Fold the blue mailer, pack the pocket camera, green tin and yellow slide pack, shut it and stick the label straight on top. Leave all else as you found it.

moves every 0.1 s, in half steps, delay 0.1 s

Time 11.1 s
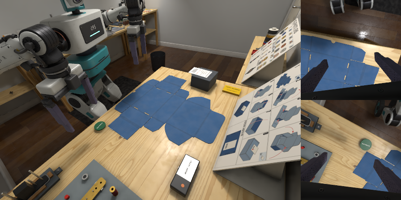C541 R433588333500600500528500596128e361541339 L481583434500600500528500596128e479527508

hold
B501500495
B505500483
B509500466
R499502499 L500500497 B513499451
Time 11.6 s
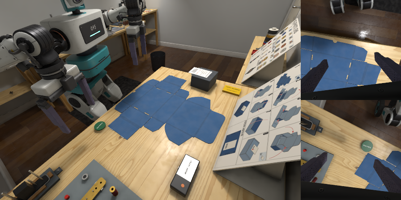C541 R427588330500600500533500594128e356541340 L480583428500600500533500594128e483527502

B516499441
R497500497 B518499435
B518499434
L498500499 B517499438
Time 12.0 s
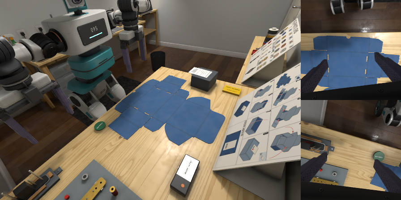C541 R405588320500600500550500586128e336542344 L476583406500600500550500586128e492527478

L498500499 B514499446
B511500457
R502500501 B507500472
L501500503
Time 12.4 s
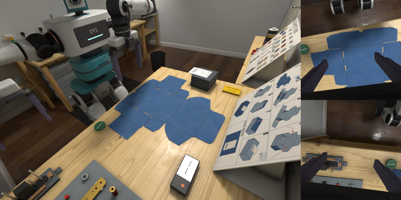C541 R388589316500600500562500579128e324542349 L470583392500600500562500579128e496527461

R504500502 L503500503
hold
hold
hold
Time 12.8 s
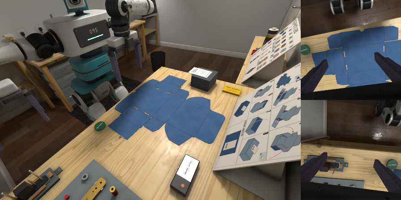C541 R389589317500600500562500579128e324541349 L470583392500600500562500579128e497527462

E502500
E519500
E548499
E578499
E594499
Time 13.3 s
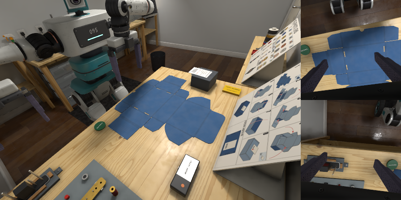C541 R389589317500600500562500579128e324541349 L470583392500600500562500579128e497527462

E589499
E563499
hold
hold
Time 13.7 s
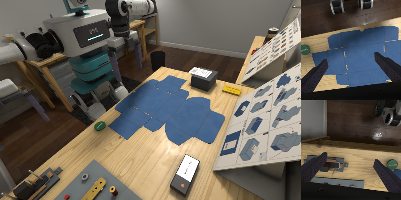C541 R389589317500600500562500579128e324541349 L471583392500600500562500579128e497527462

hold
hold
hold
hold
R539508520506516501500 L501524540499500498473
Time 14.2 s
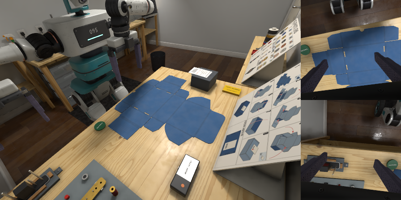C541 R389589317500600500562500579128e324541349 L470583392500600500562500579128e497527462

R581514541508532501495e551456477 L502550580498500497460
R598516550510536503500e563462473 L506560595498500497460
R598518550513536500492e567468475 L503560594499500498460
R597518548512538499500 L500560594499500498460
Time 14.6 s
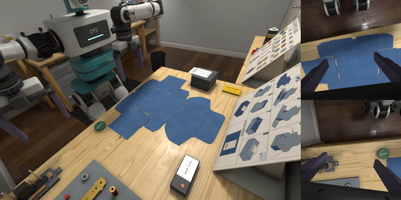C541 R408592326499600508580496560120e337532344 L471595411503600498562500579102e508532477

R597518548512538499500 L500558594499500498460
R598516550512536498500 L500558594499500498460
R598516547512538498495 L501560591499500496460
R598516547512538499500e577480495 L495562583499502496460
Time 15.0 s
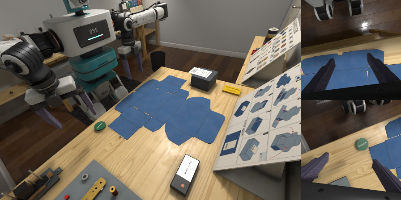C541 R429596337502599516594492535115e354527341 L471608432505600495562500579069e515539493

R597516548513536500500e578482499 L487566571496502495460
R597516546513536500500e577492500 L478568553494500492460
R597518546510538500495e577496503 L470564534494500489460
R597518546510538500500e575498507 L480540516497500492460
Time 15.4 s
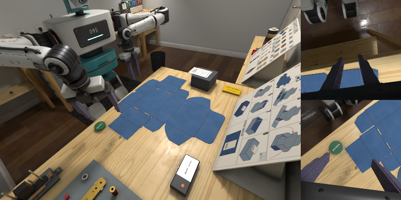C541 R451600348506597524599492506110e372524341 L466622444511599491562500578018e516546498

R597516545512536498497e574504510 L494512505
R598516547512536498500e572506514
R600516546510538500500 L500500500500500500500
R599516544510538500500
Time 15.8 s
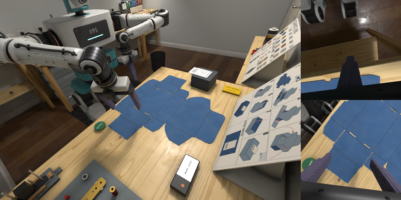C541 R472604359513595529597494477107e390526345 L465624445512599490562500578000e516547497

R597516546512536499495 L500500500
R599516544512536499500e570514531
R598518543510538500500
R591528540510536500500
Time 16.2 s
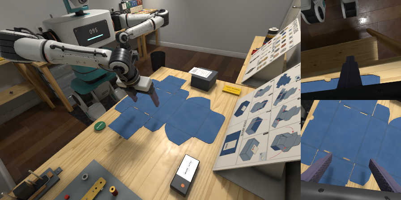C541 R494608369521592533587498450102e406530352 L465624445512599490562500578000e516547497

R579540535509530498500
R549560520504518499500
R522570508502508499500
R507546499e506536498
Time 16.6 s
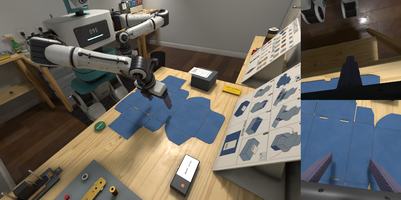C541 R505620374525591533578501438102e416539356 L466624445512599490562500578000e516547497

R502514499
hold
R499500498
R499502498
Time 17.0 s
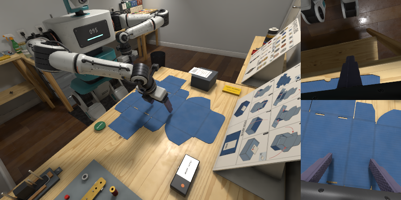C541 R506622374526591533578500438102e415541356 L465624445512599490562500578000e516547497

R499516498
R499528498
R500528500
R502520499
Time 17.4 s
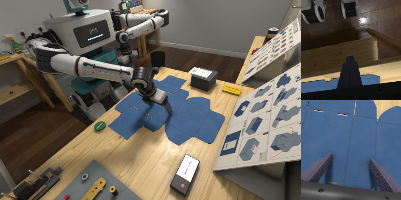C541 R505625374527590533578500438102e416543356 L465624445512599490562500578000e516547497

R500520500498500501497
R500520500498500501497
R500520500500500500497
R500520500500500500497
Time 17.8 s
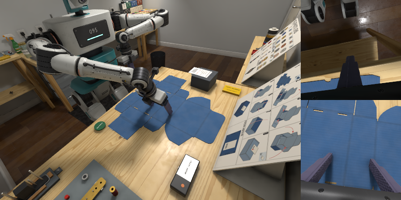C541 R505625374527590533578500438102e416544356 L465624445512599490562500578000e516547497

hold
hold
hold
R491520515
R482520529
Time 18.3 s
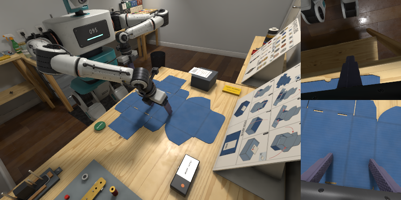C541 R505625374527590533578500438100e415543355 L465624445512599490562500578000e516547497

R477520541
R476522544
R476520544
R477520541
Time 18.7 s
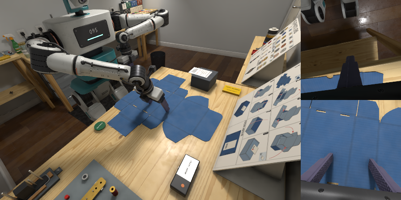C541 R502625381527590533578500437099e412540354 L465624445512599490562500578000e516547497

R482520529e497488500
R490520516498498501503e502494503
hold
hold
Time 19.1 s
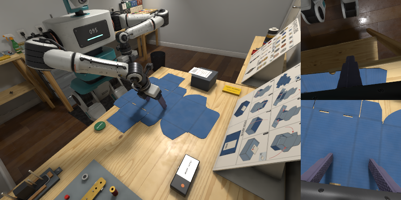C541 R500625384527591533578500438099e412538354 L465624445512599490562500578000e516547497

hold
hold
hold
R483522521500492500500
R474522531500486500500
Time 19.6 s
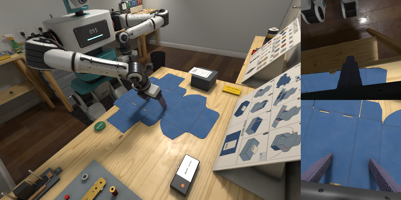C541 R499625385526590534579500439101e412538353 L465624445512599490562500578000e516547497

R475522527498488501500
hold
hold
R492522506
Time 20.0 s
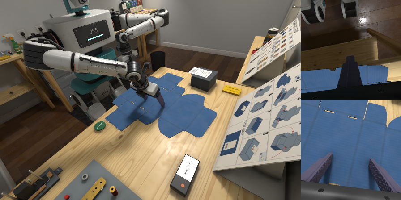C541 R497625388525590535582500443101e411538353 L465624445512599490562500578000e516547497

R492520506
R494506505
R496492501
R504486492500506500500
R511488481500514500500 L503502500
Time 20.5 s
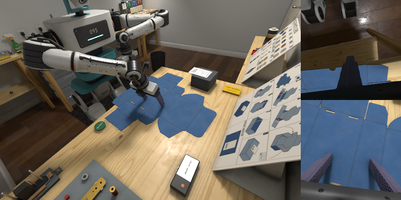C541 R497624388525591534581500442102e411537353 L465624445512599490562500578000e516547497

R513500477500516500500 L514510502500506500500
R511510481499514498500 L522524503500510500500e505506526
R507520489e497500500 L523544497e502516519
R502526496500502500500 L520554489
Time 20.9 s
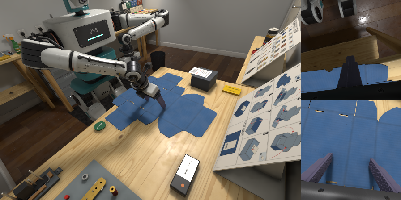C541 R499625384528591532575500434102e411537353 L469629445512599490566500575000e517549501

R502522499 L517538486
L514512486
L510490490
L510476490
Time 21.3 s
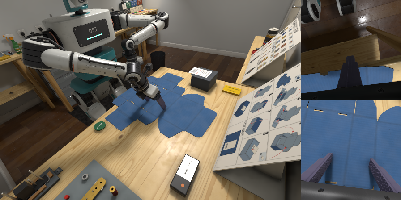C541 R499625383528590532575500434102e411537353 L472633443511599490566500575000e517551501

L510460490
L513450487496500498500
L522442480496500495500
L529438472496500495500
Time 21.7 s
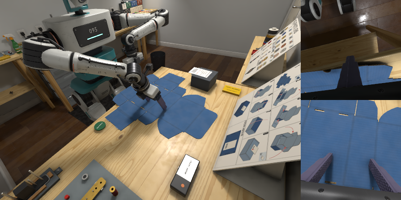C541 R500625383529590532574500433101e411537353 L474624441513599490566500575000e517546502

L537442460493500495500e497458502
L548450454492500493500e497468502
L556460451495500494500e498480501
L556472451496500495500e499484498
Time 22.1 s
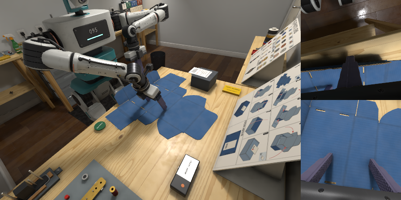C541 R500625383529590532574500433101e411538353 L483613433516598486566500575000e516540502

L556488451499500498500e499494493
L556504451501500502500
L549528456502500503500
L543544461502500503500
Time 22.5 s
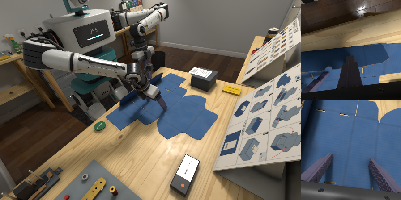C541 R500625383529590532574500433101e411538353 L494614423515598487566500575000e516541499

L533556471502500503500
L527562479
R492522503 L523556487
L516548495
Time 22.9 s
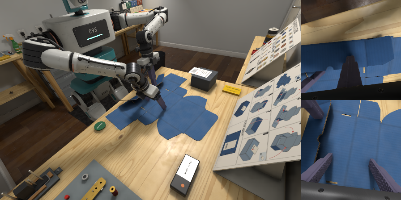C541 R499625384529590532574499433101e411538353 L498620418514598487566501575000e516545496

hold
L511532501504498502500
L506484513
L509444524504498502500
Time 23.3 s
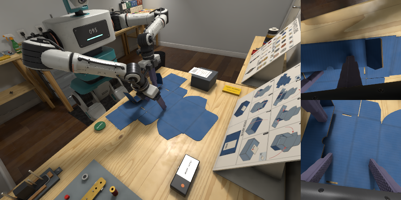C541 R499625384529590532575500433101e411538353 L499620419513598488566500575000e516545497

L526426533505500506500e503460539
L547436540510500510500e502468542
L571470528510500510500e501486527
L586504509509500508500
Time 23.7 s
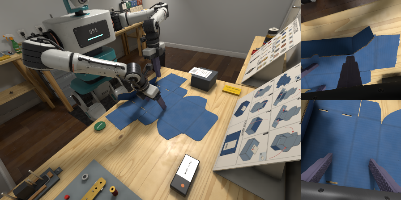C541 R499625384529590532575500433101e411538353 L509608426508599493566500575000e517539504

L594522497509498505500
L593530492508500504500
L594532490507500502500
L590532488505500503500
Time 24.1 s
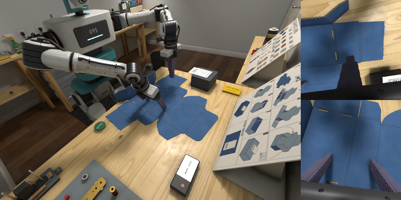C541 R499625384529590532575500433101e411538353 L529613425503600499566498575000e516543499

L573538489504500502500
L551544490503500500500
L527548492
L508546491e499512486
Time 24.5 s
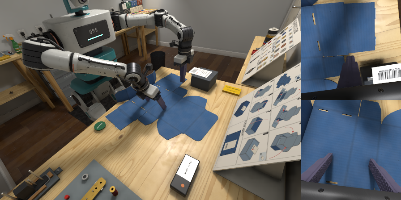C541 R499625384529590532575500433101e411538353 L541622423501600502566498575000e515548492

L499530493e499502493
L500510497e500500497
Le500502503
hold
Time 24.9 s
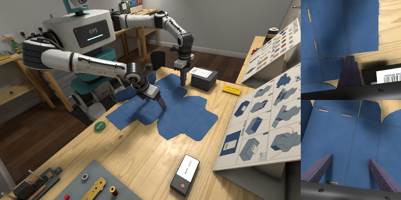C541 R499625384529590532575500433101e411537353 L541626422502600501566498575000e515549491

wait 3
L502502499
L503504498
hold
hold
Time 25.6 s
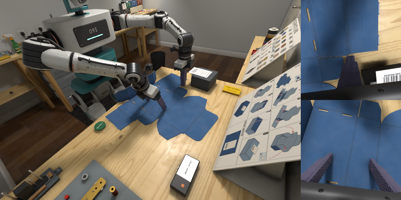C541 R499625384529590532575500433101e411537353 L541626422502600501566498575000e515549491

hold
R497526502 L515502483500506500500
R497532502 L525504470500512500500
L515510473501510502500
L502516486
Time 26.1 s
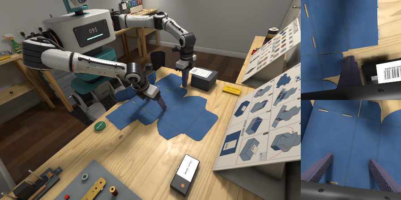C541 R499625383529590532575500433101e411538353 L544626418502600501570498572000e513550485

L494512489
L493506488
L494502489
L497498492500500500500
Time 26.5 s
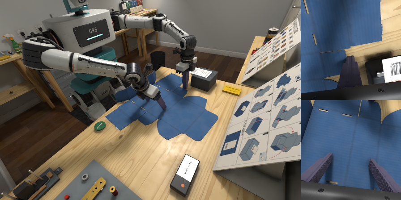C541 R499625384529590532575500433101e411538353 L543628417502600502570497571000e513551484

L495486491
L494472489
L485462481495500504500
L476458473492500509500
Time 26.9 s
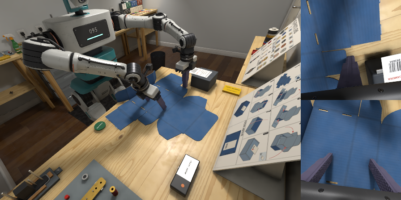C541 R499625384529590532575500433101e411538353 L542623416502600502570497571000e513548484

L460462455482502516500
R497532502 L442472439476502524500
L430488428472502530500e502510499
L442498436476500524500
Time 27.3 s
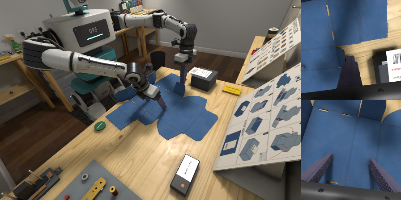C541 R499625383529590532575500433101e411538353 L533615407490599489570515570000e513548484

L449510446482500516500
L456530451489500512500
L465550459
L476558473
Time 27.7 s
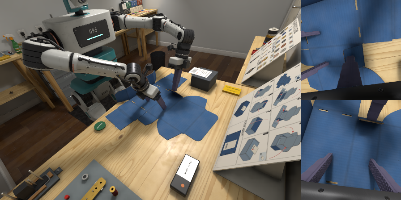C541 R499625383529590532575500433101e411538353 L522619396479595478567531567000e511554480

L489540486
L500508497
L512462503505500496500
L520424512509500493500e502446496
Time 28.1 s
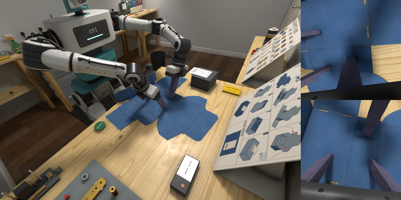C541 R499625383529590532575500433101e411538353 L520623394479595479567530567000e511554479

L514418527514500486500
L501432543519500479500
L480450549520498471500
L466468547518498471500
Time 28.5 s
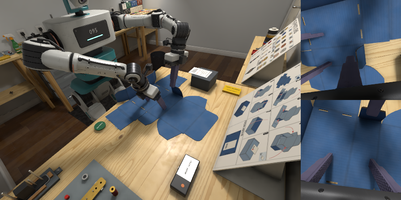C541 R499625383529590532575500433101e411538353 L521606401492599490570513570000e512541482

L475486530511500481500
L495498509
hold
hold
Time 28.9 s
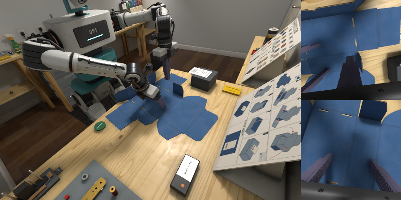C541 R499625383529590532575500433101e411538353 L516603406505600496570500571000e512538484

hold
hold
L503504498
L503506498
hold
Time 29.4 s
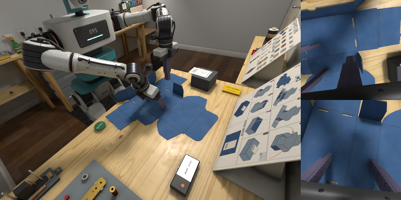C541 R499625383529590532575500433101e411538353 L516603406504600496570500571000e512538484

hold
hold
R495538504 L466498524499500498500e508486529
R495540504 L427494550498500497500
R494542505 L413492561495500497500
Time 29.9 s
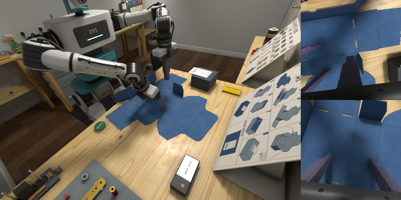C541 R499625383529590532575500433101e411538353 L511603410505600495571500571000e514536490

L415494560496500498500
L415498560498500497500
L415506560499498498500e504488530
L418516555496498498500
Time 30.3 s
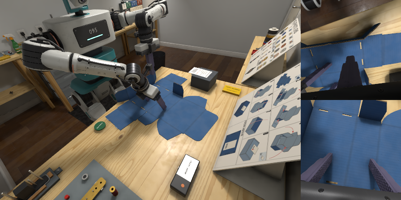C541 R499625383529590532575500433101e411538353 L491601423509599491571500571000e515534499

L429528543495500497500
L466548514494500492500
L505558483491500492500
L535536460493500495500
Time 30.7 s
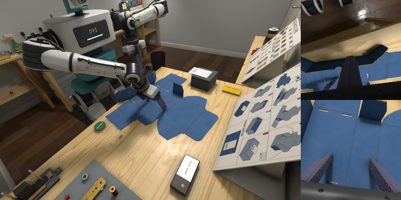C541 R499625383529590532575500433101e411538353 L479609430515598486570500571000e516537498

L551508449498500497500
L555504447501500502500e498500484
L555518447504500505500
L550534453505500506500
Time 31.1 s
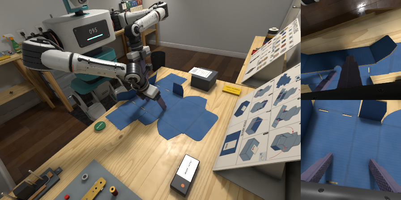C541 R499625383529590532575500433101e411538353 L489612420516598485570500571000e515539494

L542550459504500505500
L534562468501500502500
L525566477
L518552484500500500500
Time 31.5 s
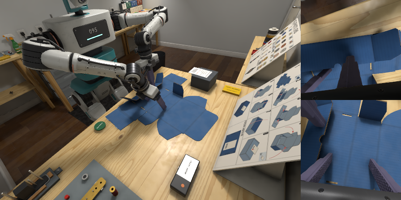C541 R499625383529590532575500433101e411538353 L496622412512598488570500571000e515545490

L516540488
hold
hold
hold
hold
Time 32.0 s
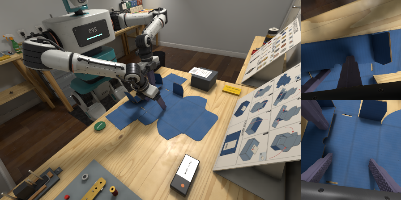C541 R499625384529590532575500433101e411539353 L496622412513598488570499571000e514545489

L508508494e501492504
L506476501498500501500
L515446506501500502500
L535426508502500503514
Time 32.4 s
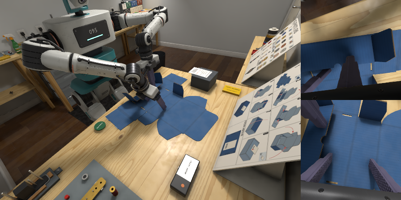C541 R499625383529590532574500433101e411538352 L498616413512599488570500571000e515541491

R495538504 L560440501507500509500
R495536504 L584458484512500511529
L594478464510500510500
L594492451509500508526
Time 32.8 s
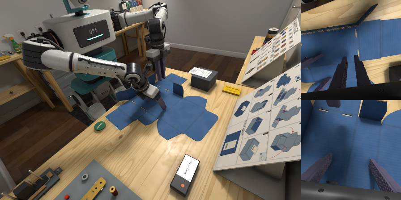C541 R499625383529590532574500433101e411538353 L514605410505600495570500571029e514538488

L587500452508500507500e474500429
R494536505 L578502456505500503500
L564500468504500502500
L535504483
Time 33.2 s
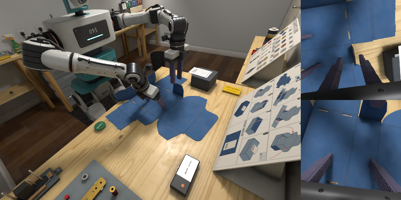C541 R499625383529590532574500433101e411538353 L530605402499600500571500571045e507540473

hold
hold
hold
hold
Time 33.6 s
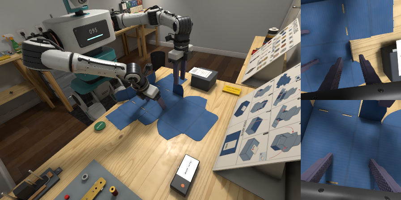C541 R499625383529590532574500433101e411538353 L531605401500600500571500571045e507540472

R487500500500498500494 L503540498500500500493
R475468494504500499472e469474484 L502574496500500500485
R461448480511504494500 L500586497
R441450467517506492460 L499576498
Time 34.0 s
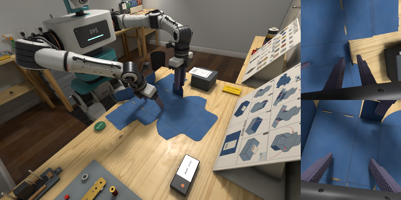C541 R494619381530588536574502432083e403534349 L532617401500600500571500571030e507546472

R432464462521508491468 L499550498
R436470464521508491500 L502518499500500500470
R461480480513504494500
R487494493
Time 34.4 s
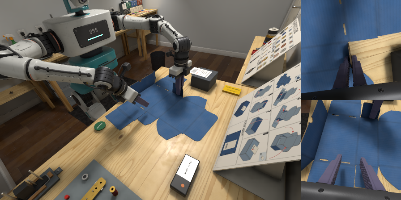C541 R481612374538581545570506429051e384536340 L531623401500600500571500571002e507549471

hold
R499502498500500500497 L500500500498500497500
R484502487506500498500 L498494501489500489500
R469500471512500499500 L498488504478500479500e535478577
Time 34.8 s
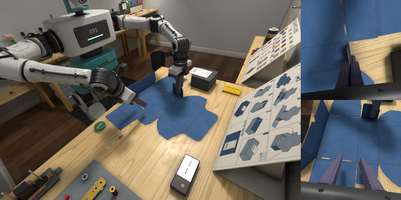C541 R480613373538580547570507429048e382538340 L531623401504600497571500571002e509549475

R462498461513502497500 L497486505473500473500
R461496460515502496495 L493486508469500471500
R461500457518502496500 L491488507468502469500
R464500455520504499500e469520496 L489488509467502468500
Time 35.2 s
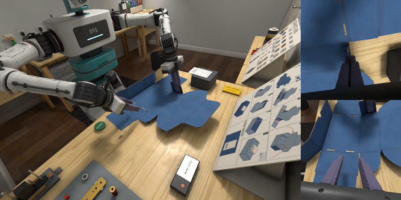C541 R471612364541573555570514430043e372543337 L530619402526593475570500571002e515545493

R478502456521508504500e489518499 L487492510470502468500
R500504462521514511500e514528499 L489494511470502468500
R516510469522516515500 L489496511468502469500
R525510473522518518497e539532505 L487498513468500469500e503518526
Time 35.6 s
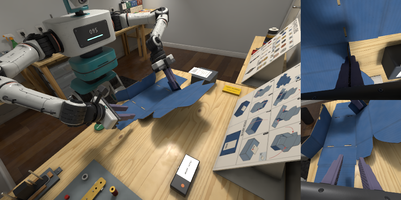C541 R470613355542565563561531427043e374549338 L528616404547575453571500571002e517547506

R527510476522518518500e541536506 L487500513470500468500e498546530
R526510475521518517500e543534509 L487504513471500470500e498564527
R537508499519510508494e546540512 L490504510477500477500
R553506537515498493493e544552516
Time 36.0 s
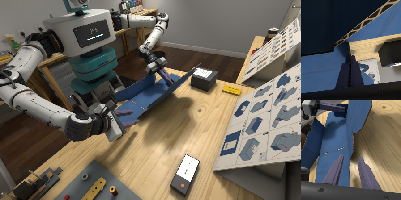C541 R477614352542559569549549428037e384557340 L525615407561550438571500571002e517557511

R562506558512494486500e543560519
R560504562513494484493e540558525
R556506558513494484500e541552529
R552506553513496484495e539546530
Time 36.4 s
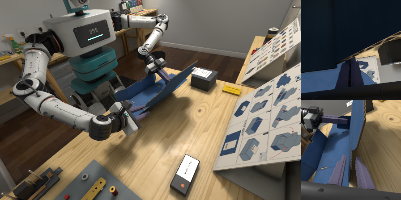C541 R490615365544547576558550436026e393569345 L525615407561550439571500571002e517557511

R541504542510498487500
R524502524507502492480
R510500510
hold
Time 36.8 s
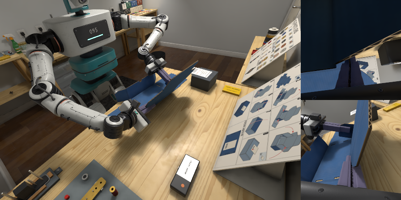C541 R495616371546540579561550439003e397574349 L525615407561550439571500571002e517557511

hold
L500500500500500500500
hold
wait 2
L500500500
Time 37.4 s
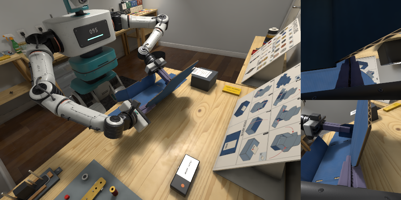C541 R495616372546540579561550439003e397574349 L525615407561550439570500571002e517557511

hold
hold
hold
L500500500500500500533
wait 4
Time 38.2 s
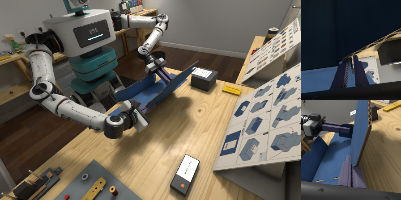C541 R496616372546540579561551439003e397574349 L525615407561550439570500571034e517557512

hold
hold
L488478514511500511500
L470448536525500526486
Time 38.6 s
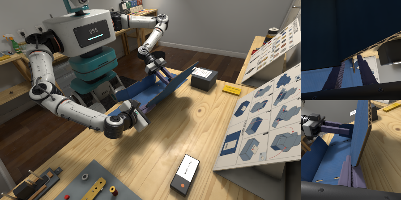C541 R496616371547539579561551439003e397574349 L525615408561552440570500571035e517554512

L458442554531504539500
R502500499499500498500 L457456565533510551500e491446563
R502500503495498494500 L452468571529514559478e488488578
R500496510485496484500 L442476582525514567500e484508576
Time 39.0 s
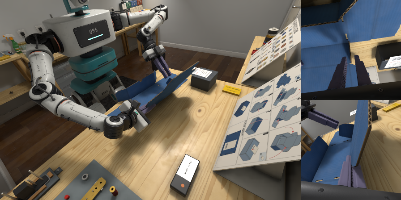C541 R496616371547539579561550439003e397574349 L516603420537580452573507568010e516544525

R498494514477496477500 L426480587520512571495e482508570
R497496515476494473500 L409476585514508566500e480504565
R496496514476494473500 L402486580510504558500e477504561
R494498512476494473500 L402508573508500552500
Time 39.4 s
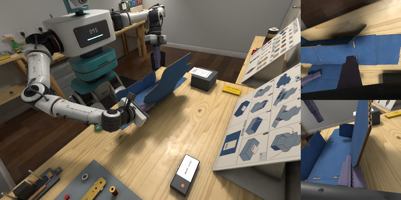C541 R495614375552544573571526435003e389573345 L496598440486592462566537565000e511545540

R495498509477492475500 L421536555505498539500
R495500509477492475500 L453568527503496520500
R496500508483494478500 L486588508502496509500
R498500504491494489500 L514586504501494502500
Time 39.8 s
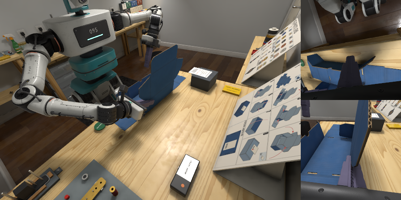C541 R494614377556546569576504435003e382575344 L485609448470588464557547568000e508551547

R503500500498494497500 L538564503
L560534498499498498500
L569512491498498497500
L569502478496500495500
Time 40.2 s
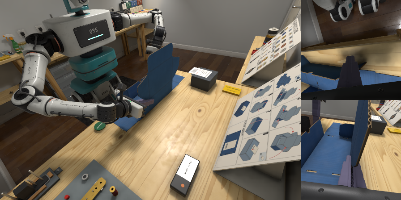C541 R494614377555546570578501438003e383575344 L495621448471588463555547569000e507553547

L559500461495500494500e516496469
L542502447
L522504437
L502508432502500499500
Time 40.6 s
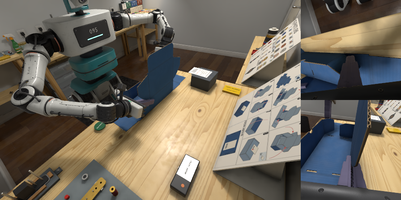C541 R495614377557546569577500436003e383575344 L505621438473588461556547568000e512554537

L483510434502500503500
L464512442506498508500
L445512457506498508500
L433510477506500508500
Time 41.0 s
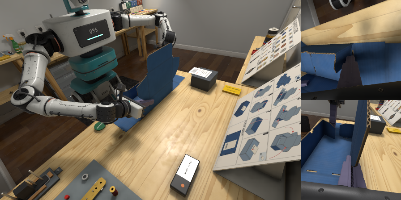C541 R494614377555546570578500438003e383575344 L501623425470588464555547570000e516556523

L441508493e503496485
L469504499e502494499
L511500504
L559498510498500497500
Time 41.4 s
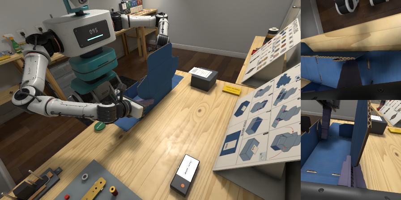C541 R494614377555546570579501438003e384575344 L491624423468588466554547570000e516555521

L583496524494500492500
L584496548491500492500
L582492565493500491500
L583488567494500492500
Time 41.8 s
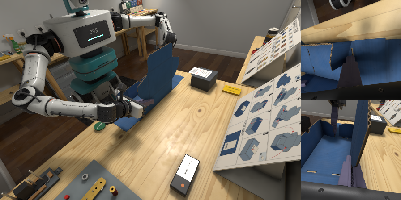C541 R494614377555546570578501438003e384575344 L508624431473588462556547568000e514555533

L582488565495500494500e483488552
L579488568e484486544
L576490573499500496500
L569494578
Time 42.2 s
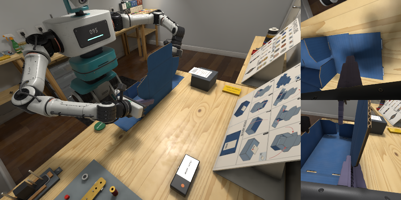C541 R494614377555546570578501438003e384575344 L526621446476588459558547567000e510553543

R500500500502500496500 L559506571
R500500497505500493500 L545526554
R498498494507500492500 L526534533
R496498495508500491500 L511522514
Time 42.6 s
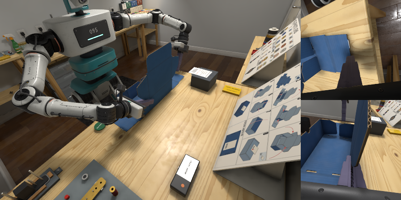C541 R494614377556543571578500438003e383576344 L538624460477588458558547566000e507554547

R496500495507500492500
R498504497505500496500 L499500498
R499506498
hold
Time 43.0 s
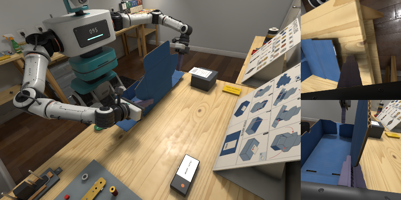C541 R494612376557539572578500438003e383577345 L538625461477588459558547567000e507554547

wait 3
L499498498
hold
L500498500
hold
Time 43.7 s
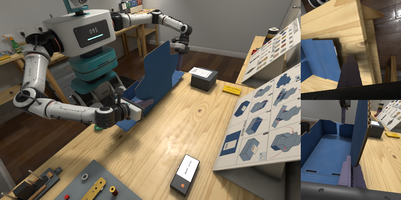C541 R494612376557539572578500438003e382577345 L538625461477588459558546567000e507554547

hold
L486494483
L476484466
L475462461502498499500
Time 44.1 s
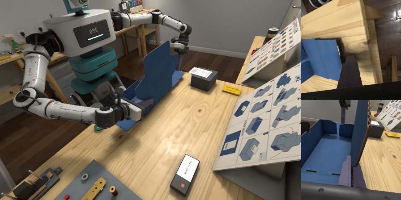C541 R494612376557539572578500438003e382577345 L535623458477588459558546567000e508554546

L477444467503498498510
R502506506500500500500 L474434467505500496508e510474484
R505504509498500501500 L473434465505500496536
R506502511497500502500 L468442459505500496500
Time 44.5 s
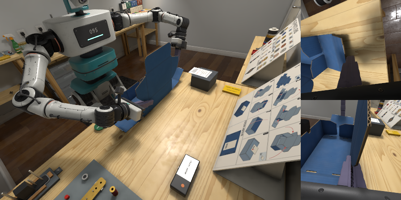C541 R494614376556543571578500438003e383576344 L531610451481590462559542569005e509550544

R506502511495500504500 L463454453503502500540
R505502509 L462480451498502504540
L464504455492502506540
R501502504497500500500 L469520461484502512540
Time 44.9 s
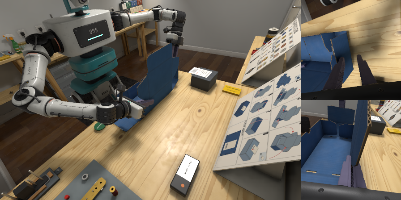C541 R494614376556545570578500438003e383575344 L523605441479590461559543568052e512549538

L473526463476502519500
L476526466473502521500
L476520466473502521500
L471508467475502520500
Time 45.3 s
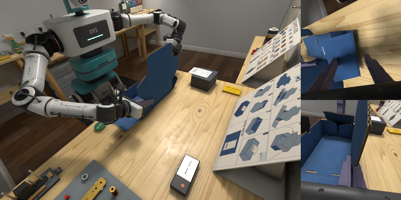C541 R494614377556545570578500438003e383575344 L517610433465577446552564557073e511555539

L466496466480502516500
L464488465489502509500e502504493
L465486462e508494481
L469490464505500496500
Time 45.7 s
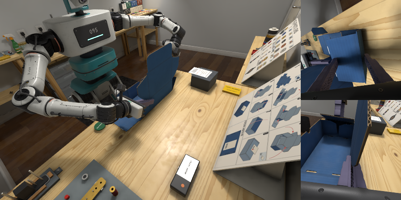C541 R494614377556545570578500438003e383575344 L510607425459568439547573550073e512557537

L473498465511498491497
L481506476519498485500
L490512487525498480500
L496514495528498478500
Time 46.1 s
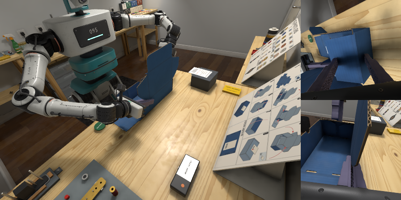C541 R494614377556545570578500438003e383575344 L505608420468580449553560560070e515553529

L499514496528496478500
L499516496528496478500
L499518496528498478490e507468438
L500520497528498478500e504466438
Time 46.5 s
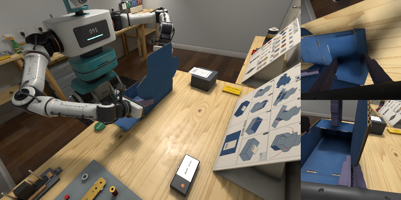C541 R494614377556545570578500438003e383575344 L505611420484593467560535572061e517546517

L499522496528496478487
L500530500527496479500
L498538497524498481500
L501550502519500485500
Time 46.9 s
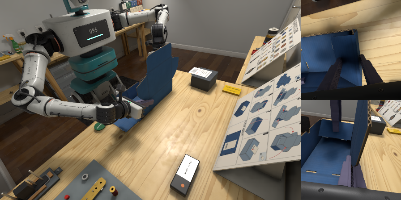C541 R494614376556545570578500438003e383575344 L506616420502599488562508578048e517542502

L504554505513500490500
L502538506506498495500
L502516506502500499483
L506500508
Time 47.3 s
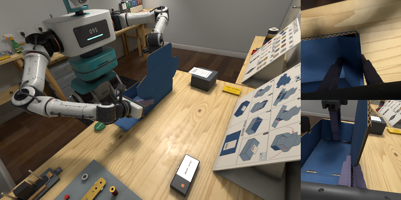C541 R494614377556545570578500438003e383575344 L507624421507600495562500579048e516544497

L512494516500500500466
L515490519
L512492516
hold
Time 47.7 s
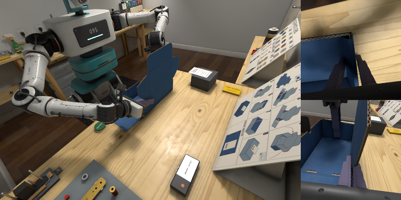C541 R494614377556544570578500437003e383575344 L509622424507600494562501578021e517543501

hold
hold
R500500500500500500500 L500500500500500500500
hold
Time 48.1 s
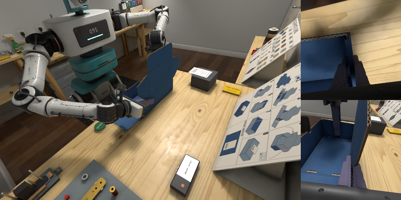C541 R494614377556545570578500437003e383575344 L509622424507600493562501578015e517543502

hold
hold
hold
L495504494502500499516
L493506491504498499497
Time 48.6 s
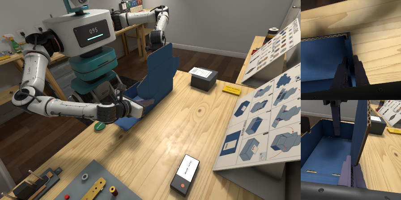C541 R494614377556545570578500437003e383575344 L509622424507600493562501578015e517543502

L498502497
L505498506
L506498508500500500490
L505498503
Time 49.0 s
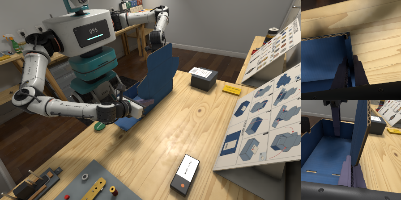C541 R494614377556545570578500437003e383575344 L510622425507600495562500578008e517543502

hold
hold
L500506500
L500518500502498499505
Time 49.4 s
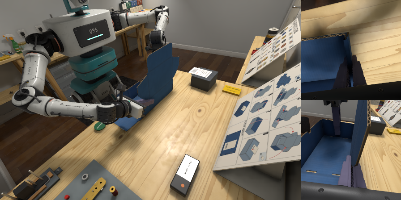C541 R494614377556545570578500437003e383575344 L510622425507600495562500578008e517543502

L500530500
L500544500503498498500
L500550500
hold
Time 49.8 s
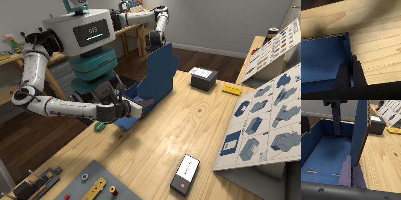C541 R494614377556545569578500437003e383575344 L510624424508599494563499578010e517544501

hold
hold
hold
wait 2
R503500500500500500523
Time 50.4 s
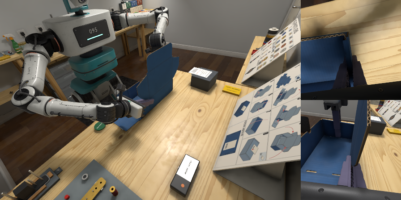C541 R494614377556545569578500437003e383575344 L510625424509599494562499578009e517545501

hold
hold
hold
hold
hold
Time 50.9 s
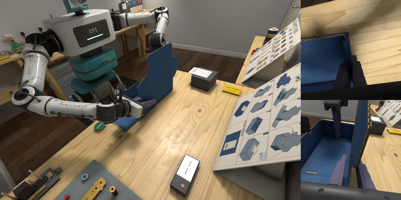C541 R494614377556545569578500437026e383575344 L510625424508599494562499578009e517545501

R485502478 L497524502
R458502444 L497518502
R437504420 L497514502
R430502412
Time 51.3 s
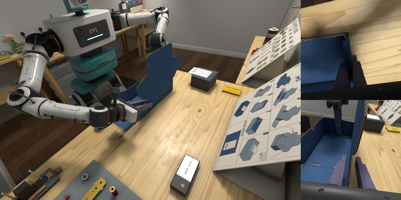C541 R486614367556545569578500437026e377575343 L510625424508599495562499578009e517545501

R442502423492492496496
R463506443477482487500
R483508462464470477489e516484498
R498508478455462469500e526482497 L498512504
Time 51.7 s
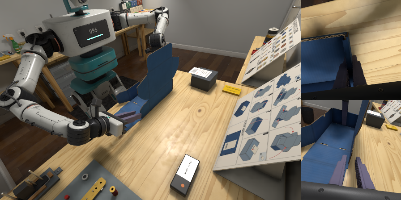C541 R477614354552550569584482449015e375572342 L510625424508599495562499578009e517545501

R510510487450458466495
R513512490447456465500
R514510492449456464500
R515510493450456463500
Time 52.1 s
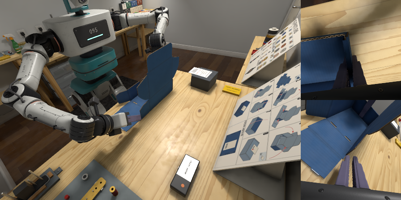C541 R479616351546563563584447491009e381570342 L510625424508599495562499578009e517545501

R518514501451456464492
R524514514453454463500
R524514534456454464500e501502502
R521518552461456464500e496508501
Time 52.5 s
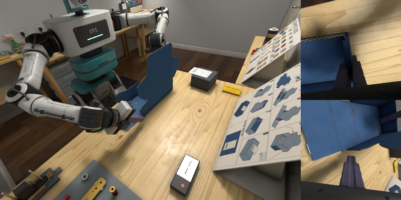C541 R484619355544571555561431540000e383570342 L510625424508599495562499578009e517545501

R505516557468466472500e475506497
R478510553477484480500
R466502550482496486500
R472502558481502492500
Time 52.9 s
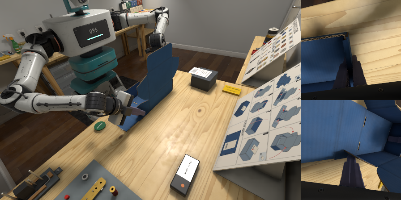C541 R481621367549574547541433562000e373571341 L510625424508600495563499578009e517545501

R488502563481502492500
R507500563481500492500
R525500557478502492500
R544500549477502490500
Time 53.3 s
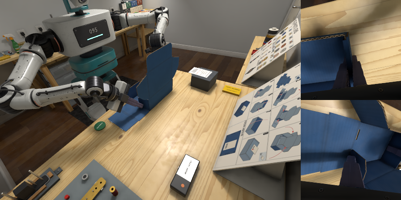C541 R481621380555577533538442572000e372570341 L510625424508600495563499578009e517545501

R557500537477502490500
R565498518479504489500
R555498505483504491500
R527500499
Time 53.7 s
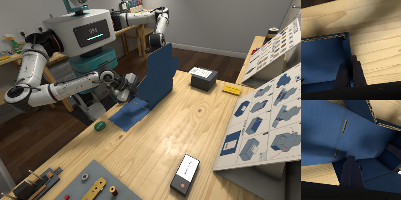C541 R494621385561577518536452580000e383572343 L510625424508600495562499578009e517545501

hold
hold
hold
hold
hold
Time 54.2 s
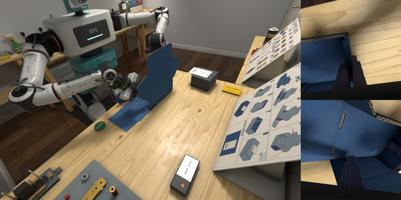C541 R494621385561577518536452580000e384572343 L510625424508600495562499578009e517545501

hold
R502504499
hold
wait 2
R460502491512498506500
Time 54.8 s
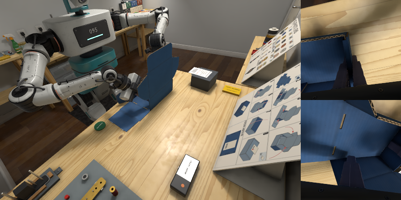C541 R494621385561577518536452580000e384572343 L510625424508600495562499578009e517545501

R420498482526496513500
R408480471525498521500
R416460467516500530500e462454484
R426436487509502534500
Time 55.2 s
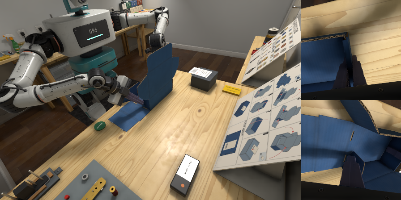C541 R477617379549581531543446572000e371566339 L510625424508600495562499578009e517545501

R435420511504502530500
R439422538503500523500
R438434560504500518500
R437454575504500512500
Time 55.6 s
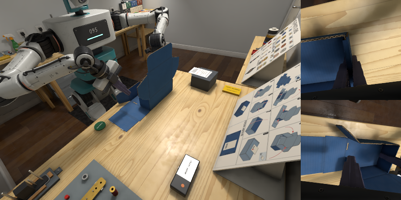C541 R462601386535588533553453570000e370557338 L510625424508600495562499578009e517545501

R436478584505498509500e493482498
R442510579506498508500
R456542563505500506500
R475570535
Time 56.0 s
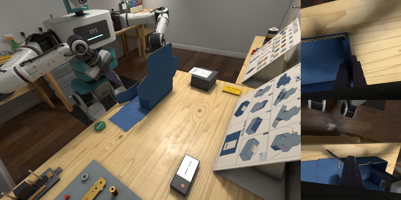C541 R450602402530589535556454569000e369557338 L510625424508600495562499578009e517545501

R492586509
R500582477503498500500
R506564452
R512536437500500500500
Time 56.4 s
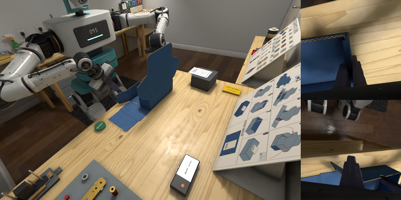C541 R449619399530588537555453569000e363564339 L510625424508600495562499578009e517545501

R519514434497500500500
R533502438496500495500
R546500448495500494500
R558502467495502497500e540496499
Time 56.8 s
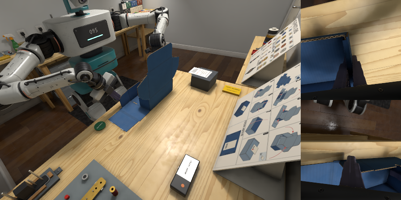C541 R458621385532588535554453570000e363564339 L510625424508600495562499579009e517545501

R567504485496502498500
R567508508500500500500
R563510524502500503500
R551512541505502506500
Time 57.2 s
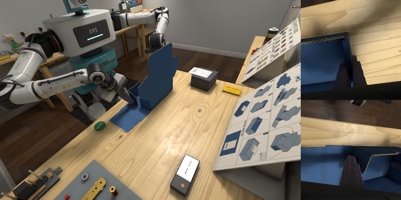C541 R470622387531588535555453570000e378565340 L510625424508600495561499579009e517545500

R536512555506502508500
R515510564506500508500
R498508565507500505500
R494506541
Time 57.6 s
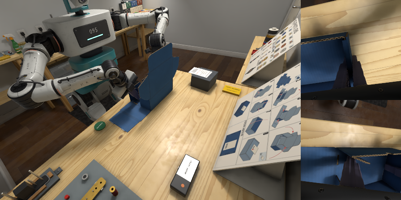C541 R474624400526588539557453567000e388568343 L510625424508600495562499579009e517545500

R498502507500500500500
R501500463498500497500
R500498423495500494500
R481496405493500491500
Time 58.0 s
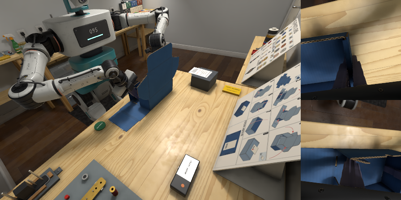C541 R474624393529588537556453568000e385567342 L510625424508600495562499578009e517545501

R458496405493500491500e421482481
R451492406494500492500
R453488405495500494500
R451488409496500495500
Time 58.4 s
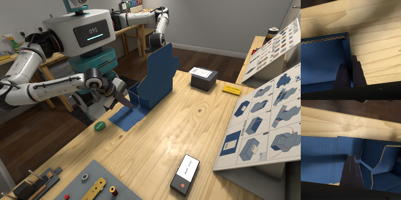C541 R464622372535588533553453570000e367564339 L510625424508600495562499578009e517545501

R446490410496500498500
R442492413
R441498419 L500512503503498500500
R450520437 L501512504500498503500
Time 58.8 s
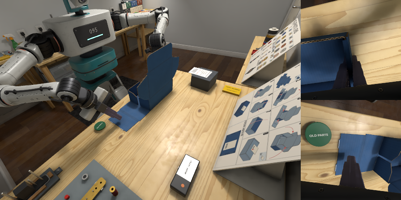C541 R452620353536588531553453571000e353561339 L510625424508600495562499578009e517545501

R466536458 L501512504497498505500
R485528478 L501512504493498508500
L501512504493498508500
L501512504497498505500
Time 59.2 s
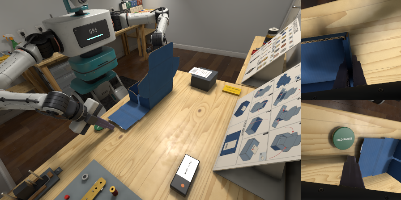C541 R447625347536588531553453571000e350562340 L510625424504599490562506578009e517546505

hold
R500502500
hold
R502500503
R517496515e515494496
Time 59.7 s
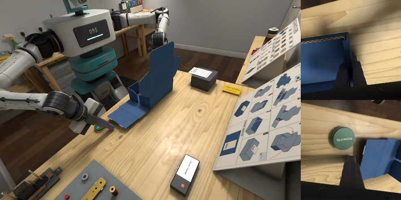C541 R447625347535588531553454571000e350562340 L510625424504599489562506578009e517546505

R531488529500498500500
R533468532498498501500
R530448532497500502510 L500512503
R531436539497498502507 L496512498503500500500
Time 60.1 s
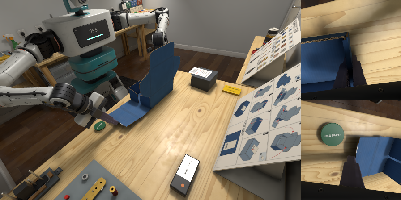C541 R453618353534589529554456572000e355560339 L511625425505599491562504579009e517546505

R530434538495498504532 L495512497504500499500
R531440539495500504500 L493512498506500498500
R536450545498500501540 L493512498506500498500
R540474547504500499540
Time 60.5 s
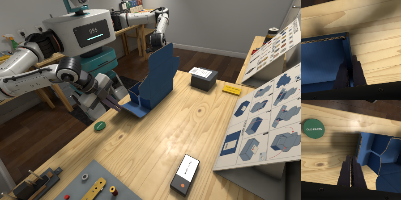C541 R460605361532591526554460574012e364556338 L510625425508600495562499579009e517545501

R539500546508498497540
R535518538514498489540
R532526534522498483500e490524503
R529526530525498480500 L497512500
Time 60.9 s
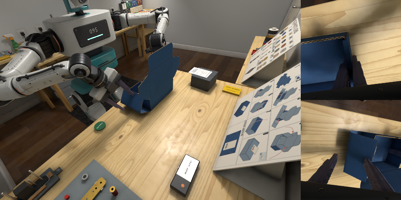C541 R467607370538585536550448569074e368560338 L510625425508600495562499579009e517545501

R528520532525498477500
R527510537525498477500
R526500543522496483500
R529490543513498490500
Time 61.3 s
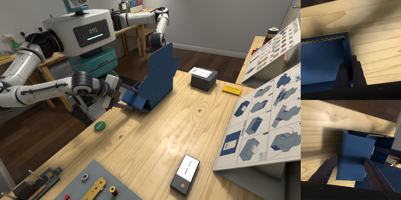C541 R473609379549570551539429559074e365567339 L510625424508600495562499579009e517545501

R529486540
R531488539497500502500
R529496536491500507497
R520506525484500515500
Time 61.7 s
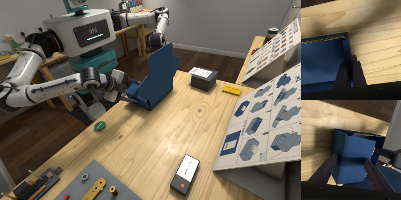C541 R480607388547573549541433561072e373567340 L510625424508600495562499579009e517545501

R511514511476502521500
R509516505472504522500
R508516504473504521500e560466508
R507518502473504521500e564462513
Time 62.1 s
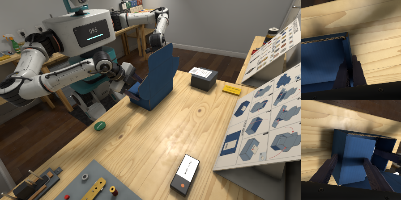C541 R481609389536587533552452571071e387560341 L510625424508600495562499579009e517545501

R505520503472504522490e566472519
R504522502472504522500e564476523
R508524507475502520486
R505534503475502520500
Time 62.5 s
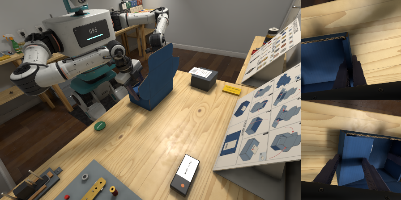C541 R481613388520598510560480577050e401553346 L510625425508600495561499579009e517545501

R506542508479502519500
R502552503484502515500
R499558498489502509500
R499546498495500504500
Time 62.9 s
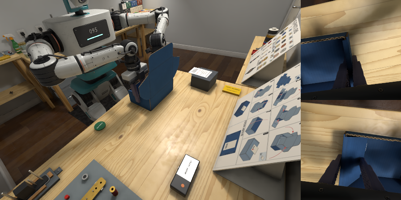C541 R481621387507600494562500578049e412553353 L510625425508600495561499579009e517545501

R498522501500500500483
R495506494
R487500487503500500490
R485494481501500502466
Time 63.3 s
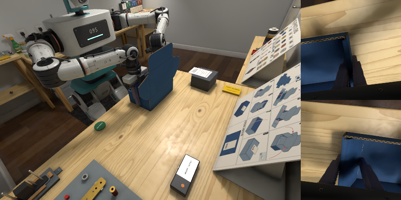C541 R479623386507600494562500578047e410554352 L510625424508600495562499579009e517545501

R487492480
R492494486
hold
hold
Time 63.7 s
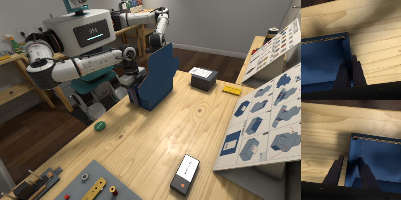C541 R478622384507600495562499578026e408553350 L509625424508600495562499579009e517545500

R500502497500500500500 L503500500500500500500
R502504503
R502504503
hold
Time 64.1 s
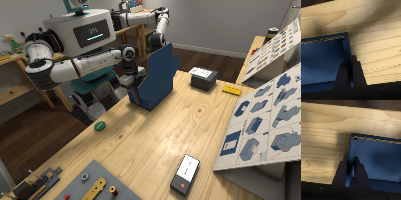C541 R477621384508600495562499578017e407553350 L510625424508600495562499579009e517545500

hold
R506510511498500501514
R508514514498500501497
R503510508
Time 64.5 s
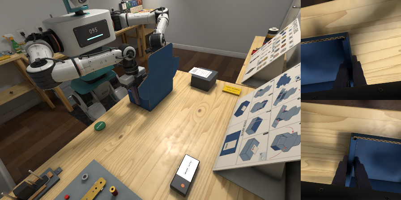C541 R478622385507600495562500578030e409553350 L510625424508600494562500579009e517545501

R495502494498502501500
R494496492
hold
R500500500
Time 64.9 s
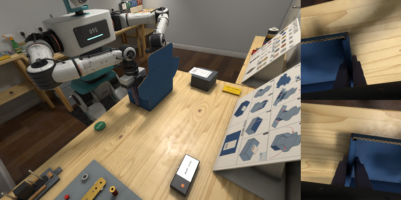C541 R477622384507600494563500578017e408553350 L510625424508600494562500579009e517545501

R500502500500500500492
hold
R502500506501500502497
hold
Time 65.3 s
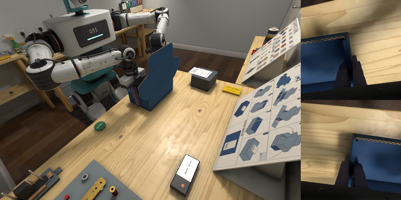C541 R477622383507600494563500578009e407553350 L510625424508600495562499579009e517545501

R504502505500500500500
R504512505
R504524505498500501500 L496500498
R502538503
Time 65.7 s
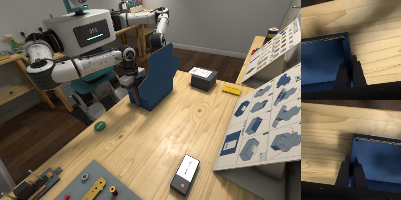C541 R477622383507600494562501578009e408554350 L510625424508600495561499579009e517545501

R501550504498502504500
R501548504498502504504
hold
hold
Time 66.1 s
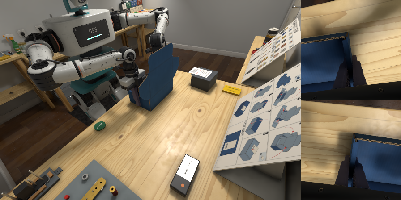C541 R477625383507599493562501579010e408555350 L510625424508600495561499579009e517545501

R499534506
hold
hold
hold
hold
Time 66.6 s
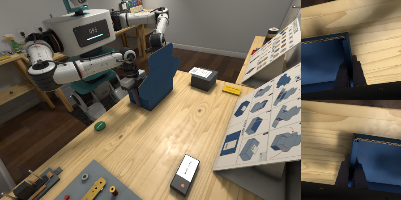C541 R477625383507600493562501578009e408555350 L510625424508600495561499579009e517545501

R501516504
R503506500 L499500493
R516502485 L514500476
R532502467 L529500459
R539502459 L534500453
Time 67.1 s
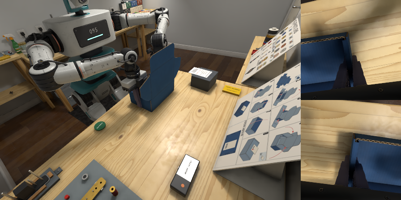C541 R481625379506600493562501578009e409555351 L514625420507600495562499579009e516546497

R539504459e522492515 L534500453
R539504459 L536500451
R541504458 L536500451
R539504459 L536500451
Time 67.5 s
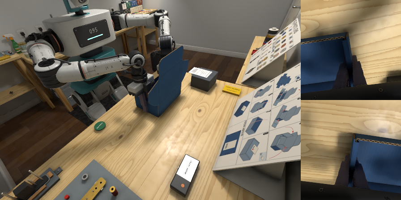C541 R489625370506600494562501578009e413554354 L522625411507600495562499579009e514547488

R536504461498502501519 L531500455499500498519
R523504477 L518500471
hold
L499500496
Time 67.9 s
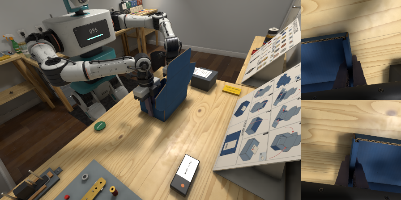C541 R494625364506600494562501578015e415555356 L526625405507600495562499579010e512548482

hold
hold
R502494499 L500496500
R503460500 L500462503e501476504
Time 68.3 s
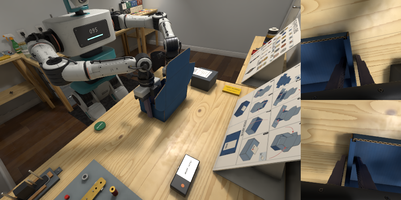C541 R494624364505600493563502578028e416554357 L526624405508600495562499579028e512548482

R502422503500498500500 L501424504e501454507
R500404503502498499500 L499406506
R501412504503498500500 L497412502500500503500
R511442514e510466513 L489442489
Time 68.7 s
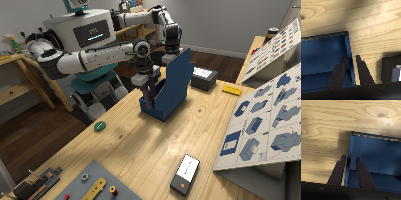C541 R494607365506600494562501579028e417546356 L526606405507600494562500579028e512539484

R521478527500498500500e518482519 L480480478
R517508522e518498516 L483508478
R511522511 L492522486
R505526506 L496526495
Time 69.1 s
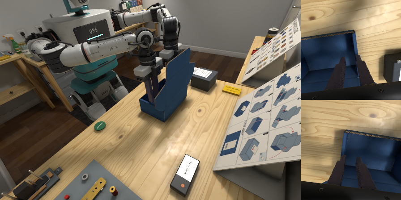C541 R498606369506600494561501579028e420544360 L523605401507600495562500579028e511538480

R501522502 L499524498
R500520500 L500520500
R500524497 L500526500
R500524497 L500534500
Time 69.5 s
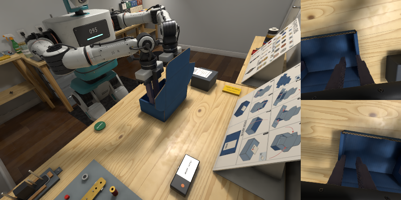C541 R498610370506600494561501579028e420547360 L523607401507600494561500579028e511540479

R500522497 L501540502
R500516497 L501540502
R502510496 L501540502
hold
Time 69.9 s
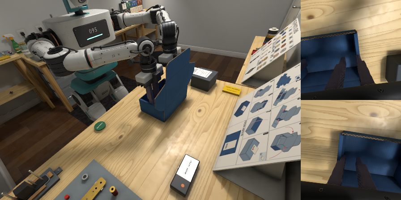C541 R498612370507600494561501579028e420548360 L522608401508600495561499579028e510540479

hold
R504476499
R506450501
R498454491500502500500
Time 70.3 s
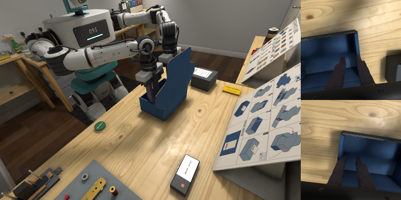C541 R499608371507600495561500579028e421546360 L523608402509600496561498579028e510540479

R491478479
R490500477
R495514484
R496522485
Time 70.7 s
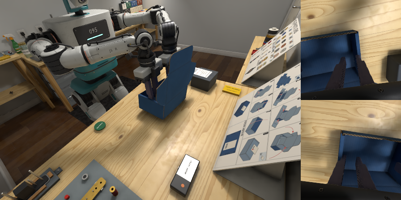C541 R497607370507600495561499579027e419546359 L522608400508600495562499579027e510540478

R498526488
R500528490
R502530493
R502524496
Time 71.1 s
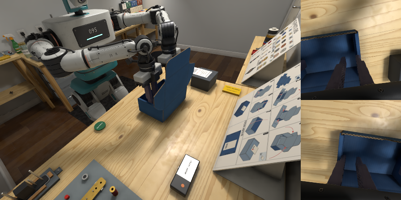C541 R497612368507600495562500579028e419549359 L521608399507600493562501579026e510540478

hold
hold
hold
R506464498e504476505 L504532505
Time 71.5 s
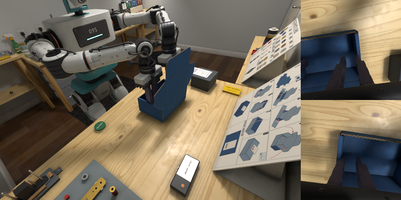C541 R497612369507600495561500579028e419549359 L521608399507600494562500579027e510540478

R508430501500498500500e508456507 L499526498
R506440498498498501500 L495524494
R501470494
R496492488 L496522498
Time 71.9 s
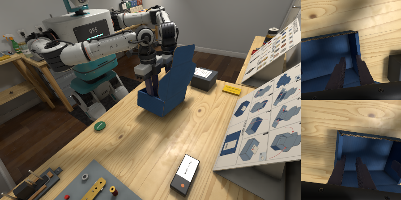C541 R498602370506600494561501580028e420543360 L521608399508600495561499579028e509540477

R491504482 L497522500
R489516483
R493522488
R497526492
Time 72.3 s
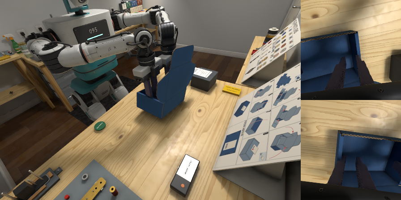C541 R496605367507600494561501580028e418544358 L520608398507600494562500579027e509540476

R499532496
R500540497
R502538496
R502526499
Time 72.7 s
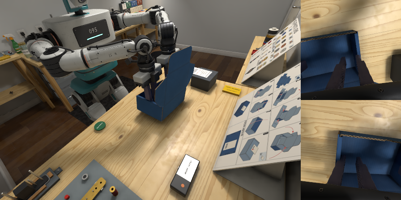C541 R496612367506600494561501579028e418548358 L520608397507600494562501579027e509540477

hold
hold
hold
R504496502 L501516502
R504484505 L495504494
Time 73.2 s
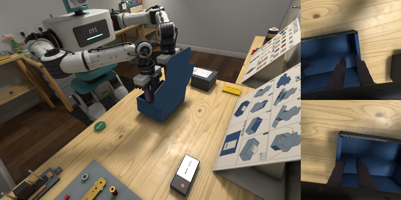C541 R496613367506600494561501579028e418548358 L520608397507600494562501579027e509540476

R504460505 L495488494
R501442502 L499474498
R500458503 L501476502
R500486503
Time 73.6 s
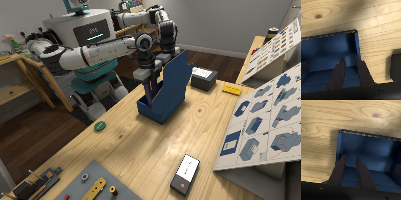C541 R497603368507600494561501580028e419544358 L519604397507600495561500579028e508538475

hold
hold
R492502486 L499476544499500498503e518480542
R485504474500502500500e481496482 L498456588499498498514e532468595
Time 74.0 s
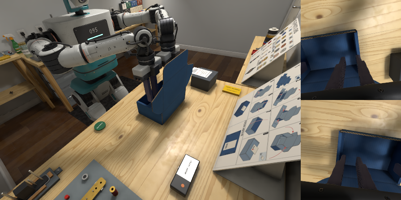C541 R496603367506600494560501580028e418544358 L519603398507600495562500579028e510536479

R486508483 L500462610496498495500
R495516494 L501480614494498492527
R500524500 L502488616491498489500
R500528500 L502488616491498489513
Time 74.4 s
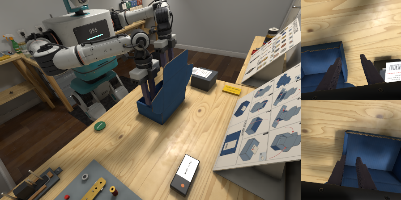C541 R494606364506600494561501579028e416545356 L519596422512599490560500580055e516534507

R500534500 L502490618494498489500
R499542498 L503492617494498489512e479504629
R499544498 L504492614494498489500
L505494606495498491500
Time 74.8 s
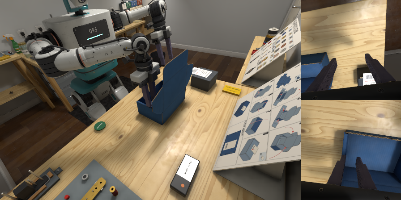C541 R494608364507600493561501579028e416546356 L519593447522596484559500580080e512536536

L502498564
L503500520500500500500
hold
hold
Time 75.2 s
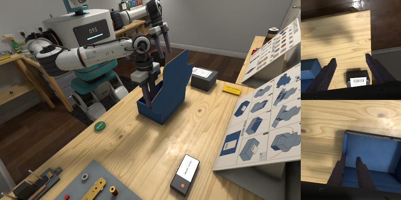C541 R494608364506600492561502579028e417546357 L519593459525595481559501581080e508538546

R499542498504500499500
hold
L505502496
L506504495
hold
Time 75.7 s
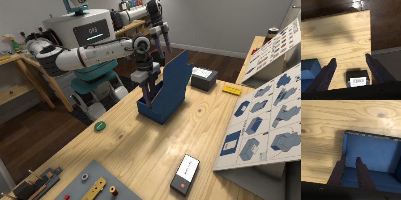C541 R494608364506600492561503579028e417546357 L520593459525595481559500581080e508538546

hold
hold
R500506500503500500500
R494472499498500501503
R464446493499498498500
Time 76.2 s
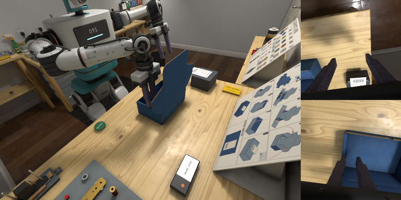C541 R494607364504600492561504579028e417545357 L520593459525595482559500581080e508538545

R425438483500494497508e432468449
R398460471503490500500
R384484467502486503506
R377492467501482504500
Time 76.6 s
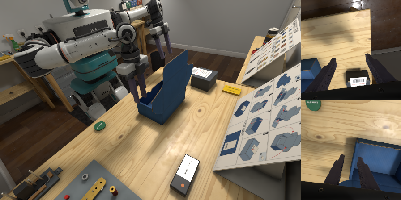C541 R477597360506600492557503582042e398541345 L520593459525595482559500581080e508538545

R377492467500482503506
R377492467500482503500
R376494466499482506506e383502481
R377494467499482506500e381498492
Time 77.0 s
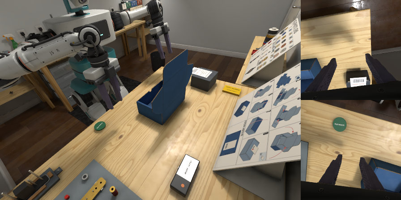C541 R450595352506600492545505589054e372542338 L520593459524595482559500581080e508538546

R379492466501482504507
R379492466501482504500
R377492464499484506506
R376492466499484506500
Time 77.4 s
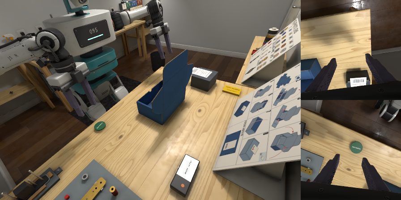C541 R423593345505600492532506594067e345544340 L520593459525595482559500581080e508538546

R379492466501482504506
R379492466501482504500
R379492466499482506506
R379492466499482506500
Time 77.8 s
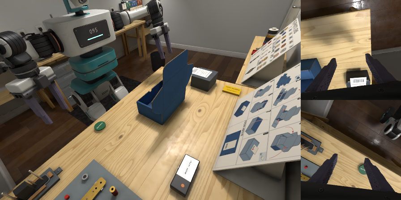C541 R397591337504600493519506598079e320547352 L520593459525595482559500581080e508538546

R380492467500482503506
R380492467500484503500e432516572
R388494468498484504500e444510565
R431498481e468502540
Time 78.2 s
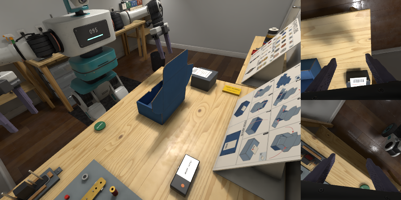C541 R370590330503600493506507600085e304549367 L520593459525595482559500581080e508538546

R477498493e490492510
Re502494499
hold
hold
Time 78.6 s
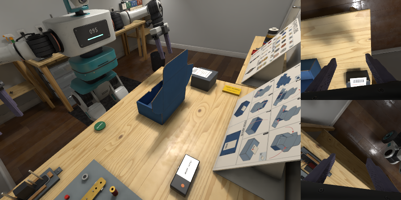C541 R364589328502600493503507600085e302549369 L520593459525595482559500581080e508538545

hold
B501500503
B503500513
B506500526
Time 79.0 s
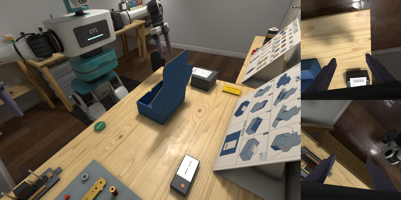C541 R366589327502600492503508600085e305549367 L520593459525595482558500581080e507538547

B509500540
R504500499500498500500 L501500502 B512501551
B514501560
B515501567
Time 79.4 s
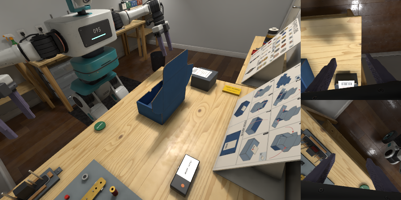C541 R389589323503600493489508599085e325549352 L524593474527595485547500588080e498538561

B516501571
B517501573
L501502502 B516501572
B515501568
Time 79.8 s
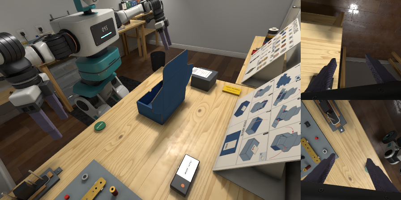C541 R428589322505600494467507594085e359549336 L526593499530595491527500596080e481538578

R500500500500500500500 B514501561
B512501552
L500500498 B509500541
R496500501 B506500528
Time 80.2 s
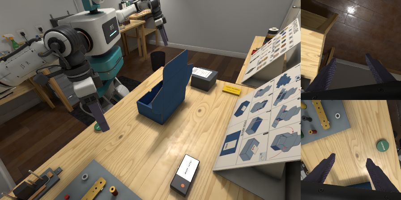C541 R459589327505600495451507587085e387548330 L524593520531595497509500600080e467538588

R496500498 L500498498 B504500515
R496500498 L502500498
hold
hold
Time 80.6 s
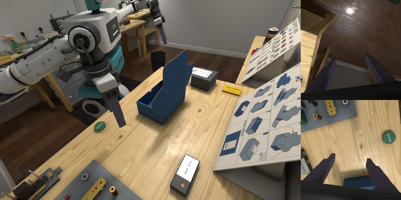C541 R465589329506600495447507585085e390549329 L523593524531595498505500600080e465538589

hold
L500500500
hold
hold
R536516477500492502500
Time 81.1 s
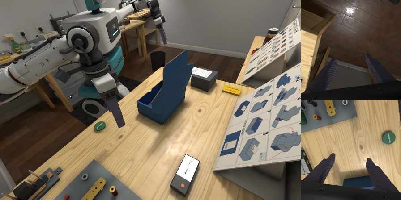C541 R464589329506600495447507585085e390549329 L523593524531595498505500600080e465538589

R572532453502486502500
R587540444502484504500
R585538444500484502503
R585538444500484502500
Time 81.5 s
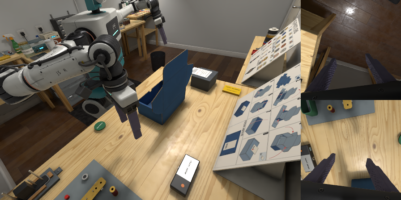C541 R482597318504600497438504578085e406547325 L523593524531595498505500600080e465538589

R585538444500482502500
R587538444500482502500
R585538444500484500500
R585538444500484500500
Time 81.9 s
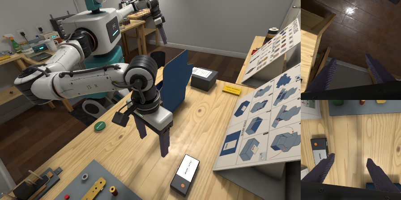C541 R500605306502600500428501569088e427548325 L523593524531595498505500600080e465538589

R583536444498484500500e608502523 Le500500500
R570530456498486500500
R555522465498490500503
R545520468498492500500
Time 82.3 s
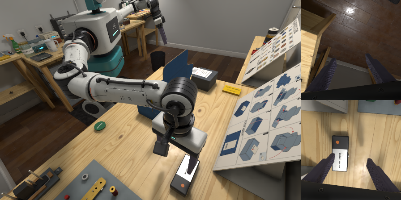C541 R515612296500600501421500562088e449549331 L523593524531595498505500600080e465538589

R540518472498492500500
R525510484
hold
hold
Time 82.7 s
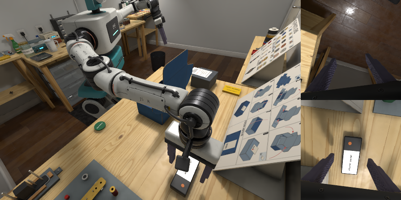C541 R521615293500600501419500559091e461549337 L523593524531595498505500600080e465538589

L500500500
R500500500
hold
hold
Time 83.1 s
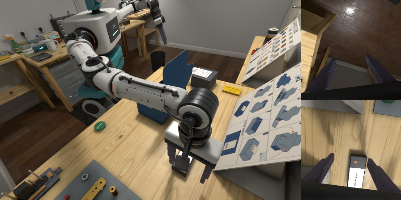C541 R521614292500600500419500559091e460549337 L523593524531595498505500600080e465538589

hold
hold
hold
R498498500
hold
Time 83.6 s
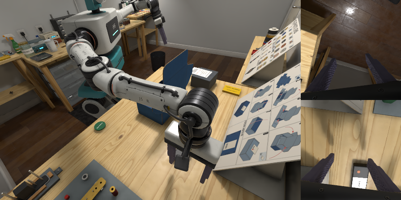C541 R521614293500600500419500559091e460549337 L523593524531595498505500600080e465538589

hold
R503500506
R509500537500498500500
R514500569500496500500
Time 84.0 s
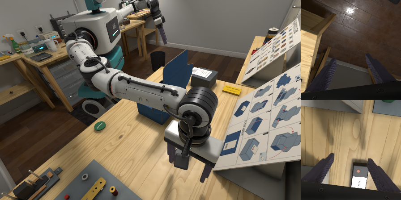C541 R522614296500600500419500558091e457550335 L523593524531595498505500600080e465538589

R514500589500494500500
R517500601502494500500
R515500583502496500500
R506500542
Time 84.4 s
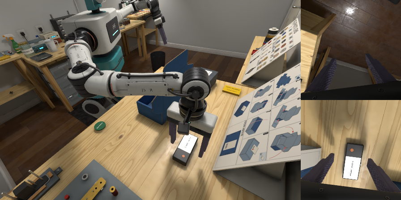C541 R525614315500600499417501555091e451551332 L523593524531595498505500600080e465538589

R501500510
hold
hold
R502524500500498500497e500498500
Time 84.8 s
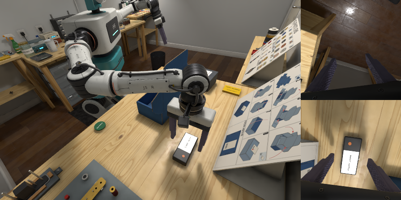C541 R525614316500600500417500555091e451551332 L523593524531595498505500600080e465538589

R502548500
R500552500
R500542500500500500497
R500528500
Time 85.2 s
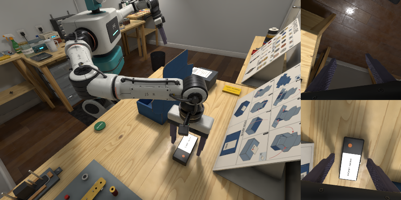C541 R525624316500600500416500555085e452553332 L523593524531595498505500600080e465538589

R500518500500500500497
hold
R500502500500502500497
hold
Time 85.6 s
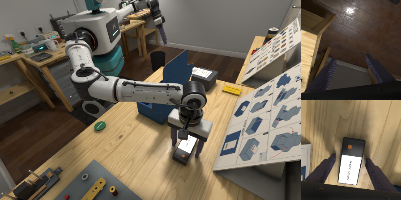C541 R525627316500600500417500555079e452554332 L523593524531595498505500600080e465538589

R500500500500500500497
hold
R500500500500500500497
hold
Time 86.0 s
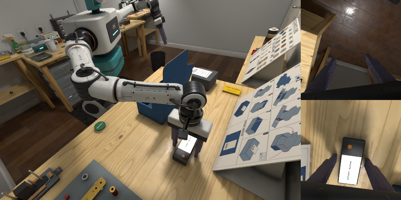C541 R525627317500600500417500555073e452554332 L523593524531595498505500600080e465538589

R500500500500500500497
hold
R500500500500500500497
hold
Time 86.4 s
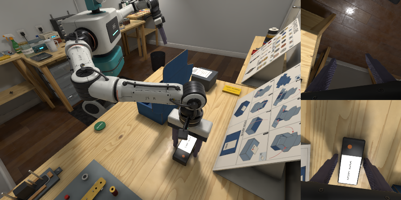C541 R525627317500600500417500555067e452554332 L523593524531595498505500600080e465538589

R500500498500500500497
hold
R500500500500500500497
hold
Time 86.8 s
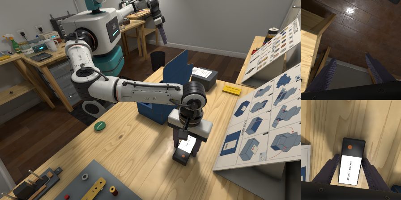C541 R525627316500600500417500555061e452554332 L523593524531595498505500600080e465538589

R500500500500500500497
R500500500
R500500500500500500497
hold
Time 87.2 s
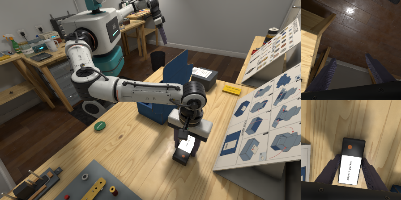C541 R525627316500600500417500555056e452554332 L523593524531595498505500600080e465538589

R500500500500500500497
hold
R500494500
R498462496
R493430487
R472426460
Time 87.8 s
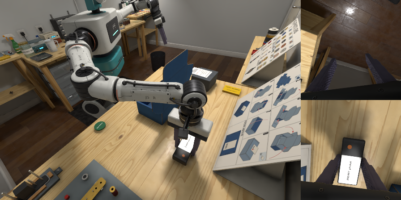C541 R525621316500600500417500555056e451552332 L523593524531595498505500600080e465538589

R447440440
R417456467
R399466513500502500500
R391472544
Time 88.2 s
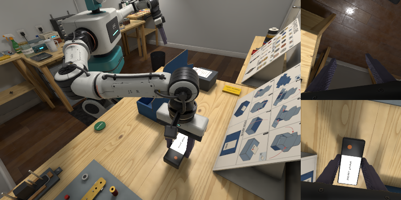C541 R511609308500600500417500555056e435549326 L523593523531595498505500600080e465538589

R395476558
R395480562502502502500
R395480563
R396480567502502502500e398496509
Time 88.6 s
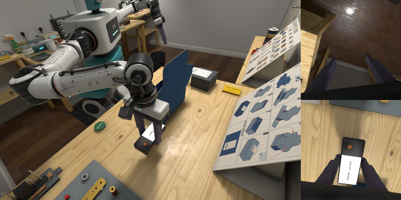C541 R487604320500600499418501557056e410547325 L523593524531595498505500600080e465538589

R402480573e407502516
R425482587502502502500e437504514
R459484604502504502500e474502506
R506492610e533500491
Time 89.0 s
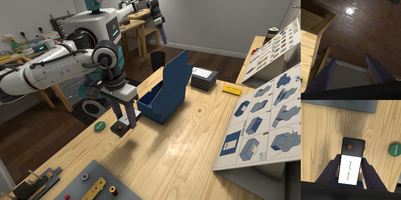C541 R469600337501600499418501558056e395547328 L523593524531595498505500600080e465538589

R548500606502502502500
R573504602
R581504597
R581502595502502500500
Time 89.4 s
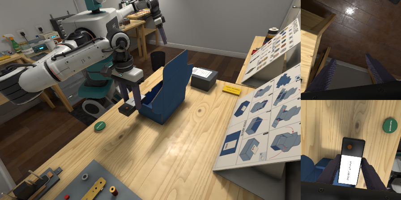C541 R479600360500600499419500559056e419547324 L523593524531595498505500600080e465538589

R581502595
R581504593502502500500e627498529 Le500500500
R574504588
R545502554
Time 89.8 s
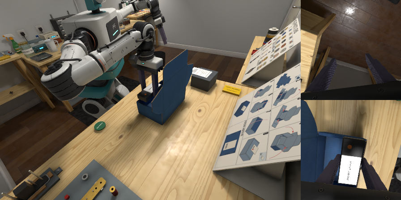C541 R499601383499600500420499560056e448547330 L523593524531595498505500600080e465538589

R516500517
hold
R500498498502500498500
R500504500
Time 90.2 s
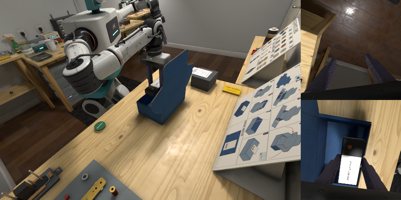C541 R501601385499600500420500560056e450547331 L523593524531595498505500600080e465538589

R508526495500502498500
R515550491
R515564493
R510566495500500500500
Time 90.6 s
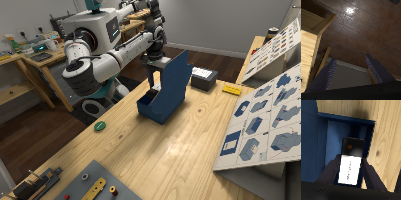C541 R503609384500600500421500561056e450551331 L523593524531595498505500600080e465538589

R504566498
R502562498
R502544500
R502524500
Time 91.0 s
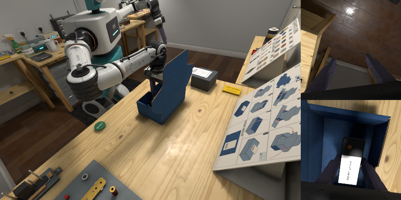C541 R504624383500600500421500561056e449555331 L523593524531595498505500600080e465538589

R500512500
R500508500500500500508
R500504500
hold
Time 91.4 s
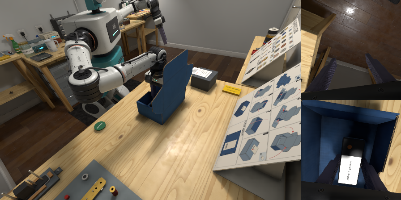C541 R504626383500600500421500561056e449556332 L523593524531595498505500600080e465538589

hold
hold
hold
R500494500
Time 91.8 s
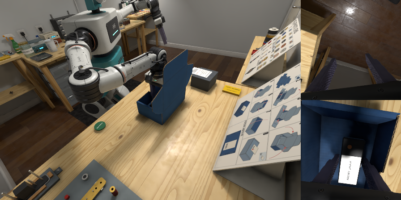C541 R504626383500600500421500561064e449556331 L523593524531595498505500600080e465538589

R500462500
R498428500e500474498
R492406505e504464500
R483402512
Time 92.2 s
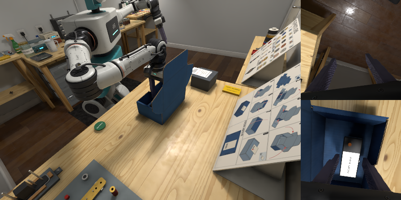C541 R503612384500600500421500561064e450551331 L523593524531595498505500600080e465538589

R467404513
R455416510
R466452505
R488486501
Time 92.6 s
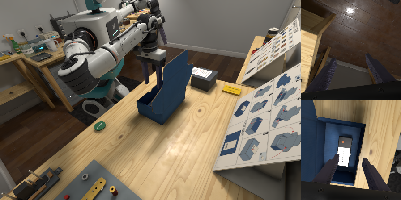C541 R496595386501600500421501561064e448546330 L523593524531595498505500600080e465538589

hold
hold
B500500499
R500500500 B500500493
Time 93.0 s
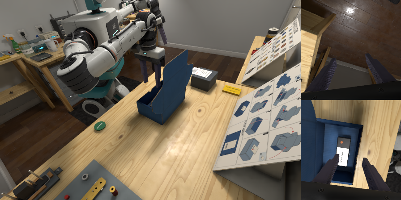C541 R496595386500600500421500561064e448546330 L523593524531595498505500600080e465538589

B500500482
B500500468
R498500498 L500500498 B500500456
B500500446
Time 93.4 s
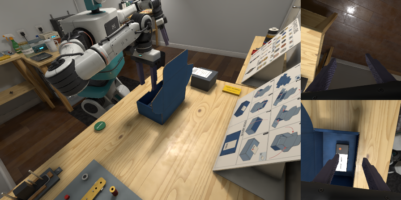C541 R488595378500600500427500568064e436546328 L528593513530595495514500599080e476538584

L502500498 B500500437
B500500431
R499500498 B500500428
B500500427
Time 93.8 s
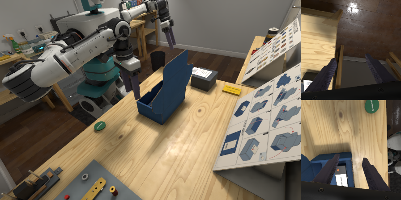C541 R469595364500600500442500582064e407546325 L536593487529595489534500594080e500538567

B500500427
B500500431
B500500437
B500500446
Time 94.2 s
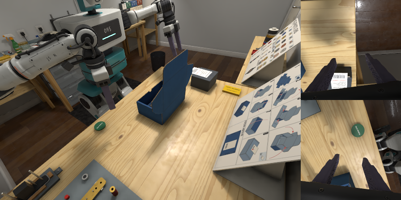C541 R444595353500600500463500593064e377546329 L538593457525595483555500583080e520538546

B500500456
R501500502 B500500468
L500500503 B500500480
R503500500
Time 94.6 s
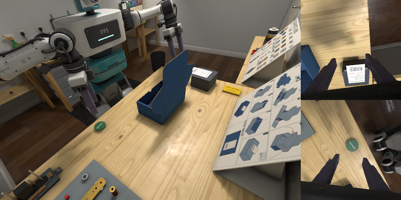C541 R435595350500600500471500596064e364546333 L537593446524595481562500578080e528538534

R503500500
hold
hold
R499506498500496500515 L506500495
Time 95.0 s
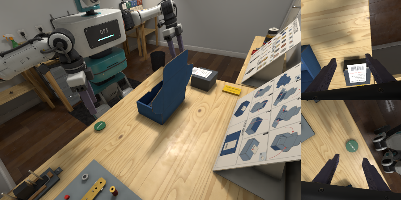C541 R435595351500600500471500596064e364546333 L537593447524595481562500578080e528538534

R494540500500470500500 L543504471497500497500
R487576500500444500500 L584510444495498494500
R483592499500434500500 L600514433495498494500
R484592500500438500500 L602512431495500491500e519498442
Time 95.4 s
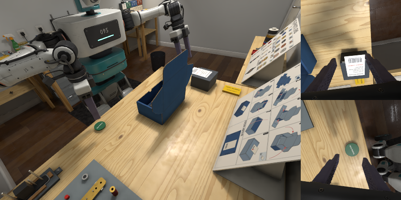C541 R433609350500600500440500580078e360550334 L552595437527594479561500579080e532539526

R492578499500460500500 L602510431495500491500e516494442
R497560500 L603510430492498491500
R500544500 L603514430492498491500
R500534500 L600520433492498491500
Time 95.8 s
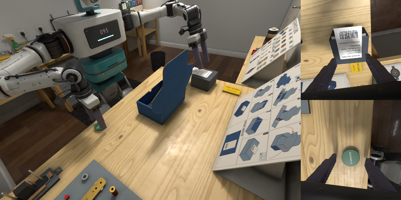C541 R431623350500600500427500568079e358554335 L575598422532591475561500579080e535539511

R500524500 L597532435494498490500
R500514500499500498497 L590540442494500490500
R500506500 L555528463e500514457
R500502500 Le500500487
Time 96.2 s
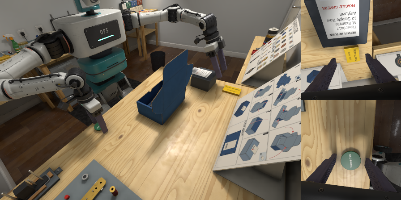C541 R431627350500600500427500568076e358555335 L592605410536589472561500580080e536544497

R500500500500500500497
L501500502499498498500
R500498500500500500497
hold
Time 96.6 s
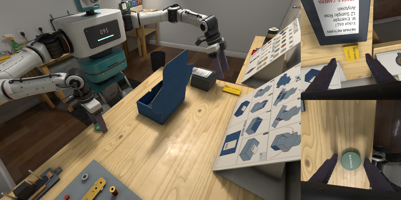C541 R431627350500600500427500568070e358555335 L593605410538588472560500580080e536543498

R500500500500500500497
hold
R500500500500500500497
hold
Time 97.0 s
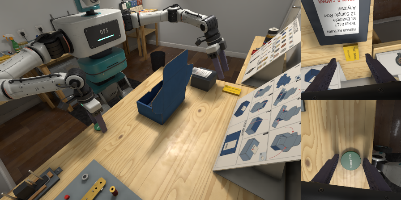C541 R431627350500600500427500568064e358555335 L593605410538588472560500580080e536543498

R500500500500500500497
hold
R500500500500500500497
hold
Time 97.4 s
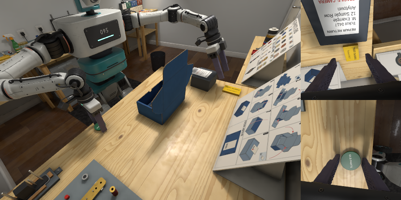C541 R431627350500600500427500568058e358555335 L593605410538588472560500580080e536543498

R500500500500500500497
hold
R500500500500500500497
hold
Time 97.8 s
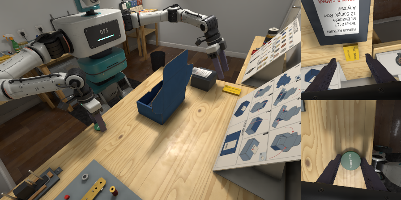C541 R431627350500600500427500568052e358555335 L593605410538588472560500580080e536543498

R500500500500500500497
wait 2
R501494502 L505506496
R505462503 L530538480497500497500
R516430507 L551566467496500495500
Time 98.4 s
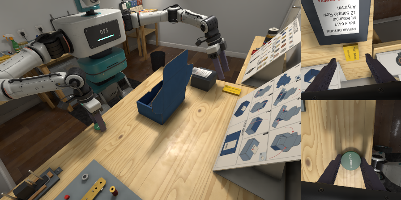C541 R432623351500600500427501568052e358555335 L595608408538588471560500580080e536545495

R549426524501498502500e558478482 L539552477497500497500
R582436540501496502500 L513518491
R598446550500496500500
R605454555500496500500
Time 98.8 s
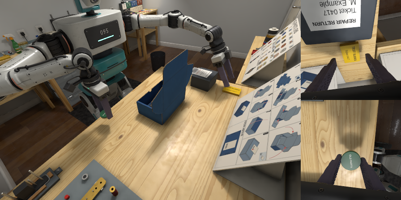C541 R450608360500600500425500566052e378551331 L600614405540587470560500580080e536549490

R609460554500496500500
R612464551500494500500
R614474547
R619484543500496497500
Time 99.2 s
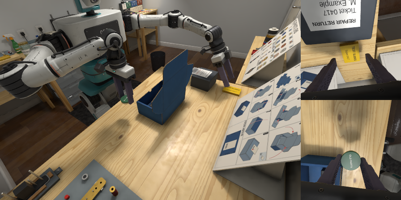C541 R472601370499600500423499564052e407548336 L600615405540587470560500580080e536549490

R623498536500494497500e607484551
R615506530499494498500e594492554
R571506515e554500535
R522506505e513502510
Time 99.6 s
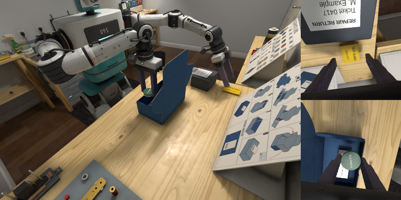C541 R494601377499600500421499561052e427546347 L600614405540587470560500580080e536549490

Re495500497 L498502501
R500500497500500497500
hold
hold
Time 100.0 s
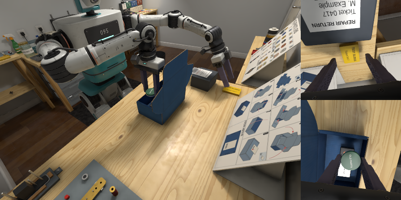C541 R495601377500600500421500561052e427545347 L600615405540587470560500580080e536549490

hold
L498500501
L497498503
L497498503
hold
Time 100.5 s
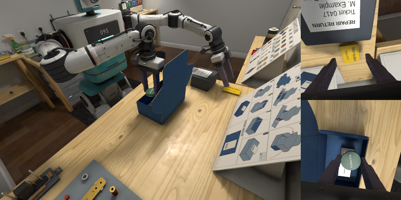C541 R495601376500600500421500561052e427546346 L600614406540587470560500580080e536549491

hold
R502504499
R508528493
R514556488 L502504499
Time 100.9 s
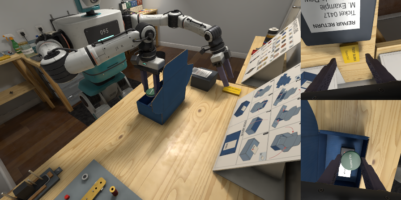C541 R496606375500600500421500561052e427547347 L600614406540587470560500580080e536549491

R512570490 L512522490
R508568493 L521540482
R503548497 L521544482
R502528499 L517534486
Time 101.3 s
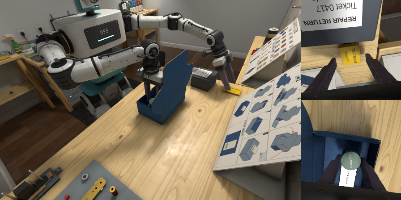C541 R497618374500600500421500561052e427554347 L603621403539587470560500580080e534553484

R500514500 L511524491
R500508500500500500509 L508516493499500498497
R500504500
hold
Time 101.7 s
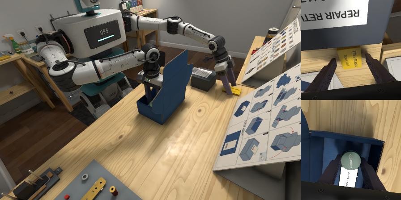C541 R497619374500600500421500561052e427555347 L605625401540587470560500580077e533556481

L500500500500500500497
hold
L500500500500500500497
hold
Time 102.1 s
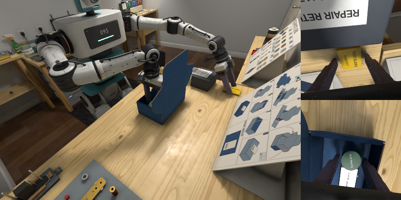C541 R497620374500600500421500561061e427555347 L605625401540587470560500580071e533556481

L500500500500500500497
Le500492497
L500500500500500500497
hold
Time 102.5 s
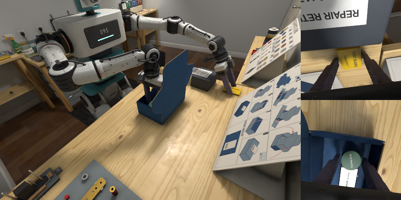C541 R497620374500600500421500561061e427555347 L605625401540587470560500580065e533555481

L500502500500500500497
L500500500
L500500500500500500497
hold
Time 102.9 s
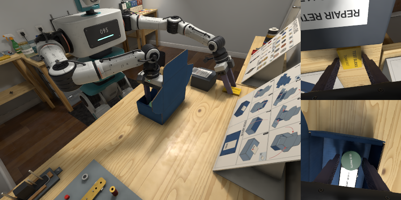C541 R497620374500600500421500561061e427555347 L605625401540587470560500580059e533555481

L500500500500500500497
hold
L500500500500500500497
hold
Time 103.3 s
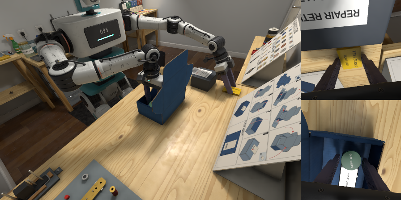C541 R497620374500600500421500561061e427555347 L605625401540587470560500580057e533555481

hold
R498492501 L500492500
R494454505 L500462500
R485416507500500500497 L498426501
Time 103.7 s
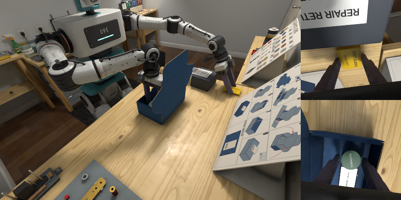C541 R497616375500600500421500561061e427553347 L605622401540587470560500580057e534553482

R466404497503500497500 L488408510
R449416480506500498500 L473406521
R434452448510500494500 L448416534e510448570
R428484419513500491497e393506446 L425430548
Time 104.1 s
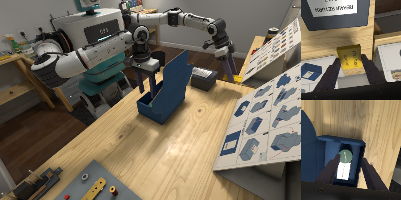C541 R487598369504600504421501561058e416547340 L599602406540586469560500580057e536543492

R441492400515500490500e393508458 L406460557
R467482394515500490497e420502474 L395488556501500502500
R501472391515500490500 L391504557
R530464393515500490497 L391504557
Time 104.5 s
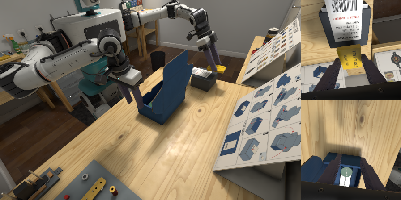C541 R479594346513598516421500561052e398548333 L577597418541586470560500580057e535539512

R543462403513500491500 L397502552
R549462413511500491497 L404504548
R537472439505500493500 L399504539
R518488474500500497497 L386504527501502502500e495492515
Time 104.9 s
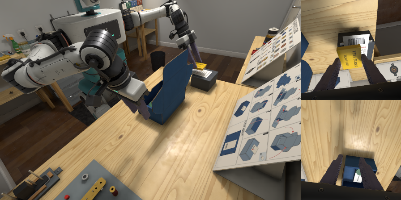C541 R488587328518595525421499561046e408544336 L554597428541586470560500580057e533540524

L382504501
R500502500497500500497 L386504469
L394506441
R500502500500502500497 L402506423e511480372
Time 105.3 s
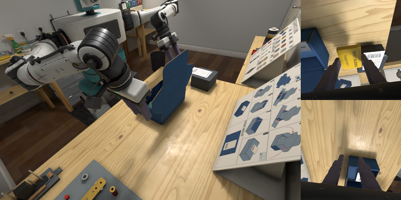C541 R488587327519595524421500561040e408544336 L530597423541586470560500580057e535537511

L415508410e499480364
L428508401e488488366
L434508396500502503500e476494373
L437508393
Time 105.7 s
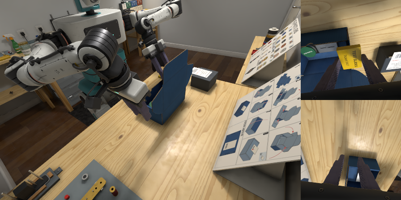C541 R488587327519595524421500562037e408544336 L513599401540587470560500580057e532534480

R500500500 L454506421
L479502466
R501498502
hold
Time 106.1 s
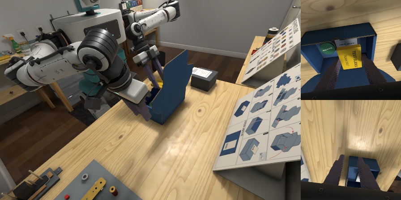C541 R488587328519595524421500561037e408544336 L507599391539587470561500580057e528534469

hold
hold
L510528494
L516558489
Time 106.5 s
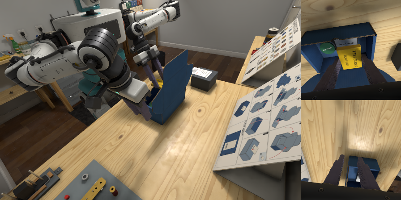C541 R488586328519595524421500561037e408544336 L508602390539587469561500579057e529536469

L515572490
L508568493e500530494
L503548497e500518497
L502526499e499516496
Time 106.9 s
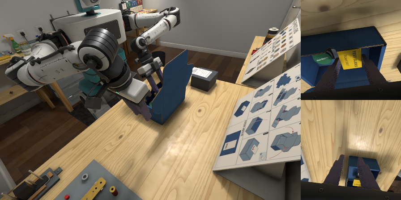C541 R488587327519595524421500561037e408544337 L510616389539587470561500579057e529543468

L500514500e499510496
L500508500500500500509
hold
hold
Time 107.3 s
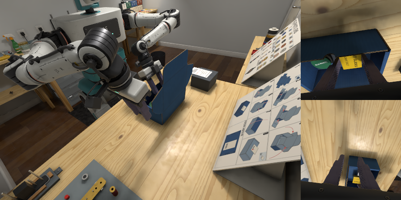C541 R488587327519595524421500561037e408543336 L510618389539587470561500579057e529544467

hold
hold
hold
L498494501
L494458505
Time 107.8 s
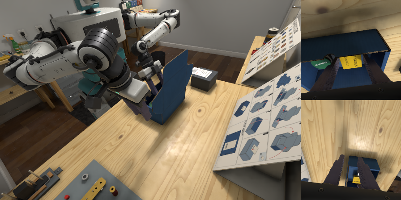C541 R488587327519595524421500561037e408543336 L510618389539587470561500579066e529544468

L491420511500502500497
L495406522502512499500
L506414534504524499500e515448561
L529450543507542502500
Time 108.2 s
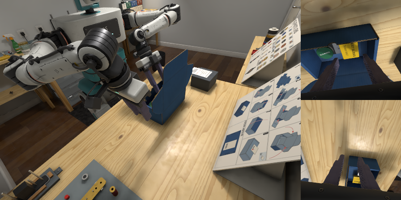C541 R488587327519595524421500561037e408544336 L509601393538587467566499575066e531534475

L552486548510556502500
L563502549510562502497
L563506549508564501500
L563502546510564499497
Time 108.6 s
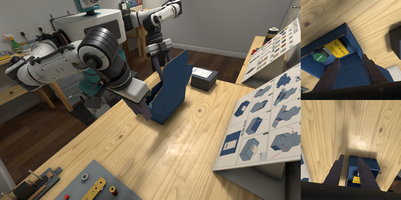C541 R489586328519595524421500561037e408544337 L520597403521589460591497541060e536538502

L564496540510564499500
L566488531510564499497
L568482524510564499500
L569474512510564499497e502492480
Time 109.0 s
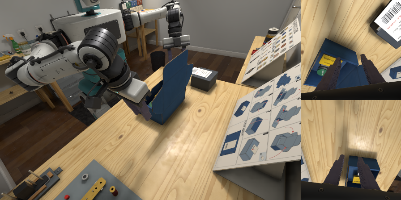C541 R488586328519595524421500561037e408544336 L535596411501592462600496494054e535540512

L569468504510564499500
L570462498510564499497
L564464498510560499500
L541478499506536498497
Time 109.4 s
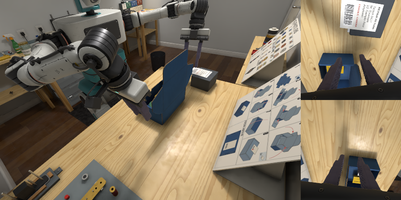C541 R488587327519595524421500562037e408544336 L550588412483595472585500448048e536538498

hold
L503500500500502497497
hold
L502500499500500500497
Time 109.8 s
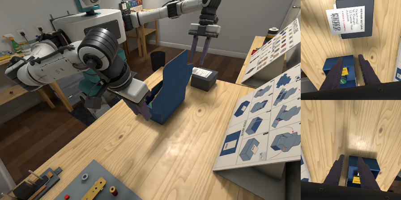C541 R488586328519595524421500561037e408544337 L553586412481595476579500438042e535537496

hold
L500500500500498500497
hold
hold
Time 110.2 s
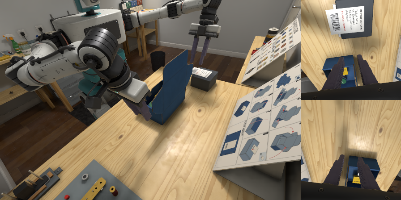C541 R488587327519595524421500561037e408544337 L553586412481595475579500439036e535537496

R517500520506498495496 L485500479500502500496
R534500539515496490493 L469500458500504500494
R541502544516494489500 L464502449502504499500e495494457
R539500543516496489493 L467502452500504500492e493490461
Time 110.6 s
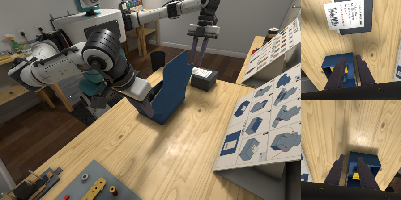C541 R493587333523592531420500560030e411546337 L549586406480595476578500438030e535537490

R527500532510498494500 L477500467
R514500517503500497478 L489498484500502500478
L495498494
hold
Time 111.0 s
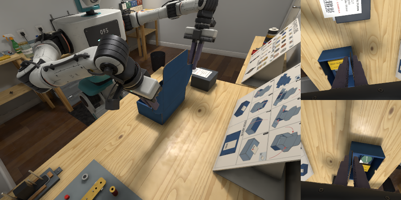C541 R498587339526589537419499559002e413548338 L545586400480595477577501436002e534536485

hold
R500500503500502500500 L496500498498496501500
R495500510501520502500e471500488 L490498501501480502500
R490498516501540502500 L483498504501462502500
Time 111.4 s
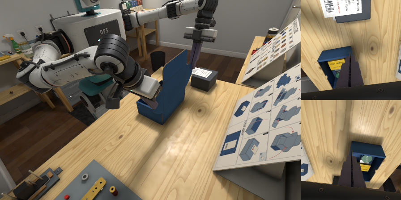C541 R498587339527589536421499561002e410548337 L545586400481595476579501439001e534535487

R488498520501548502500 L475498505501452502500
R490498522503548503500 L474498507503450503500
R491498523503548503500 L474498504503452503500
R492498525503548503500 L474498501503452503500
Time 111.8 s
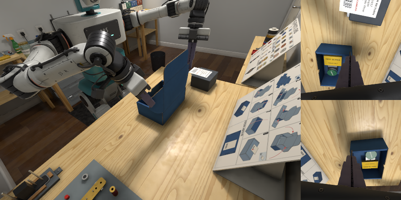C541 R495586342537590525448498585002e398549333 L541586402489595472596502471001e535534494

R495498525503548503500 L475498498503450503500e497482508
R498498525503548503500e487486498 L475498498504450502500
R499498527501548504500 L476498497503452500500
R499498527500548503500 L475498495503452500500
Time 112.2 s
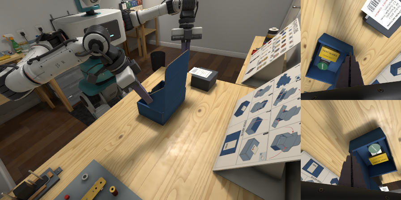C541 R494586347542590510483497599002e395547333 L536586402500596472600503509001e534530496

R502498527500548503500 L475498492503452500500
R504498526500548503500 L477498491503452500500
R505498527500548503500 L477498488502452499500
R505500527500548500500 L477498488502450499500
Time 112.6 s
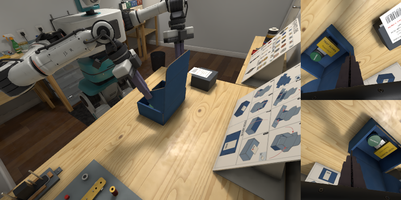C541 R494586352540591493521498598002e400545334 L531586401510596476589502545001e533526491

R507502526497548497500 L477502488496452495500e487474472
R507504526493546492500 L478504490493454492500
R501508526491542487500 L477506491490458488500
R497512524490536482500e525494510 L476512497487462485500
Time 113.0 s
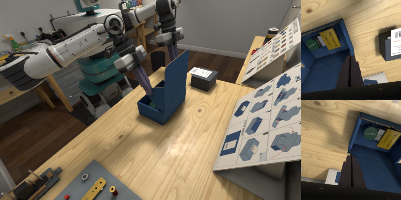C541 R495587358538589474555501584002e408543336 L526586398523595479567500574001e530521484

R490520522482522473500e503506500 L477520507479476476500
R480526520474508467500 L478526514473492465500
R476532515472500464500 L480532520472500461500
R478532514471496467500 L482530518474504464500
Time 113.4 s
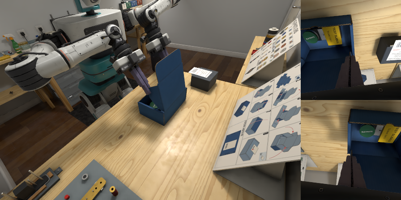C541 R493591362553572455566499576002e407547336 L521591400546582467557501582001e529521484

R485520507484496482500 L489520512485504479500
hold
R502500499500500500500
hold
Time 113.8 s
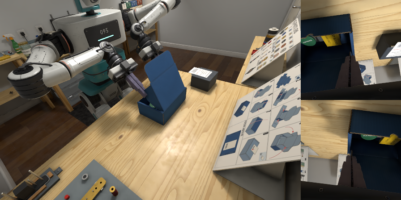C541 R490595364562560450563499577002e406551335 L519595402555572458559501581001e529522482

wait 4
L502498499
hold
hold
hold
L500498500500498500512
hold
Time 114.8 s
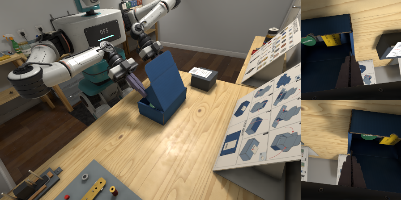C541 R490595364562561450563499577002e406551335 L519595402555572459559501581001e529522482

hold
hold
hold
hold
L490498506501502504500
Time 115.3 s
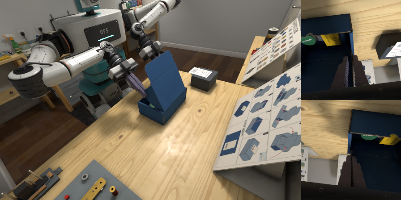C541 R490595364562560450563499577002e406551335 L519594402556572459558501581014e529522482

L474490519508500512500
L464484526511500516500e495478512
L461484528513500518500e495478512
L480474535517504520508
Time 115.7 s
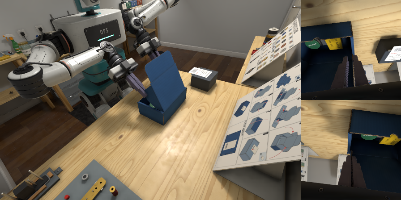C541 R490595364562560450563499577002e406551335 L512591407547580464558502581013e529518485

L518458548521512524500
L541448539517530520517
L542452509509550508500
L537456484504562499523
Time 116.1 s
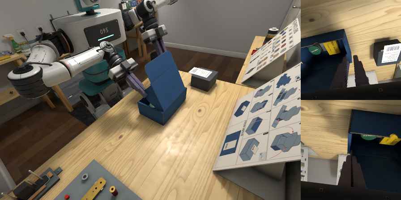C541 R490595364562560450563499577002e406551335 L518581413529589466575501566030e531520504

L534460476503564495500
L534460476503566495508
L536462477502566496500e502512514
L536462477500566494508
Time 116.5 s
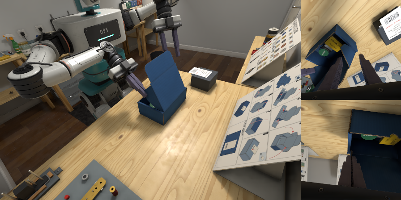C541 R490595364562560450563499577002e406551335 L525573408511590457597498522046e532524510

L534460479500566494500
L531462481500566494508
L531462481500566494500
L528462474502564496507
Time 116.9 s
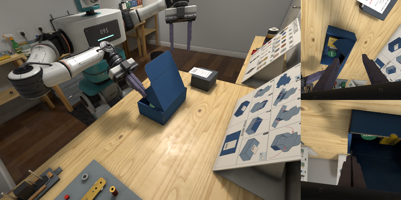C541 R490595364562560450563499577002e406551335 L533564404492590457596495473062e533526505

L520464465502564496500
L495476449502550499500e489486410
L463494429504526502500e480482409
L441506422504508502500e478488419
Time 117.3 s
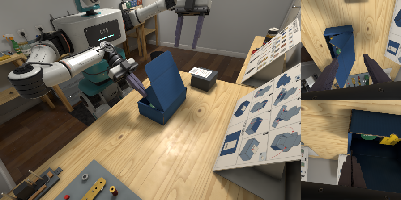C541 R490595364562560450563499577002e406551335 L531559393477591465580497440069e531524485

L433510425503502503500e478494434
L438512443
L443514462499498498500
L449516480496498495500
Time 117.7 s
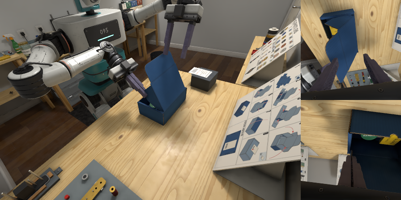C541 R490595364562560450563499577002e406551335 L517561380476591466580499439069e527523474

L454520495493500492500
L458530507491500489500
L465542514490500488500
L476552515490500488500e517512541
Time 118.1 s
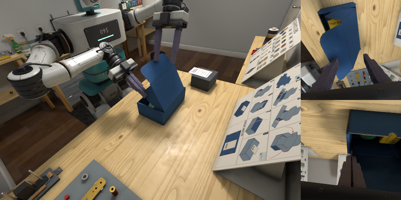C541 R490595364563560450563498577002e405551335 L508567380483590461579488440069e529524479

L488560510490500488500e514514535
R501498502500500503511 L495550504491500489500e510514523
hold
hold
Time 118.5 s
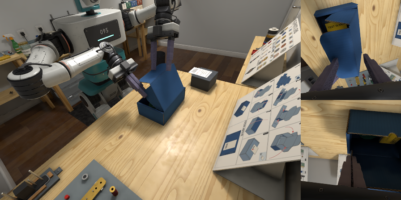C541 R490595364563560450564498577002e405551335 L507576382490589455578479441069e531526485

L501504502
hold
hold
R492502507503500503500
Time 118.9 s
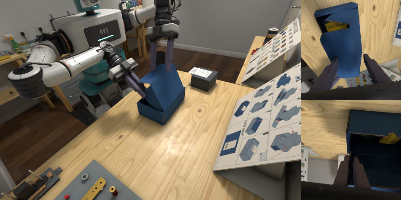C541 R490595364562561450564499577013e406551335 L506576382489589455578479441069e531526484

R479504518509500511500
R470508526514498517500
R467510529514498517500 L503504500
R460508503514498517500
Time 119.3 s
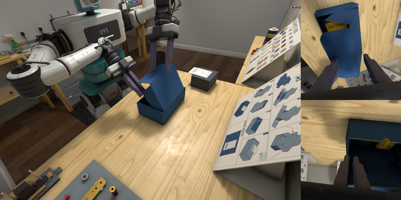C541 R483596369555572458563498578013e405550335 L506576382489589455578480441069e531526484

R454506455516498518500e414484476
R473512426523494512497
R516524423534486503500
R551530427541478496500
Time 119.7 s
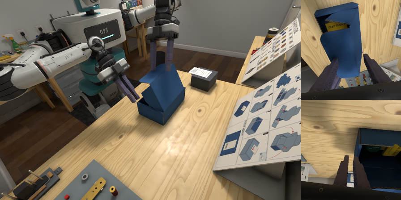C541 R480599356551582474559489580010e384550331 L506576382489589455578479441069e531526484

R565528431542476490500
R567528434542478490500
R569528433542478490500
R566526441539478490491
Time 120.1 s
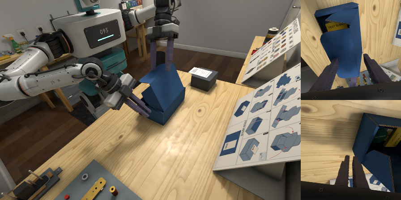C541 R495605341558581511543459581010e381556332 L506576382489589455578480441069e531526484

R557526456536482493500
R554524467533484495500
R558526500536486498500
R565530542542490503500
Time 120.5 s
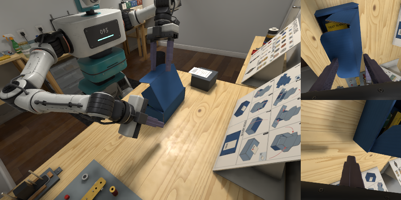C541 R507610335557572540531436570000e398564335 L506576382489589455578480441069e531526484

R565532573542492506500
R560530588538496510500e593520544
R549522585530498511500e569512541
R537514574521500509500
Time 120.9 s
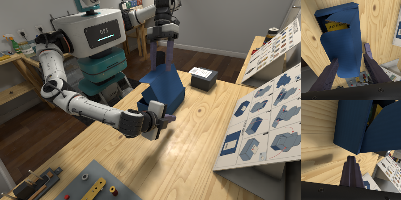C541 R520616353551560562533420550000e419568345 L506576382489589455578480441069e531526484

R526510564515500508500
R521506561514500507500
R515502545
hold
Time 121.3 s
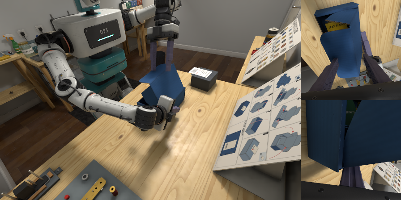C541 R525618366548556568537417542000e423571348 L506576382489589455578480441069e531526484

R500500500501500502500
R499502498501500502500
hold
R498500501 L498512504499498498500
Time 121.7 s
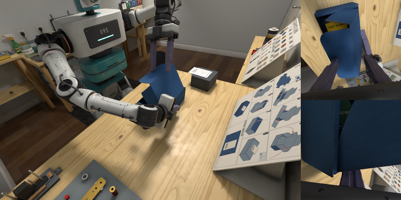C541 R525618366548556568537417542000e424571349 L506576382489589455578480441069e531526484

R494500502 L489524509499494498500
R494502502 L491534508496492495500
L498540504492496488500
L503544500490500485500
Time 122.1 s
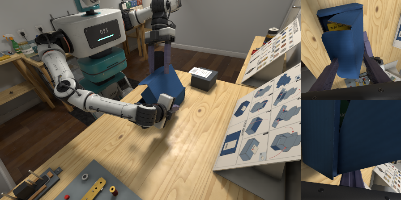C541 R524618366548556568537417542000e422572348 L504582383494587452579474444069e532527487

L503544500491500487500
L503542500495498491500
L504542499e503510500
L506540500504500505500e502512496
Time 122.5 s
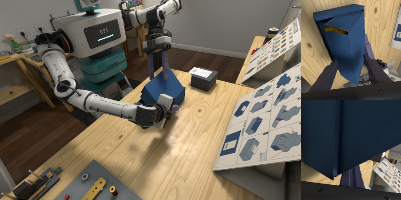C541 R524618366548556568537417542000e422572348 L504591383500585448577467446069e533530488

L503536500510500512500
L500536503514500517500
L498536504514500517500
L495536507512498508500
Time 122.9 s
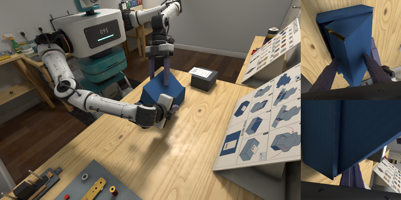C541 R524618366548556568537417542000e422572348 L504597384491589455580479443069e533534486

R500500500 L494536508510498497500
L492530509513498497500
L488524510519498507500
L491518508518498511500
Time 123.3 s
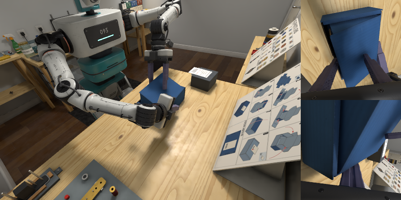C541 R524618366548556568537417542000e422572348 L502602385491592462581485443070e532534481

L495512507509500508500
hold
L498506504
hold
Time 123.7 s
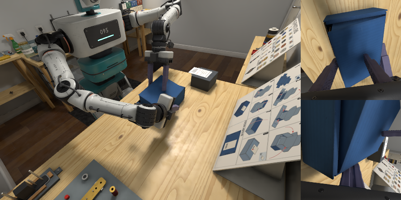C541 R524618366548556568537417542000e422572348 L501602385489593465581488443070e532535480

hold
hold
L492506507509500508512
L488504510516502513525
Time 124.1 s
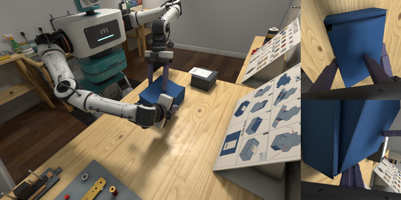C541 R524618366548556568537417542000e422572348 L501602386488593467581490443070e532535479

L486504512517502514500
R500496497 L488504510517502514500
R497470479 L494508505521500509500
R496444456498500501510 L495516504524502503500e481494453
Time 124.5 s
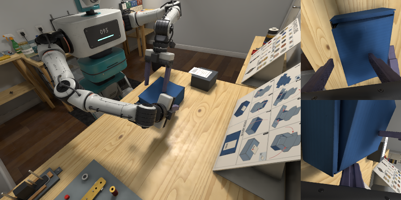C541 R524615365548556568537417542000e422570347 L498603387480596479581505441095e531536474

R488436434488500508507 L497522503523502499500
R480442425476498515512 L498520501517502496500
R471454417461498525500 L498514501
R462464419452496533510 L498504501503500500500
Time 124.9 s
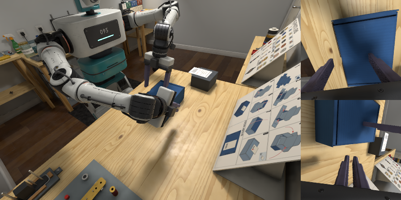C541 R519602348540572557545431556004e427556347 L498606388482598491580509441095e527535467

R454468450454496532500e499426496 L500486503e500500500
R449474486458498528500 L500468503e498488501
R443476507460498527508 L507460505499500498494e500476513
R438472529460498527500 L526468525491502489500
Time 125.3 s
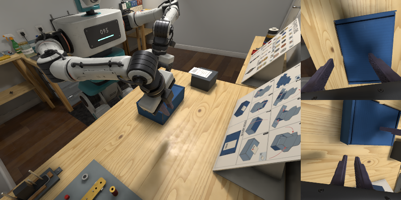C541 R508596343521593529556464575028e423542344 L498601388482598491581509441095e527532468

R430470547458498528500 L548478546482504482486
R446478538470498520500 L565490563475504474500
R477490517488498510500 L578500576471504469479e528492631
L582506580469504466500
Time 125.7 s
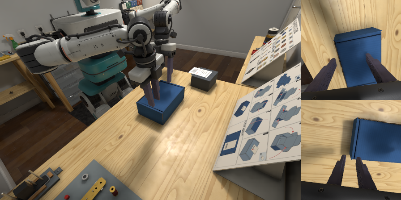C541 R498591349507599507559490580028e419534343 L512598402501596474578483440073e533529491

L582506583469504466492
L580504584469506466500
L582504583470506465493
L580502584470504465500
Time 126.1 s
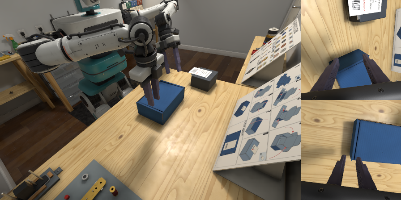C541 R498591349506599508558490581028e419534343 L530599420523584450567449446058e531537526

L580500584467504465492
L580500584467504465500
L581500586470504465500
L558498561479502476500
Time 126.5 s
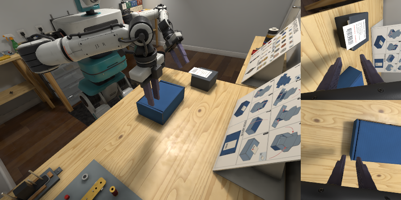C541 R498591349506599508558490581028e419534343 L547599438541560431547422460050e511549559

L523498527491500489500
hold
hold
hold
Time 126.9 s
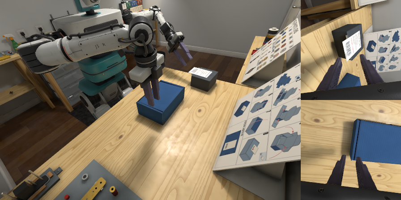C541 R498591349506599508558490581028e419534343 L550599442543555429543418463050e506550563

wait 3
R501500502
hold
hold
L517516486
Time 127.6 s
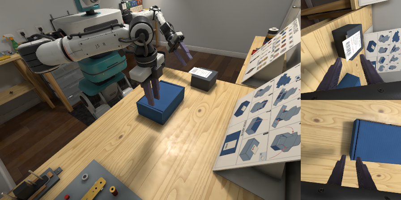C541 R498591350506599508558490581028e419534343 L550599442543555429544418463050e506550562

L532528473
L532530473
L524522479
L515514487
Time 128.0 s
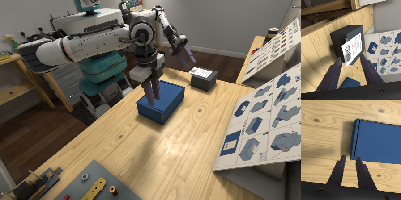C541 R498591350506599508558490581028e420534343 L556604437543555429544418463050e513549556

L509508492
L505504496
hold
hold
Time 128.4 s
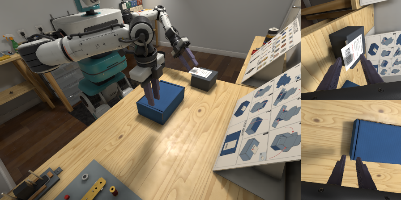C541 R498591350506599508558490581028e419534343 L558605435543555429544418463050e515549555

L500500500500500500460
L500500500500500500460
L500500500500500500460
hold
L500500500500500500467
hold
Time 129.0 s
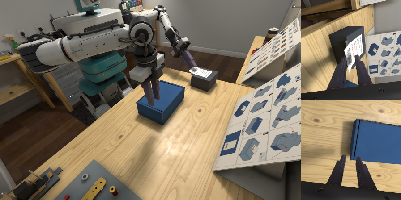C541 R498591350506599508558490581028e419534343 L558605435543555429544418463010e515549555

hold
hold
L498502501
L505480496
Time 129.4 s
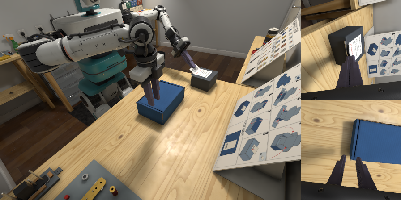C541 R498591350506599508558490581028e419534343 L558605435543555429543418463000e515549554

L512456490
L518440484
L518442484
L511434488
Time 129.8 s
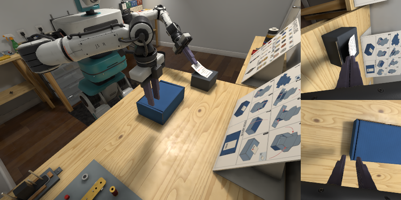C541 R498591350506599508558490581028e419534343 L560596433543556429544418463000e516548553

L501430489
L472446471500498500500e516482479
L444466450500496500500e531474460
L427484436e541470441
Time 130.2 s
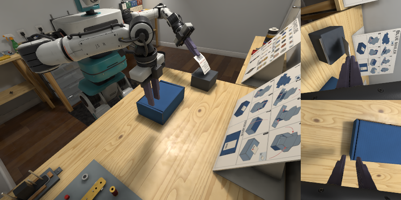C541 R498591350506599508558490581028e420534343 L557583428544556429544418463000e520544548

L423498432499496498500
L420502431
L419502430500498500500
L419504430501496502500
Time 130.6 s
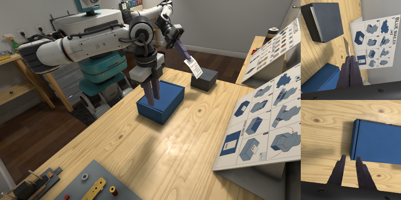C541 R498591350506599508558490581028e420534343 L540582413546555430544418464000e531538528

L419504430
L419502430498498501500e516478365
L417502431498498501500e503480363
L417502431500498500500e489482362
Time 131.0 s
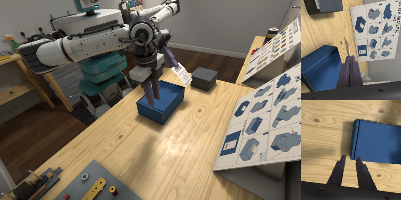C541 R498591350506599508558490581028e420534343 L522583397547555432546418465000e535533498

L419504430500498500500
L419502430500498500500
L424502436500498500500
L453500461
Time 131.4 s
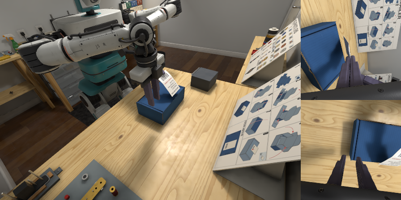C541 R498591350506599508558490581028e420534343 L504583382549556433547418466000e528532470

L484500487
hold
hold
R516506525497500503500 L497522503500500500500
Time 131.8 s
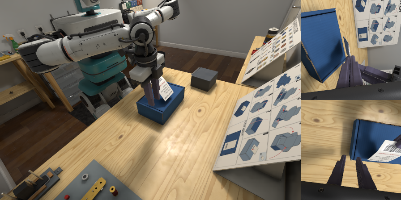C541 R498591350506599508558490581028e420534343 L500583378549555433547418467000e527532467

R533512551494500505500 L493542504
R541516563494498505500 L491540508e495516485
R541516560493500504500 L488530510
R539518558493500504500 L484528511
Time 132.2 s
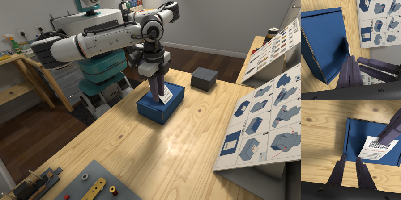C541 R505594360503600504558495581028e430534351 L499591380549555433547418467000e526536465

R536526554494498505500e546502545 L484532511
R523546539 L487532509
R510558521497500500500 L488532508
R504548507 L491532505
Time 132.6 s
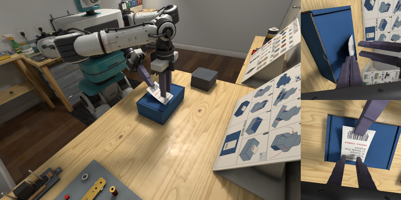C541 R511602370500600500558500582028e437538357 L495597382549555433547418467000e525541462

R501526502 L495528504
R500516500 L497516503
R500512500 L498506501500498500514
hold
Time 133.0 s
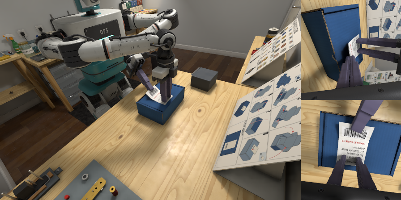C541 R511607371500600500558500582028e438540357 L494602382549555433546418467000e525543461

hold
hold
hold
hold
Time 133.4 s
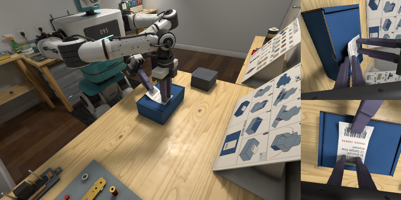C541 R511607371501600500558500582028e437540357 L494602383550555433547418467014e525543461

L500498500
L487492509
L473488521501500502500e492492488
L465496527505500506500e492494488
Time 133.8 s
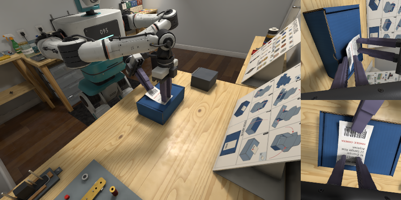C541 R511607371501600499558500582028e437540357 L492601384550555433547418467014e524543459

L461508528509500513500e491502489
L462528527511500516500
L470542520511500516500
L487552509509500511500
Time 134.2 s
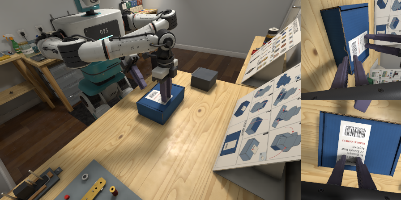C541 R511607371501600499558500582028e437540357 L484604390544564437554425462014e523545458

L503554497
L513538491
R497510500 L518518490
R485510510 L512508492
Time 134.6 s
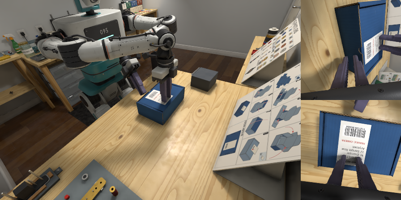C541 R511607371501600499558500582028e437540356 L484614390542567439557428460014e524550459

R472512519
R463512524
R460512527 L502500499
R461512528e481494484
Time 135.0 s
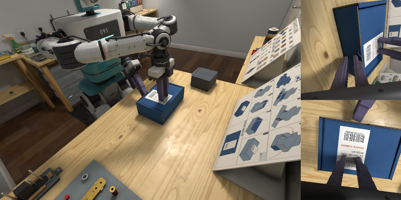C541 R507607374502600498558500581028e433539352 L485614390542567439557428460014e524550459

R459512529
R459514529
R458514531
R457514529
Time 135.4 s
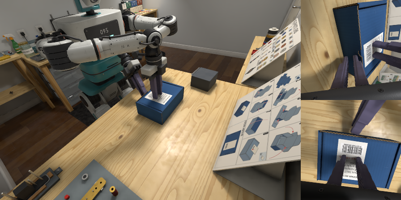C541 R500608379502600498558500581028e429538349 L485614390541568439557429459013e524550459

R458514528
R470514520
hold
hold
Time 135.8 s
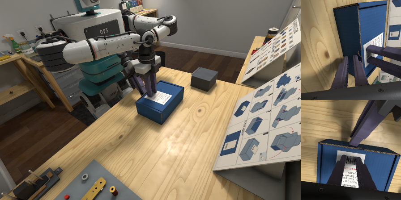C541 R495608383502600498558500581028e427537348 L485614390541568439557429459013e524550459

hold
hold
hold
R491484502
R486458496504500505516 L506496500500500500509
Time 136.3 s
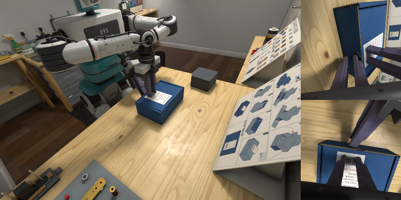C541 R493607383501600499558500582028e427537348 L485614389542568439557428460014e524550459

R471440472 L508486528502500506500
R447444448501500502534e440472467 L517478557506500510524
R436450434e425476462 L536474572511500516500
R429456429500500503540e419482464 L551474578515500521516
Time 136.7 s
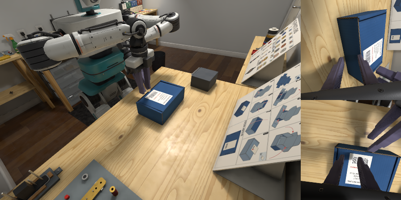C541 R484595373501600500558499582058e415532341 L490610400536573443562435456038e531546472

R429458429498500501522 L556474581517500523500
R434460433 L556472581517500523516
R459476459 L556470578517500523500
R487494488 L552474574515500521500e487480635
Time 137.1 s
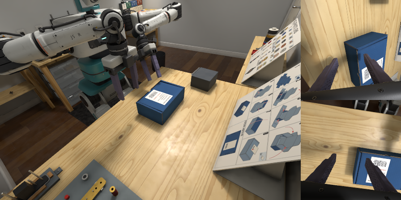C541 R471587360501600500558499582080e400530336 L502604418522585452572453449070e536539507

R500502500500500503500 L532484546509500513500
L510496515
hold
hold
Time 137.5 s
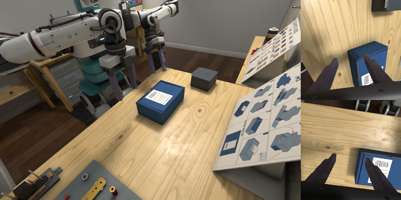C541 R470587360500600500558500582080e400530336 L506602423517588455574459447070e534538518

hold
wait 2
L500502500
hold
hold
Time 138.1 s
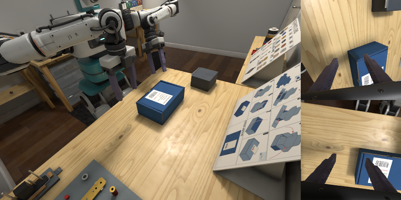C541 R471587360500600500558500581080e400530336 L506602424517588456574459447070e534538517

hold
hold
hold
hold
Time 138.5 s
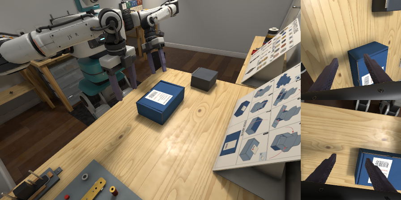C541 R471587360500600500558500582080e400530336 L506602424517588456574459447070e534538517

hold
hold
hold
hold
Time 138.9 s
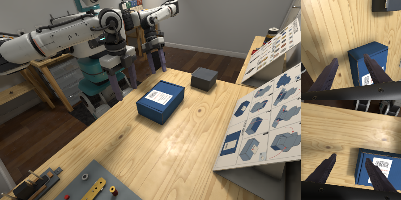C541 R471587360500600500558500582080e400530336 L506602423517588456574459447070e534538517

done
